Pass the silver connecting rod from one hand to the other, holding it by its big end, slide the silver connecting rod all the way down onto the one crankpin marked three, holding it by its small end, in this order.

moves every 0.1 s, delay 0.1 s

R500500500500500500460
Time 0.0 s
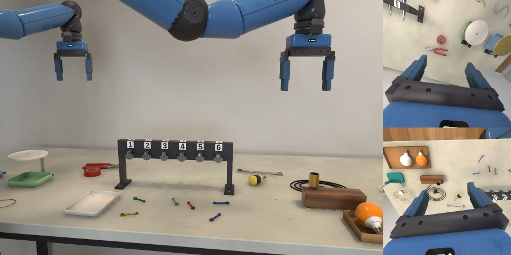C509 R572504447500600500400500498094e499464421 L397498532500600500400500498094e358457464

R497505503500499500460
R492512507500499500460
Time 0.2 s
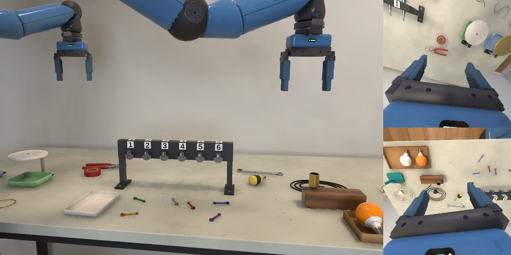C509 R572504447500600500400500498094e499464421 L397498532500600500400500498094e358457464

R485522513500498500500
R480530518500497500500
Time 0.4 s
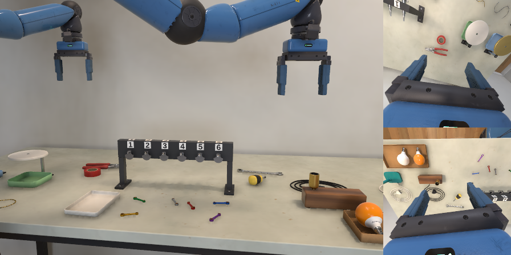C509 R570508449500600500400500497086e498466421 L397498532500600500400500498094e358457464

R475535520500497500460
R473535519500497500466
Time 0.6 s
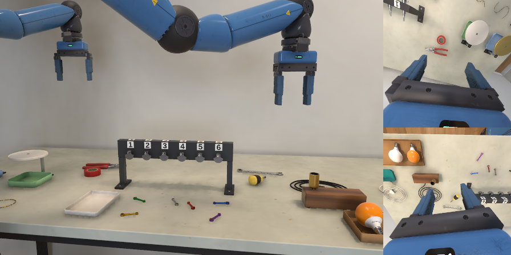C509 R565515453500600500400500494057e494470423 L397498532500600500400500498094e358457464

R472535517500496500500
R471535516500496500500
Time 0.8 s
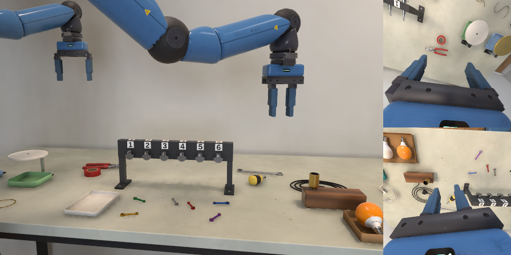C509 R559523457500600500400500492030e489476424 L397498532500600500400500498094e358457464

R469534514500497500500
R468533513501497500500
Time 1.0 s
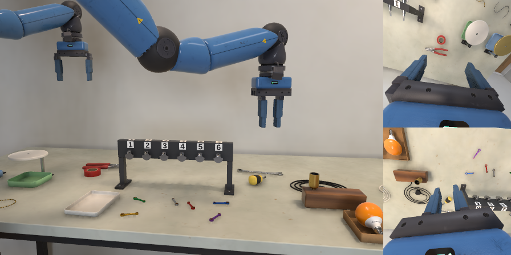C509 R552531461500600499401500489030e483480424 L397498532500600500400500498094e358457464

R467533512501496500500
R466532511500496500500
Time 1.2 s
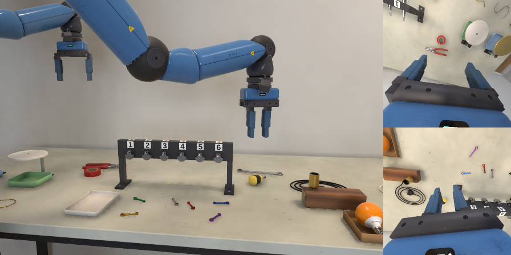C509 R545538463500600500401500487030e478485424 L397498532500600500400500498094e358457464

R465531509500496500500
R464531507500496500500
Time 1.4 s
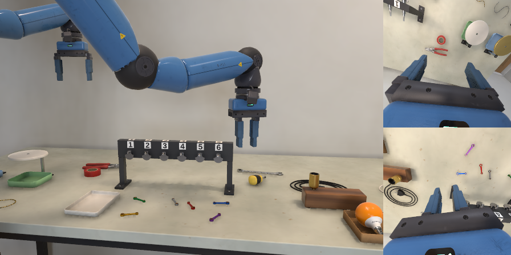C509 R538545466500600500401500483030e472490423 L397498532500600500400500498094e358457464

R463530505500496500500
R462529504500496500500
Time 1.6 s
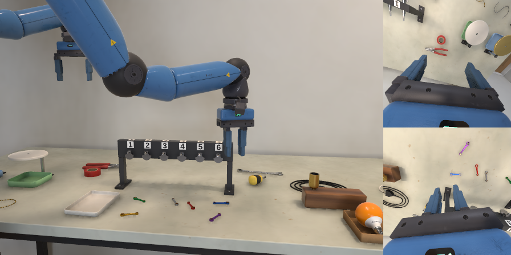C509 R530552467500600500402500480030e465494422 L397498532500600500400500498094e358457464

R461528502501496500500
R460527500501497500500
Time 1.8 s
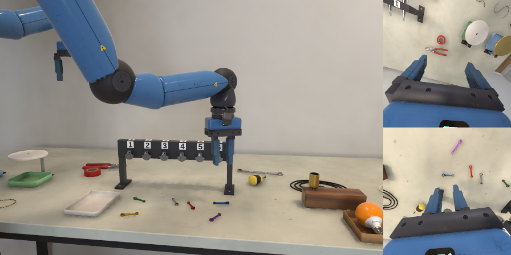C509 R521559468500600500403500477030e459497420 L397498532500600500400500498094e358457464

R459526497500497501500
R459525496500496500500
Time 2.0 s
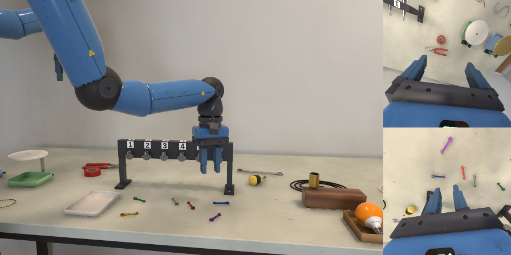C509 R512565467500600500403500475030e452500417 L397498532500600500400500498094e358457464

R460524494500496500500
R462521492500496500500
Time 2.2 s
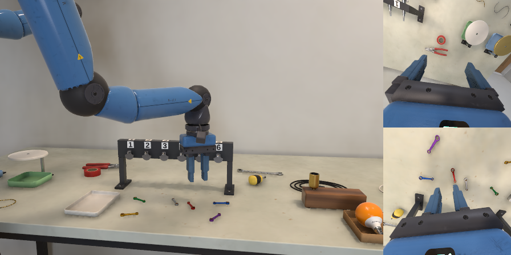C509 R503570466501600500404500472030e446503413 L397498532500600500400500498094e358457464

R469516493500497500500
R478512494500498501500
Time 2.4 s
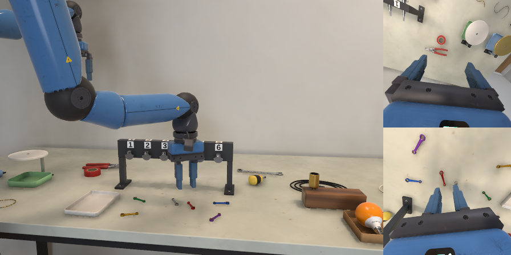C509 R495575464501600500405500469030e440505409 L397498532500600500400500498094e358457464

R488506496
hold
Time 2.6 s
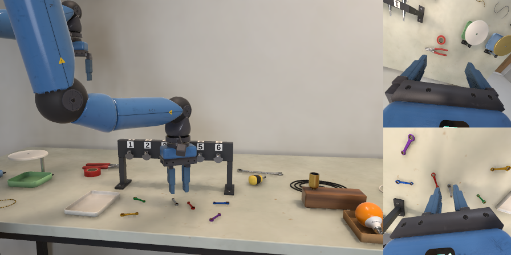C509 R491577463500600500405500468030e437506406 L397498532500600500400500498094e358457464

R499501500
hold
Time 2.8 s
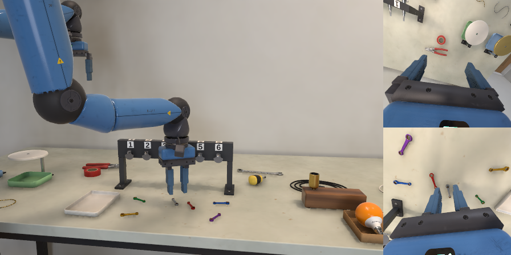C509 R491577463500600500405500468030e436506406 L397498532500600500400500498094e358457464

hold
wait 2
R500506499500499500500
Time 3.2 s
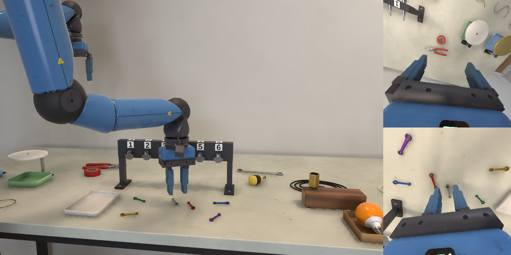C509 R491577463500600500405500468030e436506406 L397498532500600500400500498094e358457464

R500513499
R500515500
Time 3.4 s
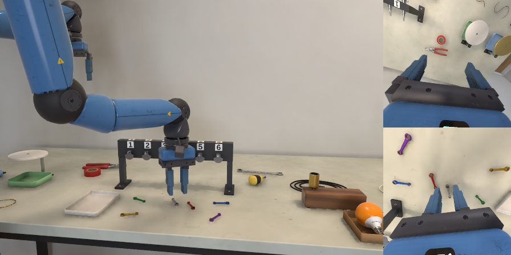C509 R491578463500600500405500468030e437506406 L397498532500600500400500498094e358457464

R501514500501500499500
R501512500
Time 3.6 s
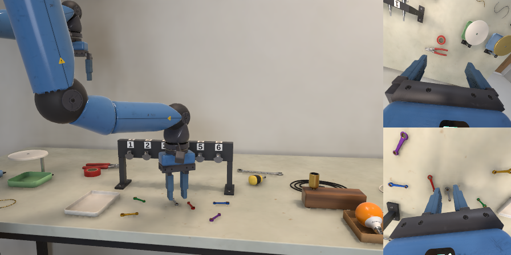C509 R491582463500600500405499468030e437506406 L397498532500600500400500498094e358457464

R500510500
R500507500
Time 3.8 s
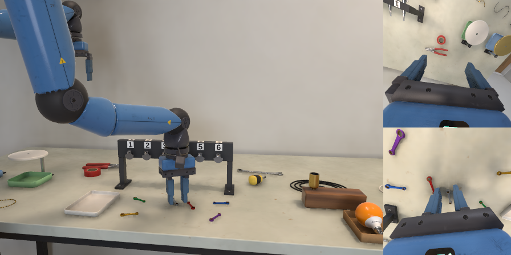C509 R491585463500600500405500468030e437506407 L397498532500600500400500498094e358457464

R500504500
hold
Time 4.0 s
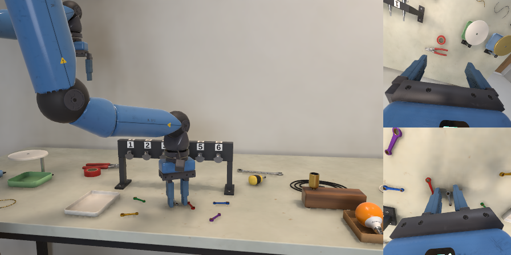C509 R491587463500600500405500468030e438506407 L397498532500600500400500498094e358457464

hold
R499500500500500500470
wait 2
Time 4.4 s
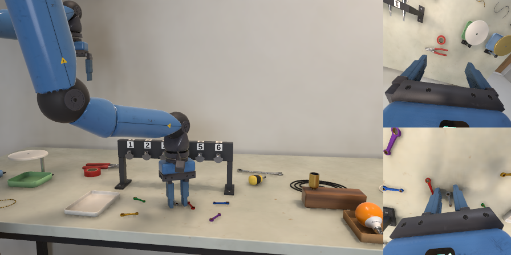C509 R491587463500600500405501468030e438506407 L397498532500600500400500498094e358457464

hold
R501499500
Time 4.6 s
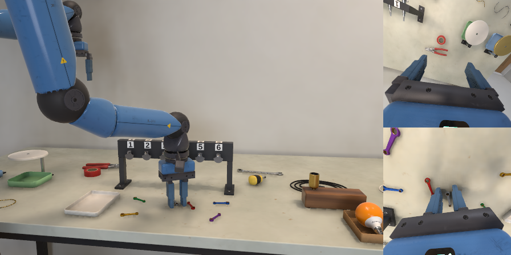C509 R491587463500600500405500468019e438506407 L397498532500600500400500498094e358457464

hold
hold
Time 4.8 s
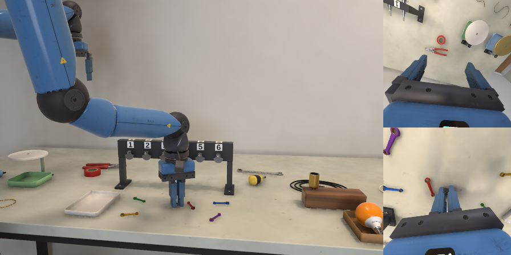C509 R491587463500600500405500468010e438506407 L397498532500600500400500498094e358457464

hold
R500491500
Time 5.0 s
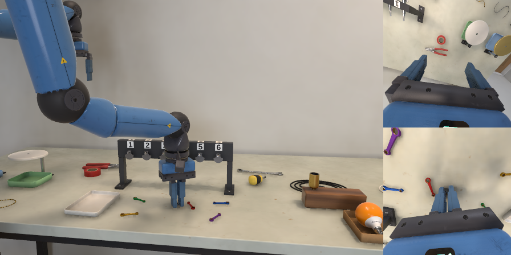C509 R491587463500600500405500468010e438506407 L397498532500600500400500498094e358457464

R499483500
R494479502500499500500
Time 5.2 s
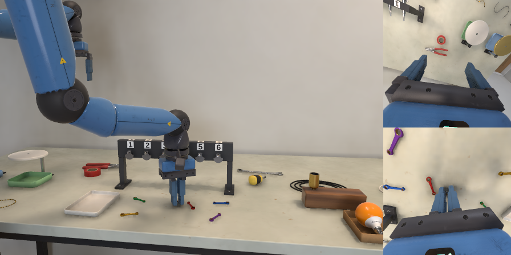C509 R491584463501600501405501468010e437506407 L397498532500600500400500498094e358457464

R488477506500498500500
R480477511501497499500
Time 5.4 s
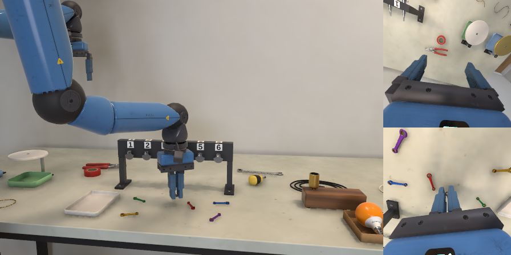C509 R489579464501600501406501467010e436506406 L397498532500600500400500498094e358457464

R472479515502495499500
R463482516503494499500
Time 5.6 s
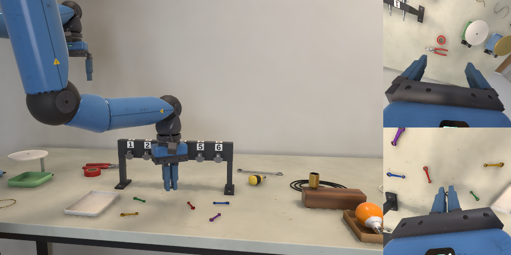C509 R484574467502600502407502464010e434506404 L397498532500600500400500498094e358457464

R457485517503494499500
R454489517503493499500
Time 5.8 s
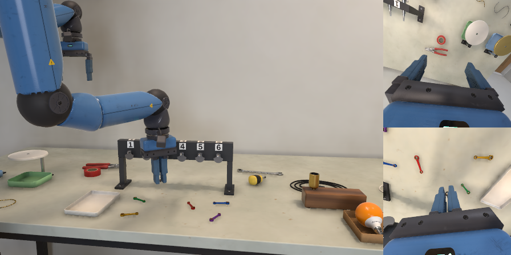C509 R475571470503600504409504460010e431507402 L397498532500600500400500498094e358457464

R454492515502493500500
R453495513502492501500
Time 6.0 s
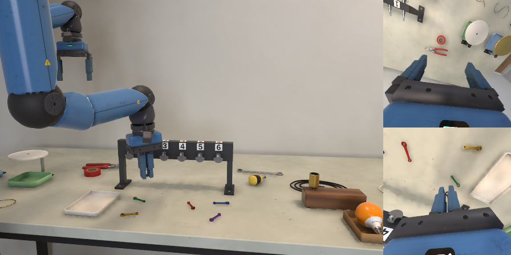C509 R465568474504600506411506455010e428507399 L397498532500600500400500498094e358457464

R452497512502492501500
R452499511501492501500
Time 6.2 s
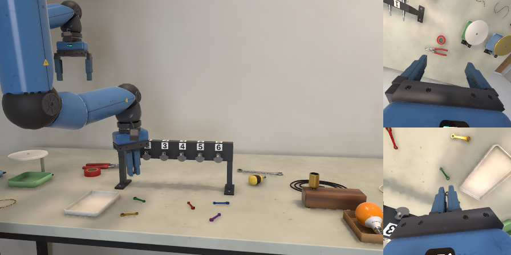C509 R455567476503600507414506450010e427507397 L397498532500600500400500498094e358457464

R451501510500492502500
R451506508499492502500
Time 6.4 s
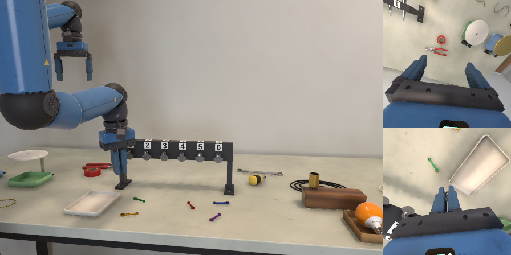C509 R444567478502600508417506445010e426507396 L397498532500600500400500498094e358457464

R451511507498492501500
R451517505497492501500
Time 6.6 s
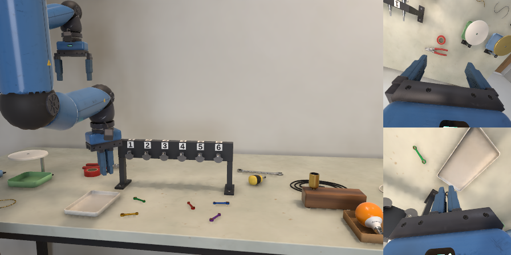C509 R433569480501600507420505440010e426507396 L397498532500600500400500498094e358457464

R451521504497493502500
R454525501497493501500
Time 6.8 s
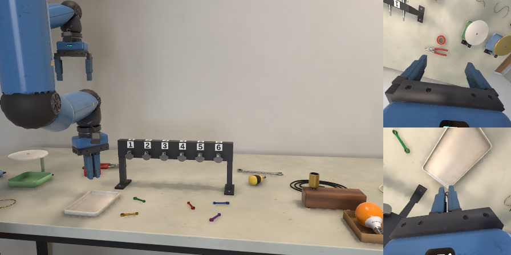C509 R423573481501600504424503435010e426507398 L397498532500600500400500498094e358457464

R458527499497493501500
R467524498498495501500
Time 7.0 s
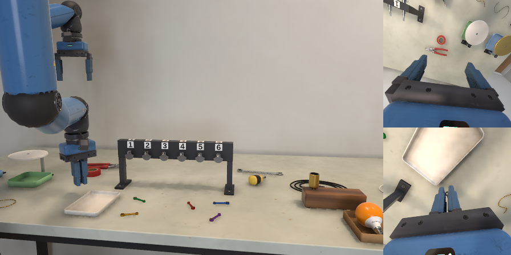C509 R413578481501600502428502431010e425507401 L397498532500600500400500498094e358457464

R478520498499497500500
R489514499499498500500 L500499499
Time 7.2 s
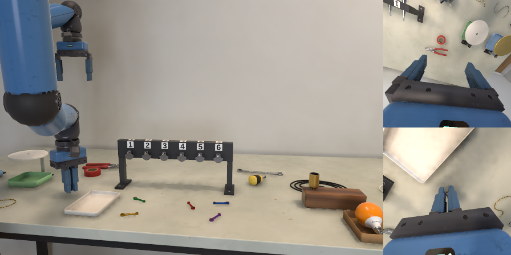C509 R406583480500600501430501429010e424507403 L397498532500600500400500498094e358457464

R497508500
R500504500
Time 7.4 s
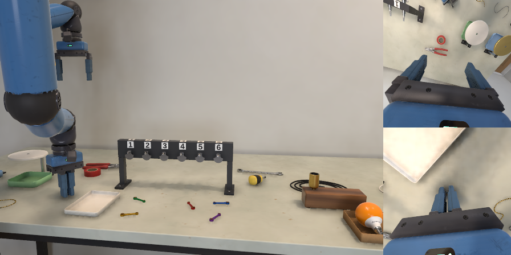C509 R405586480500600500431500428010e423506405 L396498532500600500400500498094e358457464

hold
R500501500
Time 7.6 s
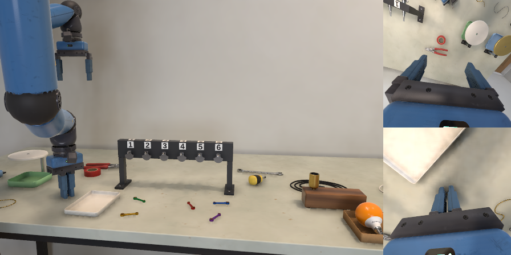C509 R405587480500600500431500428010e423506405 L397498532500600500400500498094e358457464

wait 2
R500500500500500500520
hold
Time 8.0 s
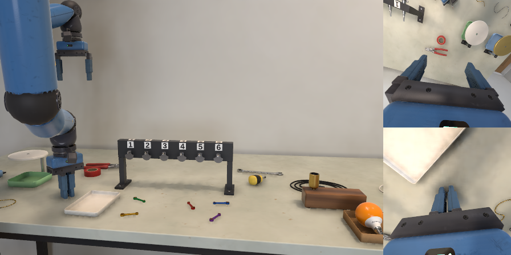C509 R405587480500600500431500428010e423506405 L397498532500600500400500498094e358457464

hold
hold
hold
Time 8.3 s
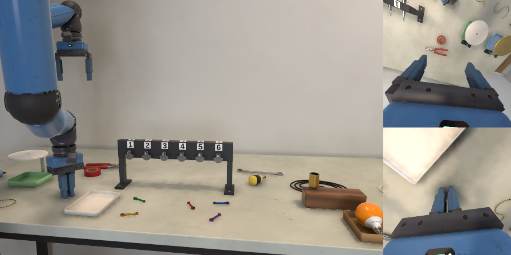C509 R405587480500600500431500428010e423506405 L397498532500600500400500498094e358457464

hold
hold
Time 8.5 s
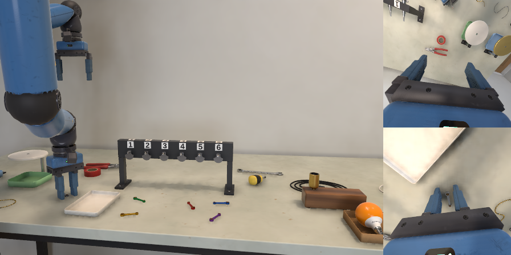C509 R405587480500600500431500428030e423506405 L397498532500600500400500498094e358457464

hold
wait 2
R500492500 L500500500500500500460
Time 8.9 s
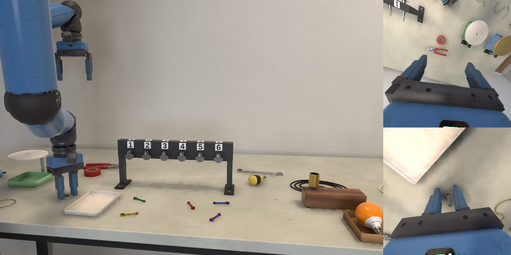C509 R405587480500600500431500428030e423506405 L397498532500600500400500498094e358457464

R501483500 L500500500500500500460
R502480499500502501500 L501503499500499500460
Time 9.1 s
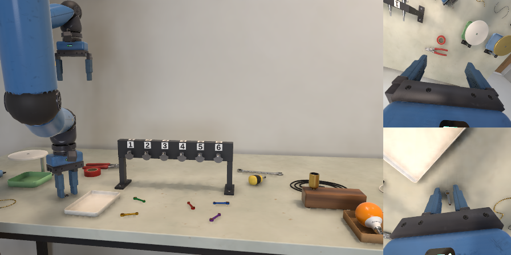C509 R405584480500600500431500428030e424506405 L397498532500600500400500498094e358457464

R503480498499505502500 L502506497500498500500
R505481497498508504500 L504511494500497500500
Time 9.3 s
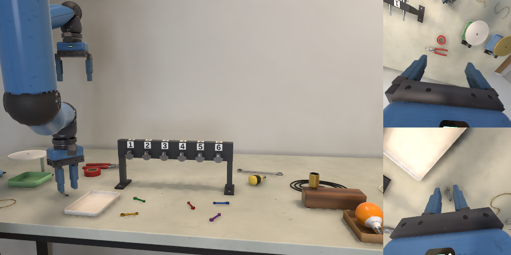C509 R405580480499600500429499429030e424507404 L397499531500600500400500497087e358457464

R507484497498510505500 L505515493500496500460
R509489497497513506500 L506520491500495500464
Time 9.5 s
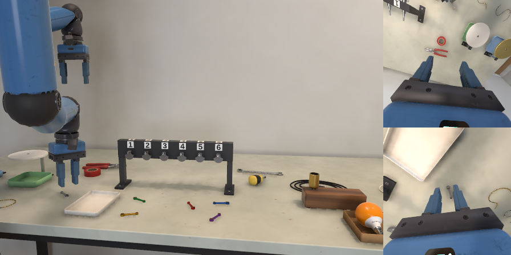C509 R407576479495600499425496434030e424507403 L398502530500600500400500494058e358459463

R510492497497516507500 L507523490500494500500
R510495496497516508500 L508524489500494500500
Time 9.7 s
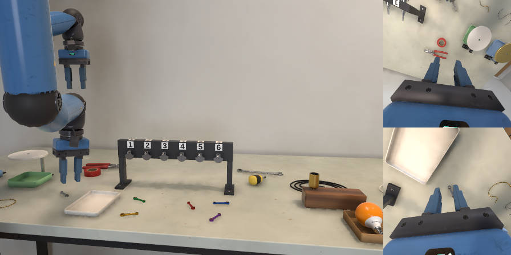C509 R409574479490599497418490443030e425507402 L399506528500600500400500490030e359461461

R510497496497516508500 L507524488500494500500
R509498496496516508500 L506524487500493500500
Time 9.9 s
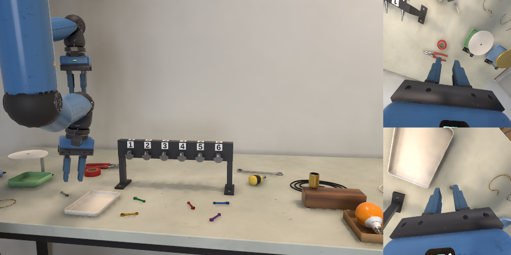C509 R411573478484599496413484454030e426507401 L401512526500600500401500486029e359463459

R509497497496516508500 L506524488500493500500
R509496497497516508500 L506523487500494500500
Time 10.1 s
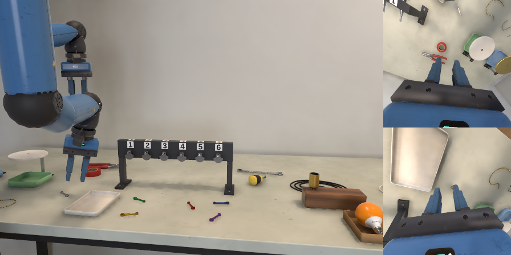C509 R413572477477597496409477465030e426507400 L402517523500600500402500480029e359466457

R509496497497516508500 L505524487500494500500
R509495498497516508500 L505524486500494500500
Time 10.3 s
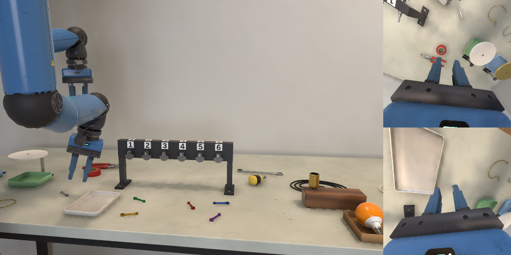C509 R415572476471596497407471478030e426507399 L404522520500600500403500476029e359469455

R509494498497516508500 L505523486500493500500
R509494498497516508500 L504523486500493500500
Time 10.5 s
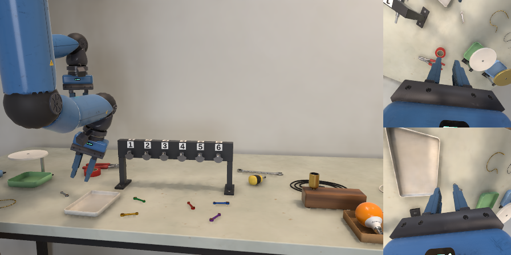C509 R417570476464593499407464490030e427507399 L405528517500600500404500471029e359471452

R508494498497516508500 L504523486501494499500
R508493498497516509500 L503524484500494499500
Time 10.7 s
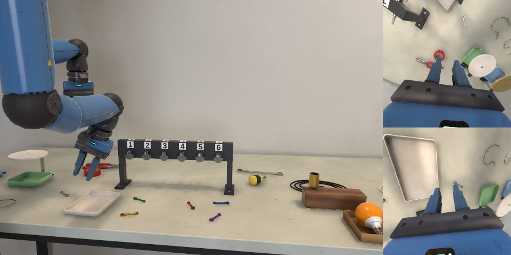C509 R419569476459591501409459502030e427507398 L406533514500600500406500466029e359474450

R509492498498515509500 L503523484500493500500
R510492499498515509500 L503523484500493500500
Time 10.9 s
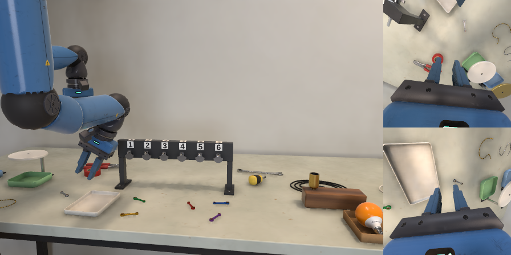C509 R421567475453588505413452514030e427507397 L407538511500600500408500462029e359477447

R510492499498516509500 L502523484500494500500
R510491499498515509500 L501523484500494500500
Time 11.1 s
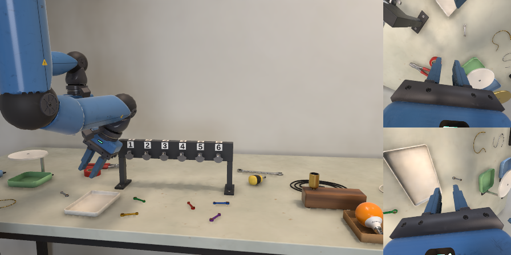C509 R423566475447585509419447525030e426507396 L407544507500600500410500457029e358479445

R510490499498515510500 L501523482500493500500
R510489500498515510500 L501523482500493500500
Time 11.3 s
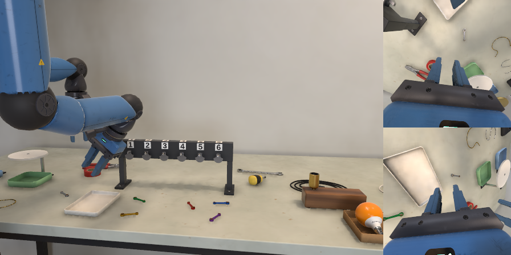C509 R425564475443581514426442535030e426507395 L408549504500600500412500452029e358481442

R510489499498515510500 L500523482500493500500
R511488499498515510500 L499523482500493500500
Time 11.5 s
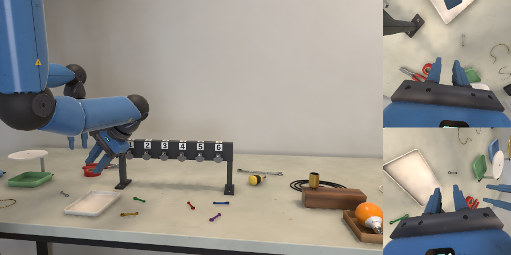C509 R428561475439576520436437544030e426507394 L408554500500600500415500448029e357484440

R512488499498515510500 L499523482500493500500
R513487499498515511500 L498523481500493500500
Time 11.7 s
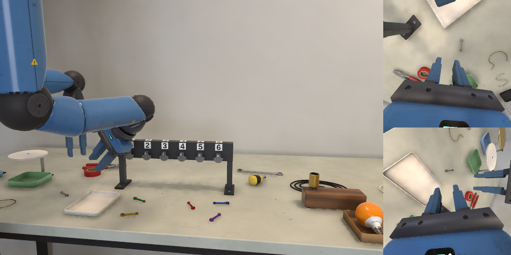C509 R430558475436572526446433552030e425507393 L408559496500600500418500443029e356486437

R513487499499515511500 L498522481500493500500
R513486499500514511500 L497522480500493500500
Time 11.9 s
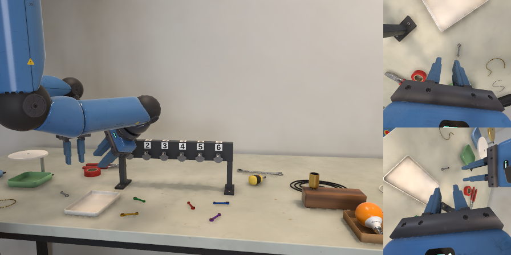C509 R433556475433567533459430558030e424507393 L407564491500600500421500439029e355488434

R513485498500514511500 L496522480500493500500
R514486498499513511500 L496521481500493500500
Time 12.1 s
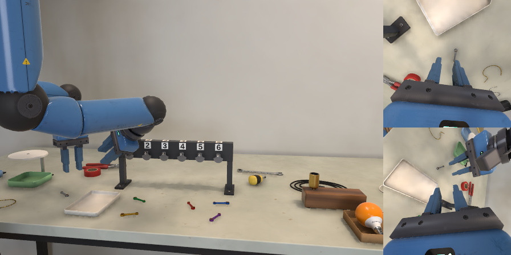C509 R436552474432561540471427562030e424507392 L407569487500600500424499434029e354490432

R513487498500512510500 L496519482500494500500
R510489498500509507500 L497514487500496499500
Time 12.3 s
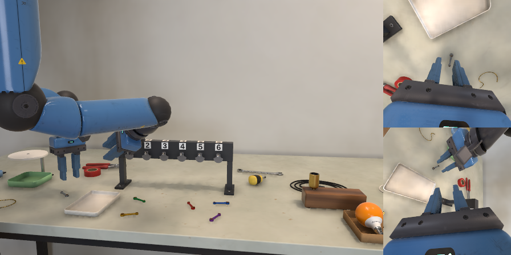C509 R439549474431556546484426565030e423507392 L406574483500600500428499431029e353492429

R506493498500506505500 L497509491500497500500
R503496500500503503500 L499504495500498500500
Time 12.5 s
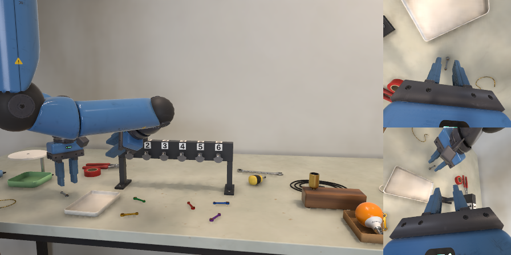C509 R441547474432552551492425566030e422507391 L405577480500600500430500429029e352494427

R501499500 L499502498
hold
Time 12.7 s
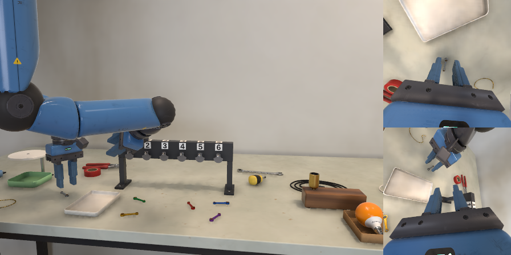C509 R442547474432551552494425566030e422507391 L405577480500600500431500428029e351494426

hold
hold
hold
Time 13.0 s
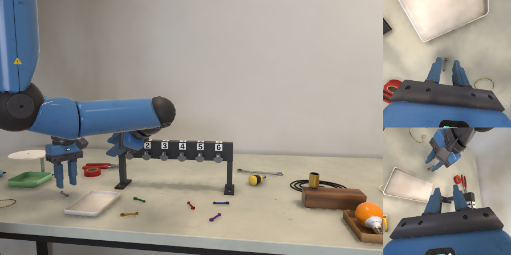C509 R442547474431551552494425566030e422507391 L405577480500600500431500428029e351494426

hold
L500506501
L500513502
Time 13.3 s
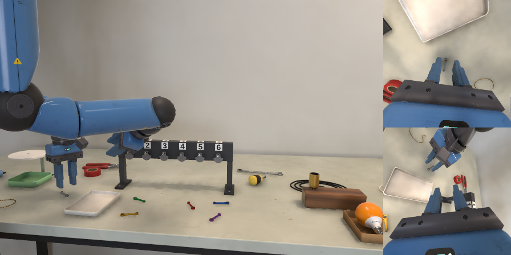C509 R442547473431551552494425566030e422507391 L405578480500600500431500428029e351494426

L500515501
L500514501
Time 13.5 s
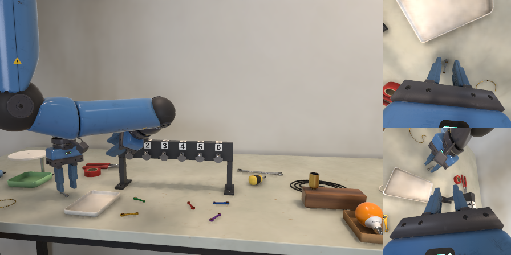C509 R442547473432551552494425566030e422507391 L405581480500600499431499428029e352493427

L500512501501501500500
L500509500
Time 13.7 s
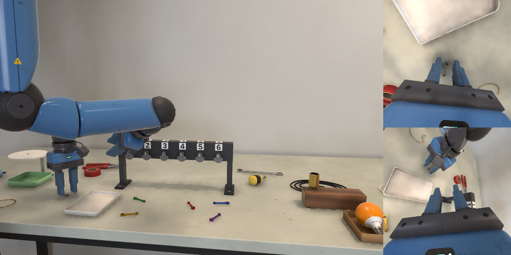C509 R442547474432551552494425566030e422507391 L405584480500600500431500428029e354492429

L500506500
L500504500
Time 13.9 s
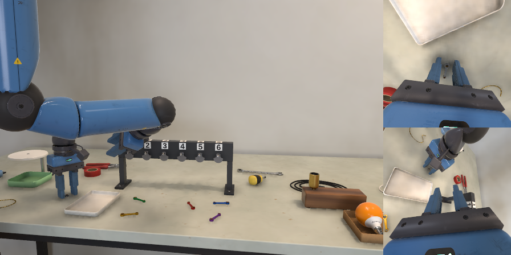C509 R442547474432551552494425566030e422507391 L405586480500600500430500428029e355491430

L500502500
hold
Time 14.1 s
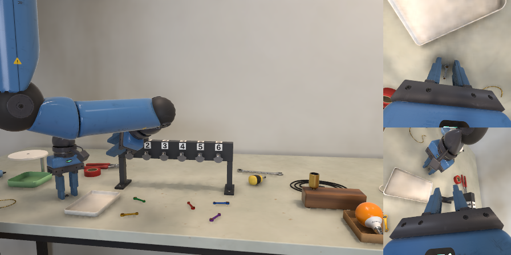C509 R442547473432551552494425566030e422507391 L405587480500600500430500428029e355490430

hold
L500501500500500500471
L500500500
hold
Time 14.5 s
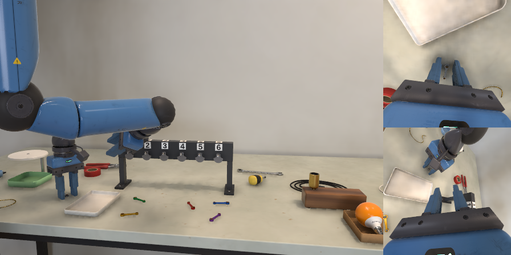C509 R442547473432551552494425566030e422507391 L405587480500600500430500428029e355490430

hold
hold
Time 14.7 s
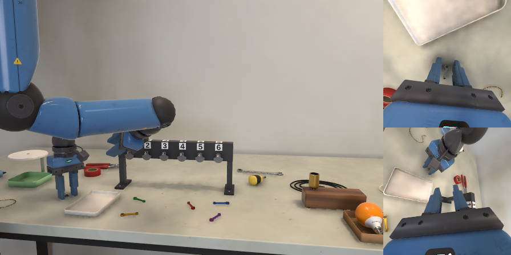C509 R442547473431551552494425566030e422507391 L405587480500600500430500428029e355490430

hold
hold
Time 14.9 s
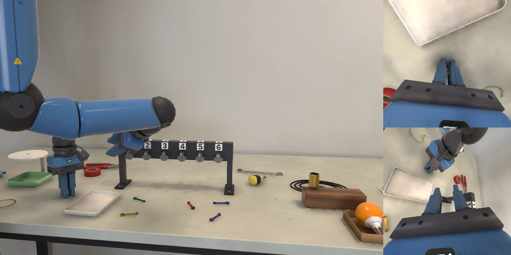C509 R442547473432551552494425566030e422507391 L405587481500600500430500428011e355490430

hold
L500494500
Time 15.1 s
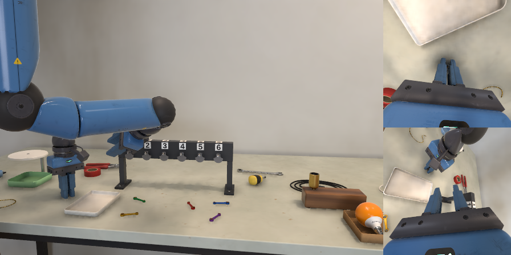C509 R442547473432551552494425566030e422507391 L405587480500600500430500428010e355490430

L500488500
R497498501500500502500 L501483500499498498500
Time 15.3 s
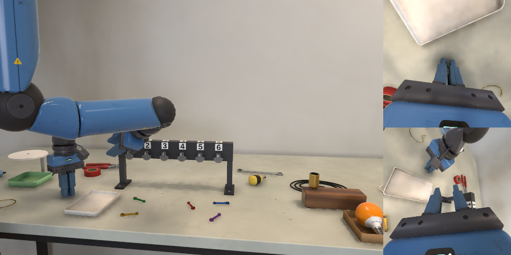C509 R442547474431551552494425566030e422507391 L405585481500600501430500428010e355491430

R494496502500500504500 L503480500497497496500
R491493503501500507500 L506477500495496494500
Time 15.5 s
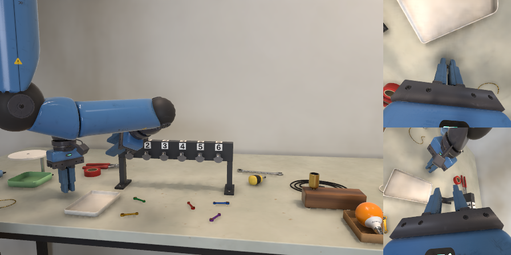C509 R441546474430550552495425566030e422507391 L406581480502600500432501427010e353493428

R488491504501500510500 L509474502494494492500
R485488506500500513500 L511472502493492490500
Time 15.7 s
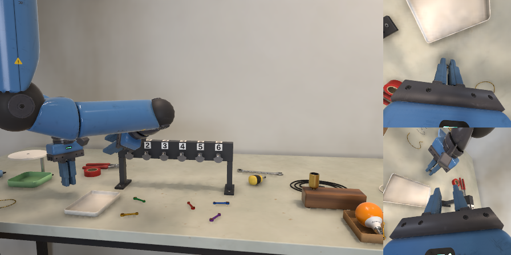C509 R439545475428545552500424565030e422507391 L407576481508600496434502425010e351494427

R483486506500499515500 L513471502492492488500
R483485505499499516500 L513470503491492486500
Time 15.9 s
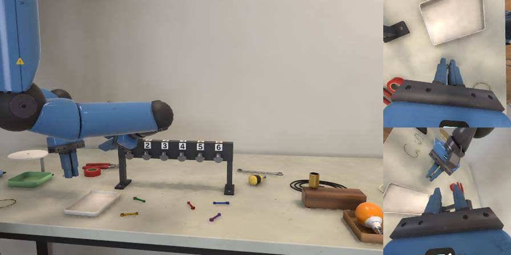C509 R435542476423538552508425566030e422507392 L410569481516598491439503421010e349494427

R484483504499499516500 L513468504491493485500
R484482504499498517500 L511465504491494485500
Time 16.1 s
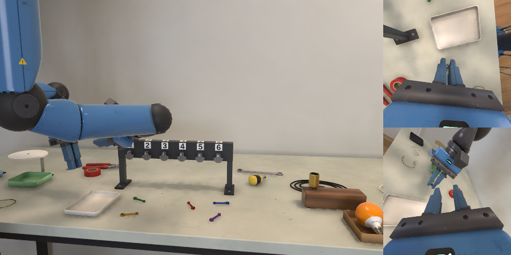C509 R431539477419528551516427567030e423507392 L412562482527595486444504417010e347495428

R485482503499498517500 L510463504491495485500
R487482502499497517500 L509461504492495485500
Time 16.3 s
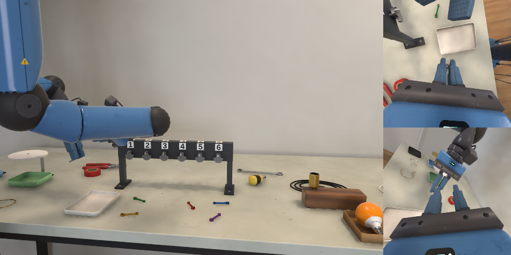C509 R428535478415518549524431568030e424507392 L415554483539590482449505414010e346495429

R488481502498497518500 L507458503492496484500
R489481501498497518500 L505456503492498484500
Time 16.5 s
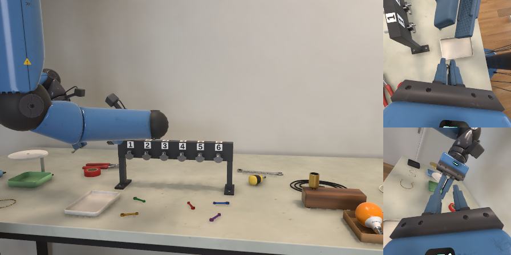C509 R425531478412507547532435569030e424507393 L417546484550584478452506412010e344495430

R490481500498496517500 L503454503493499484500
R492480500498496517500 L500452501494499484500
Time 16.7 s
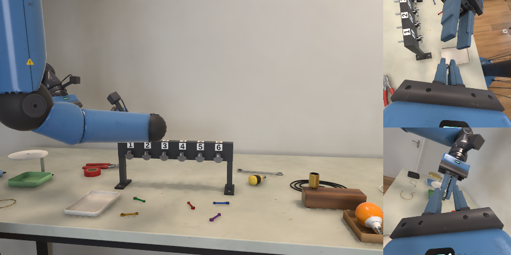C509 R423527478411496545538441571030e425507393 L418536484560576475454507411010e342495431

R493480500498496518500 L497452499494500484500
R493480500497496518500 L494451499495501484500
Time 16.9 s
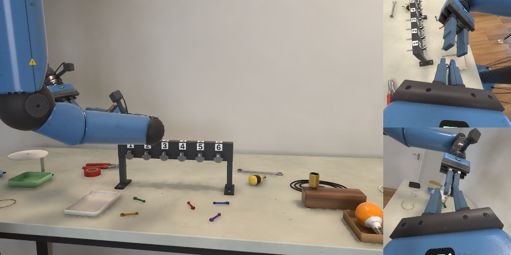C509 R421522478411485542543448574030e425507394 L417525485569567472456508411010e340496431

R491479500497495517500 L492450498495502484500
R489476501497495517500 L489450495496504484500
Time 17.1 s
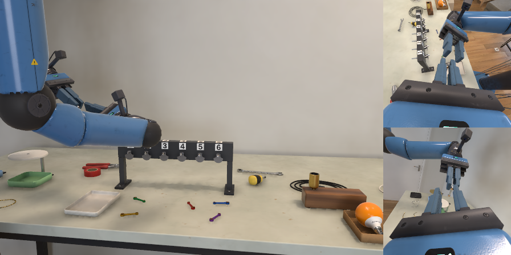C509 R419518478412474540547456576030e426507394 L416514484576558470456511411010e338496432

R488475503497494517500 L486451494497505484500
R486474504498494516500 L484454493498505485500
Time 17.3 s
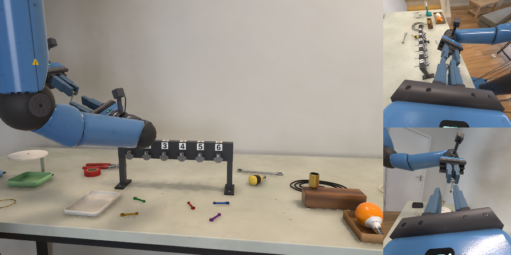C509 R417512479414464537549464580030e426507394 L413503483581547466455514412010e336496432

R486475504498495514500 L484458492499505487500
R487480504498496511500 L487468492500504490500
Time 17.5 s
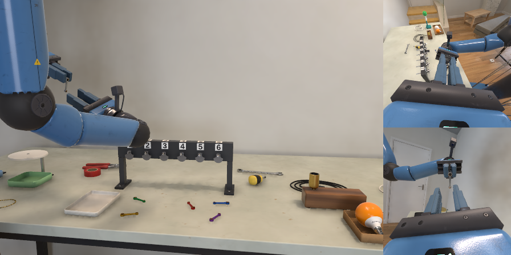C509 R414507480417455534549472582030e426507394 L409493481585538463453518413010e334496433

R488484504499498508500 L491479494500503494500
R491490503500499504500 L495490496499502497500
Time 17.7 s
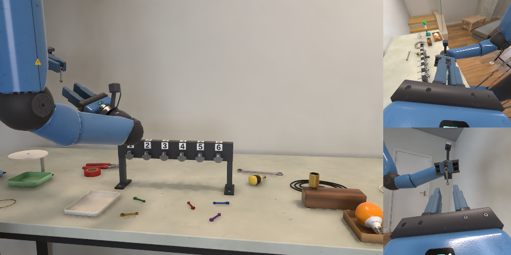C509 R411502481420449532549476584030e425507393 L407487480586533460452522415010e332497433

R495495502
R498498501
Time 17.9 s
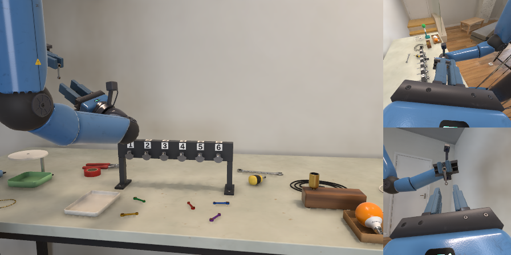C509 R409501481421448532549478584030e425507393 L406485479586531459452522415010e332497433

hold
hold
hold
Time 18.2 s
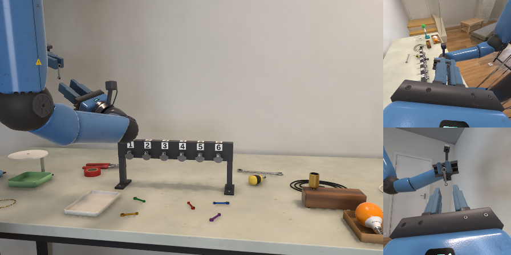C509 R408500482421448532549477584030e425507393 L406485479586531459452522415010e332497433

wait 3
R495497502498500501500
R490493503497499502500
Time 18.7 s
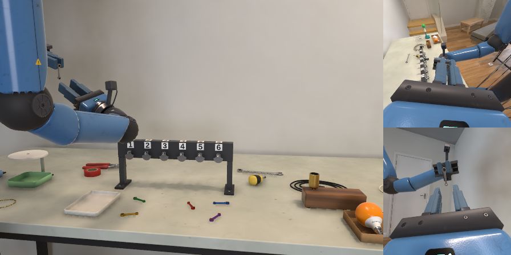C509 R408500482421448532549477584030e425507393 L406485479586531459452522415010e332497433

R488492503497499501500
R489493504498499501500
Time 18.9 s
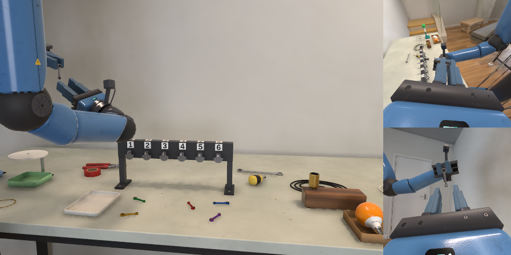C509 R406499482421447532548480585030e425507392 L406485479586531459452522415010e332497433

R491494504
R493495503
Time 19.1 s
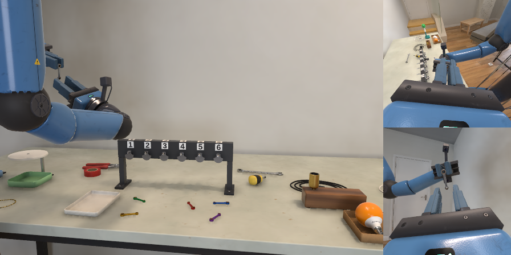C509 R404497483422447533548482586030e425507391 L406485479586531459452522415010e332497433

R495496502
R497497501
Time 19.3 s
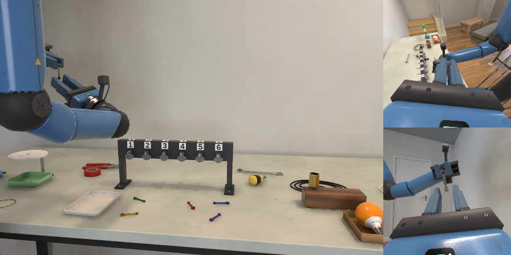C509 R402496484422447533548482586030e425507391 L406485479586531459452522415010e332497433

hold
hold
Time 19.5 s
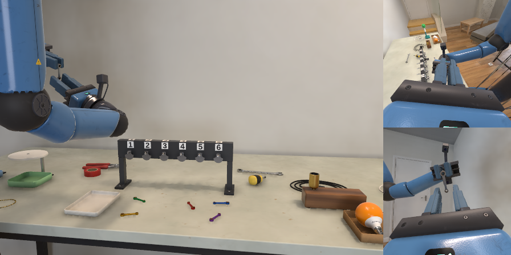C509 R401496484422447533548482586030e425507391 L406485479586531459452522415010e332497433

hold
R500500500500500500470
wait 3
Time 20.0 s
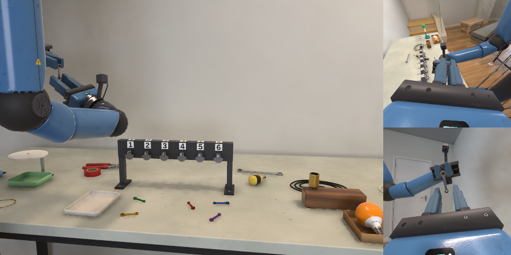C509 R401496484422447533548482586030e425507391 L406485479586531459452522415010e332497433

hold
hold
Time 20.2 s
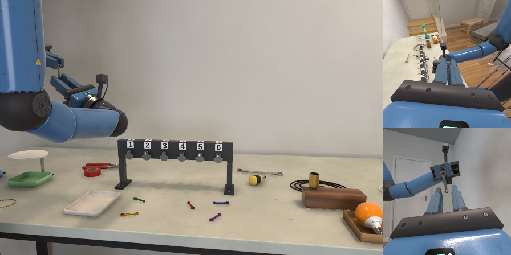C509 R401496484422447533548482586018e425507391 L406485479586531459452522415010e332497433

hold
hold
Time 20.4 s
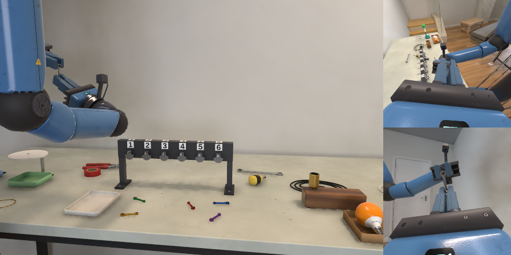C509 R401496484422447533548482586007e425507391 L406485479586531459452522415010e332497433

hold
hold
L500500500500500500520
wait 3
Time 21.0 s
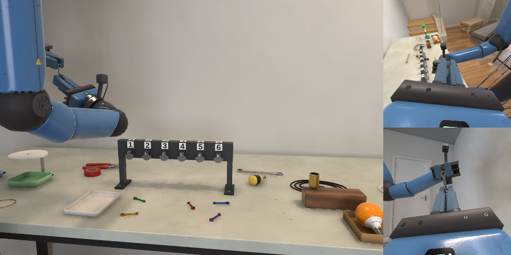C509 R401496484422447533548482586007e425507391 L406485479586531459452522415010e332497433

hold
hold
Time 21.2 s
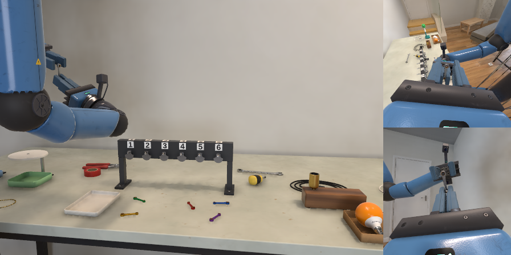C509 R401496484422447533548482586007e425507391 L406485479586531459452522415030e332497433

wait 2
L495498502
R500500500 L490496504
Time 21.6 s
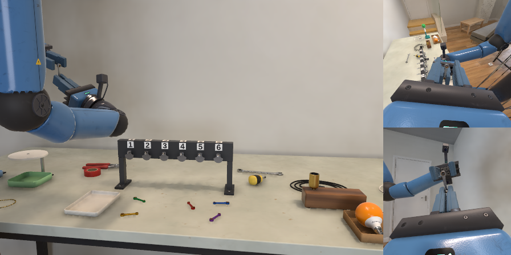C509 R401496484422447533548482586007e425507391 L406485479586531459452522415030e332497433

R503502503499502500500 L488495506
R508506506498505500500 L488495506
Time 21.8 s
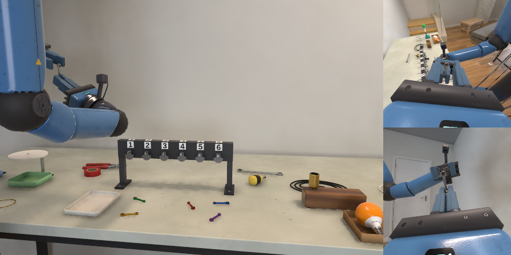C509 R401496484422447533548482586007e425507391 L404485480586531459452522415030e331496434

R514510509497508500500 L490496505
R520514512497511500500 L492496504
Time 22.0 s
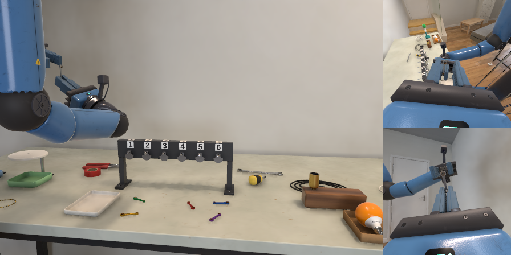C509 R403497485423448536551483585007e425507391 L401484482586531459452522415030e330496435

R526518514496514501500 L494497503
R531521514494516501500 L496498502
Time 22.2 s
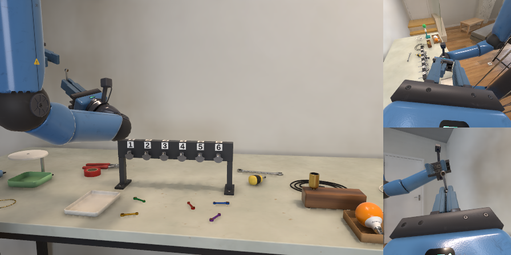C509 R407500488426449543557485581007e425507391 L399483482586531459452522415030e330496435

R532523511494516500500
R532524508494516500500
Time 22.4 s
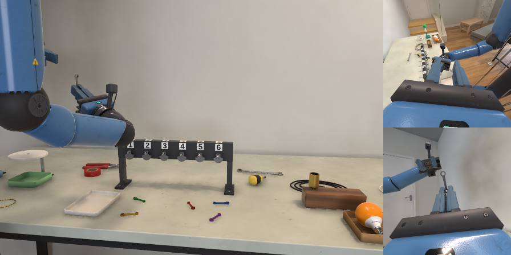C509 R414505491432450554567489574007e424507391 L398483483586531459452522415030e329495436

R532524505494517500500
R532524502494517500500
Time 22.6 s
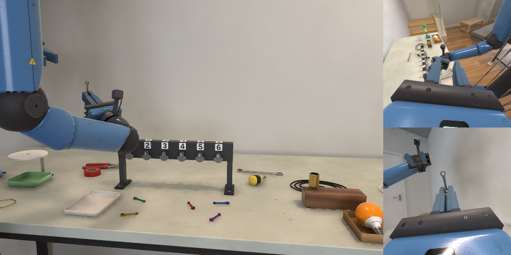C509 R421510493439453564575492566007e424507390 L398482483586531459452522415030e329495436

R532525499493516500500
R531525497493516500500
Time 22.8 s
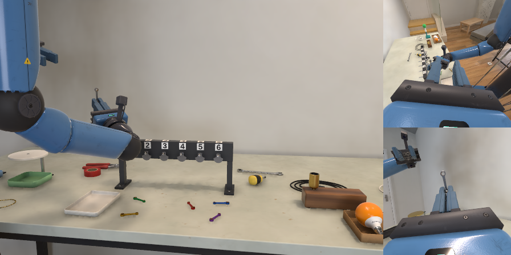C509 R428516494448456573583494556007e422507389 L398482483586531459452522415030e329495436

R531526494493516500500
R531527493493516500500
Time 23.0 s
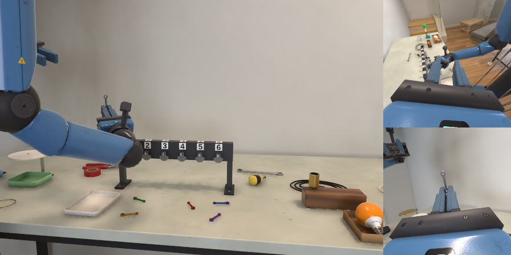C509 R435521493457460581589497546007e421507388 L398482483586531459452522415030e329495436

R530528492492516500500
R530529490492516500500
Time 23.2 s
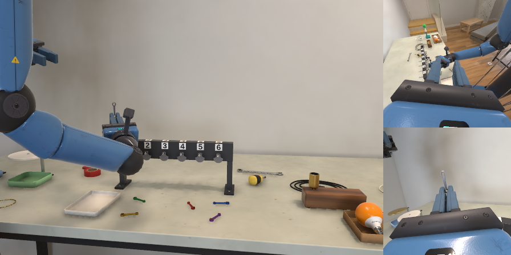C509 R442527492467465588594499535007e420506387 L398482483586531459452522415030e329495436

R528527490493514500500
R517517494495509500500
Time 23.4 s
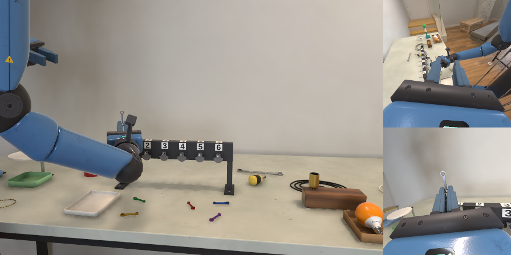C509 R449534490478470593597501523007e418506386 L398483483586531459452522415030e329495436

hold
hold
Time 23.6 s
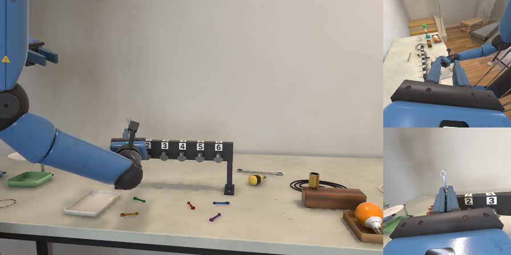C509 R453538488485474595599501516007e417506386 L398482483586531459452522415030e329495436

hold
hold
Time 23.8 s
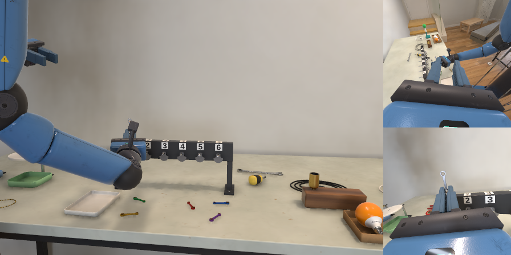C509 R453538488486474596599501515007e417506385 L398483483586531459452522415030e329495436

R508508501498503500500
R517518500496506500500
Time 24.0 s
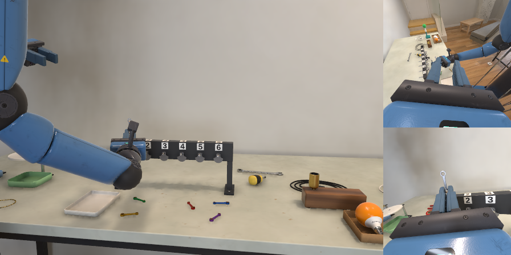C509 R454538488486475596599502515007e417506385 L398483483586531459452522415030e329495436

R526527497493510500500
R532533494491513500500 L500500500
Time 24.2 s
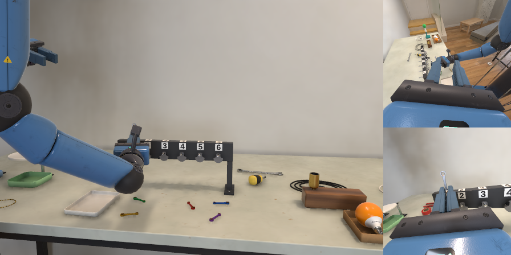C509 R458543488491478597600502509007e418506387 L398482483586531459452522415030e329495436

R533536492490514500500
R531535492490513500500
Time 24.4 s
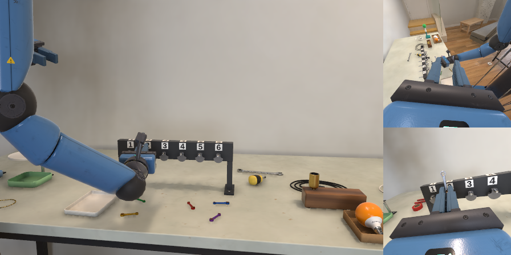C509 R466551487501485599600502499007e419507389 L398483483586531459452522415030e329495436

R526530496491509501500
R521524502493506501500
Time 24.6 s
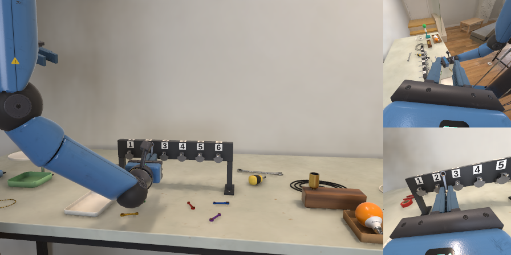C509 R472559485510492599599502490007e421507391 L398483483586531459452522415030e329495436

R515518505494504500500
R510511505496502500500
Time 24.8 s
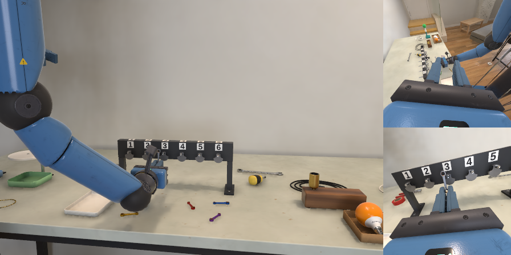C509 R476563486514497599599502486007e424507394 L398483483586531459452522415030e329495436

hold
R501501500
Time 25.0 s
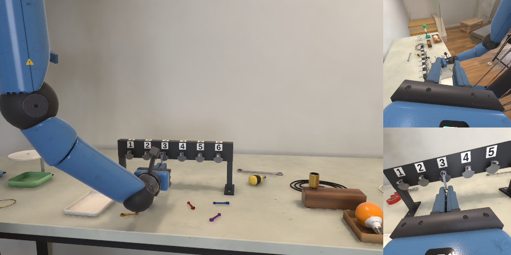C509 R478565487515499599599501485007e427507395 L398483483586531459452522415030e329496436

hold
hold
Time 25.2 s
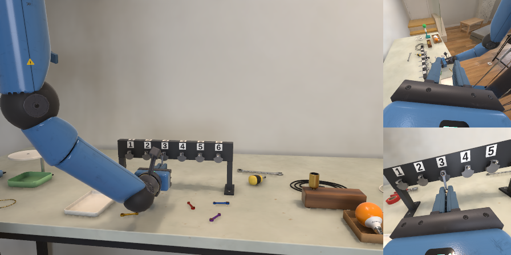C509 R478566487515499599599501485007e427507396 L398483483586531459452522415030e329496436

hold
hold
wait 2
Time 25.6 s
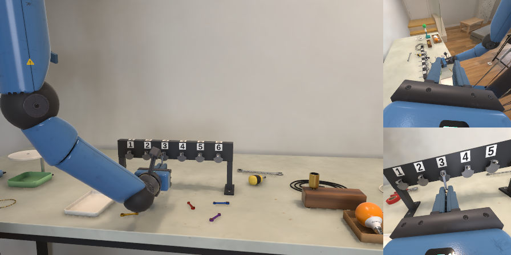C509 R478566487515499599599501485007e427507396 L398483483586531459452522415030e329495436

hold
R500500503
R500500507
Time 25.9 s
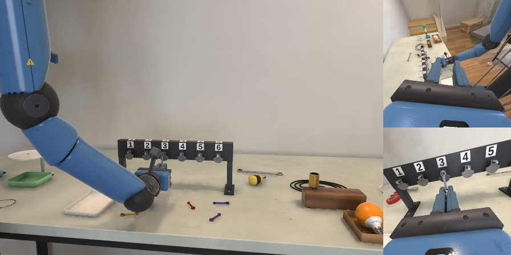C509 R478566487515499599599501485007e427507396 L398483483586531459452522415030e329495436

R500500507499500500500
R501500505
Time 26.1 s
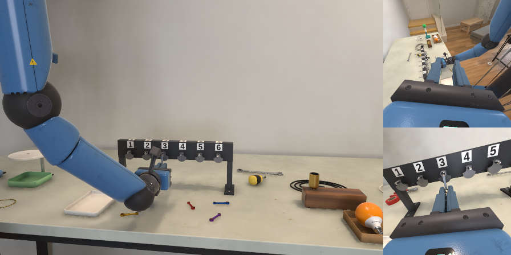C509 R478566489515499599599501485007e428507396 L398483483586531459452522415030e329495436

R501501503
hold
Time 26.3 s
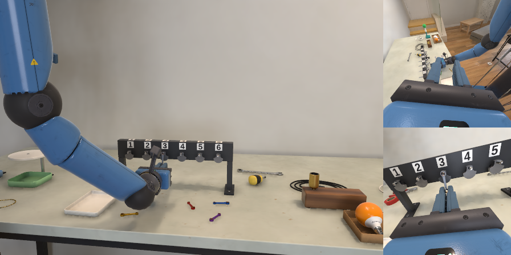C509 R478566490515500599599501485007e428507396 L398483483586531459452522415030e329495436

R500501501
R500502502
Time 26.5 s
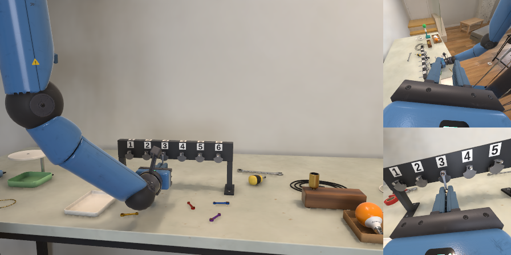C509 R478566490515500599599501485007e428507397 L398483483586531459452522415030e329495436

hold
R500502501
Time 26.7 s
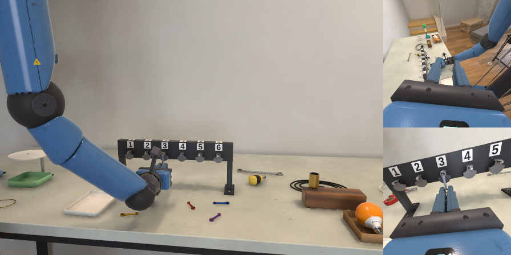C509 R478566490515499599599501485007e429507397 L398482483586531459452522415030e329495436

R500502502
hold
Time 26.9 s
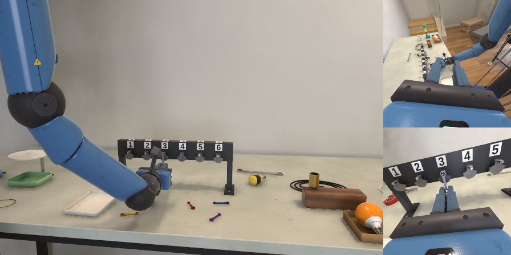C509 R478566490515499599599501485007e429507398 L398482483586531459452522415030e329495436

R500502502
R500501503
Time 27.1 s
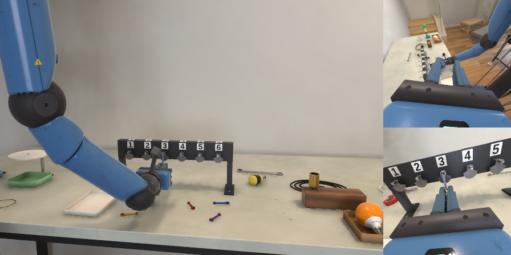C509 R478566491515499599599501485007e429507398 L398483483586531459452522415030e329495436

R501501504
R501501505
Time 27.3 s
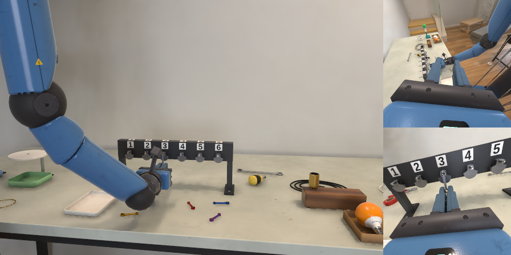C509 R478566491515500599599501485007e430507398 L398483483586531459452522415030e329495436

R501500505
R501500505499500500500
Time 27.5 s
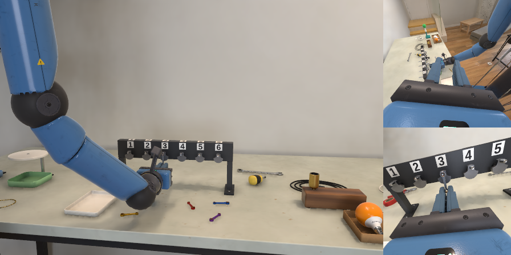C509 R479566492515500599599501485007e430507399 L398483483586531459452522415030e329496436

R501500505498500500500
R501500505
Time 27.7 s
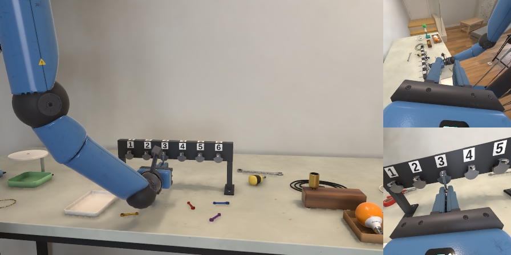C509 R479567493515501599599501485007e430507399 L398483483586531459452522415030e329496436

hold
R500500501
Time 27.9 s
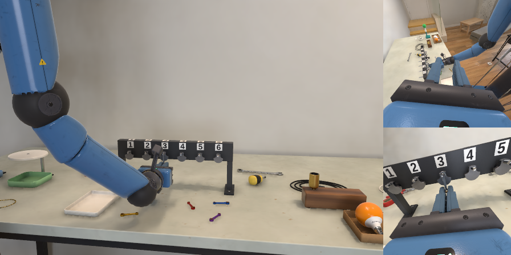C509 R479567494515501599599501485007e430507399 L398483483586531459452522415030e329496436

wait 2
R500500501499500500523
hold
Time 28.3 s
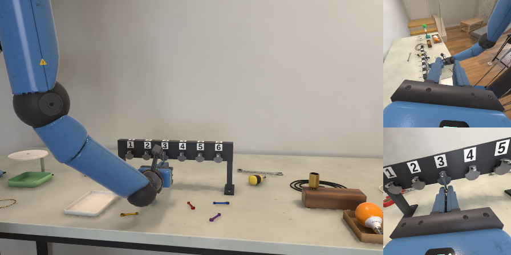C509 R479567494515501599599501485007e431507399 L398482483586531459452522415030e329495436

hold
hold
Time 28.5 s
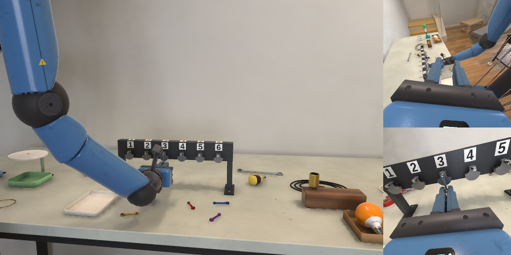C509 R479567494515502599599501485007e430507399 L398483483586531459452522415030e329495436

L500500500
hold
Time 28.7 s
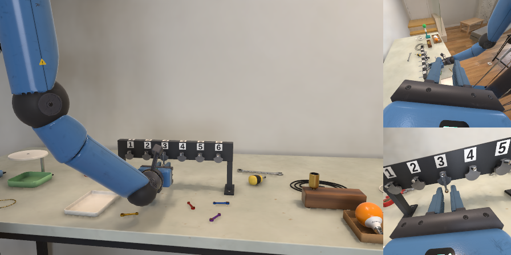C509 R479567494515502599599501485027e430507399 L398483483586531459452522415030e329495436

hold
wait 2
R499500494501500500500
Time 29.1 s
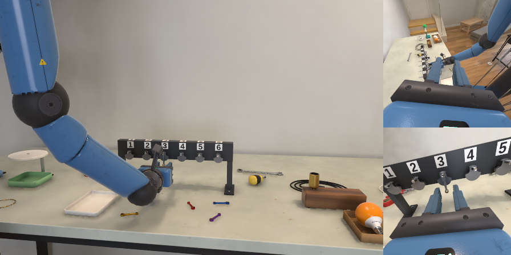C509 R479567495515502599599501485030e430507399 L398483483586531459452522415030e329496436

R498500487
R497499479
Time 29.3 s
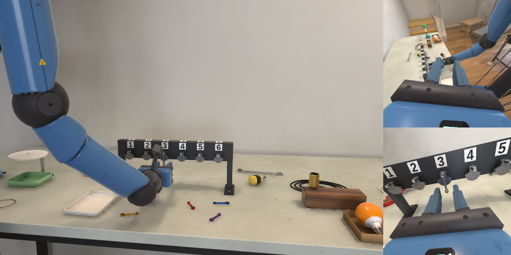C509 R479567494515502599599501485030e430507399 L398483483586531459452522415030e329496436

R496497474
R495498470
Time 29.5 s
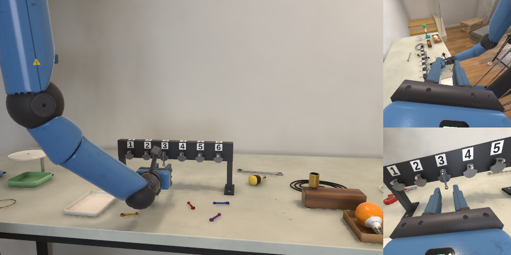C509 R478567489515501599599501485030e428507396 L398483483586531459452522415030e329496436

R495497469
R495497474
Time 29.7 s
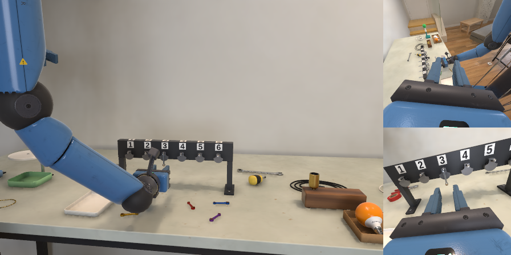C509 R477566483515502599599501485030e424507393 L398483483586531459452522415030e329496436

R497498482
R499499491
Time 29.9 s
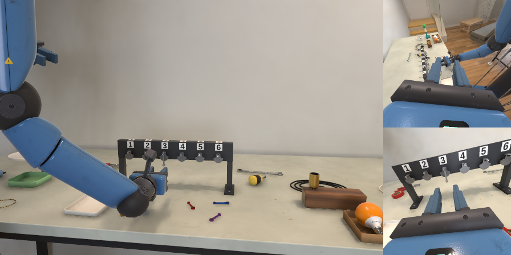C509 R476565476515502599599501485030e419507391 L398483483586531459452522415030e329496436

hold
hold
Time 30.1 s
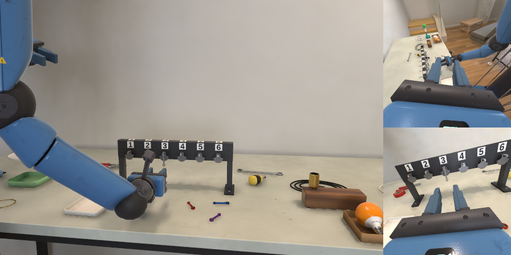C509 R476565474515501599599501485030e418507391 L398483483586531459452522415030e329496436

hold
R500500500
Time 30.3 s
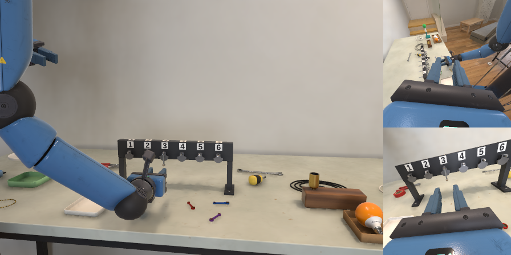C509 R476565474515501599599501485030e418507391 L398483483586531459452522415030e329496436

hold
hold
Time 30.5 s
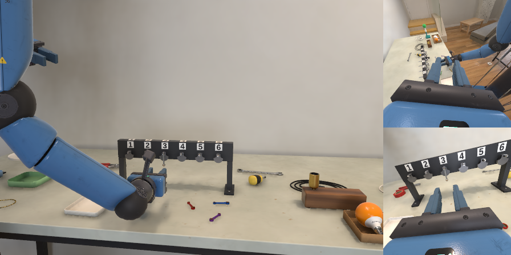C509 R476565474515501599599501485030e418507391 L398483483586531459452522415030e329496436

hold
hold
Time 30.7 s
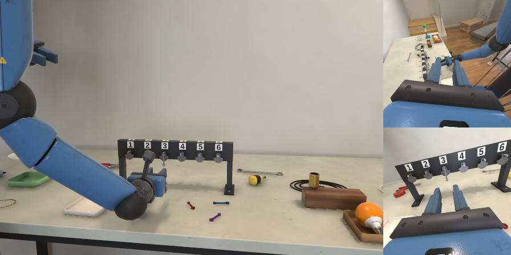C509 R476565474515501599599501485030e418507391 L398483483586531459452522415030e329496436

hold
hold
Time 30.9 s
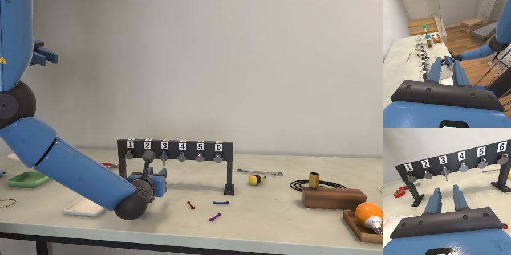C509 R476565474515501599599501485030e418507391 L398483483586531459452522415030e329496436

done
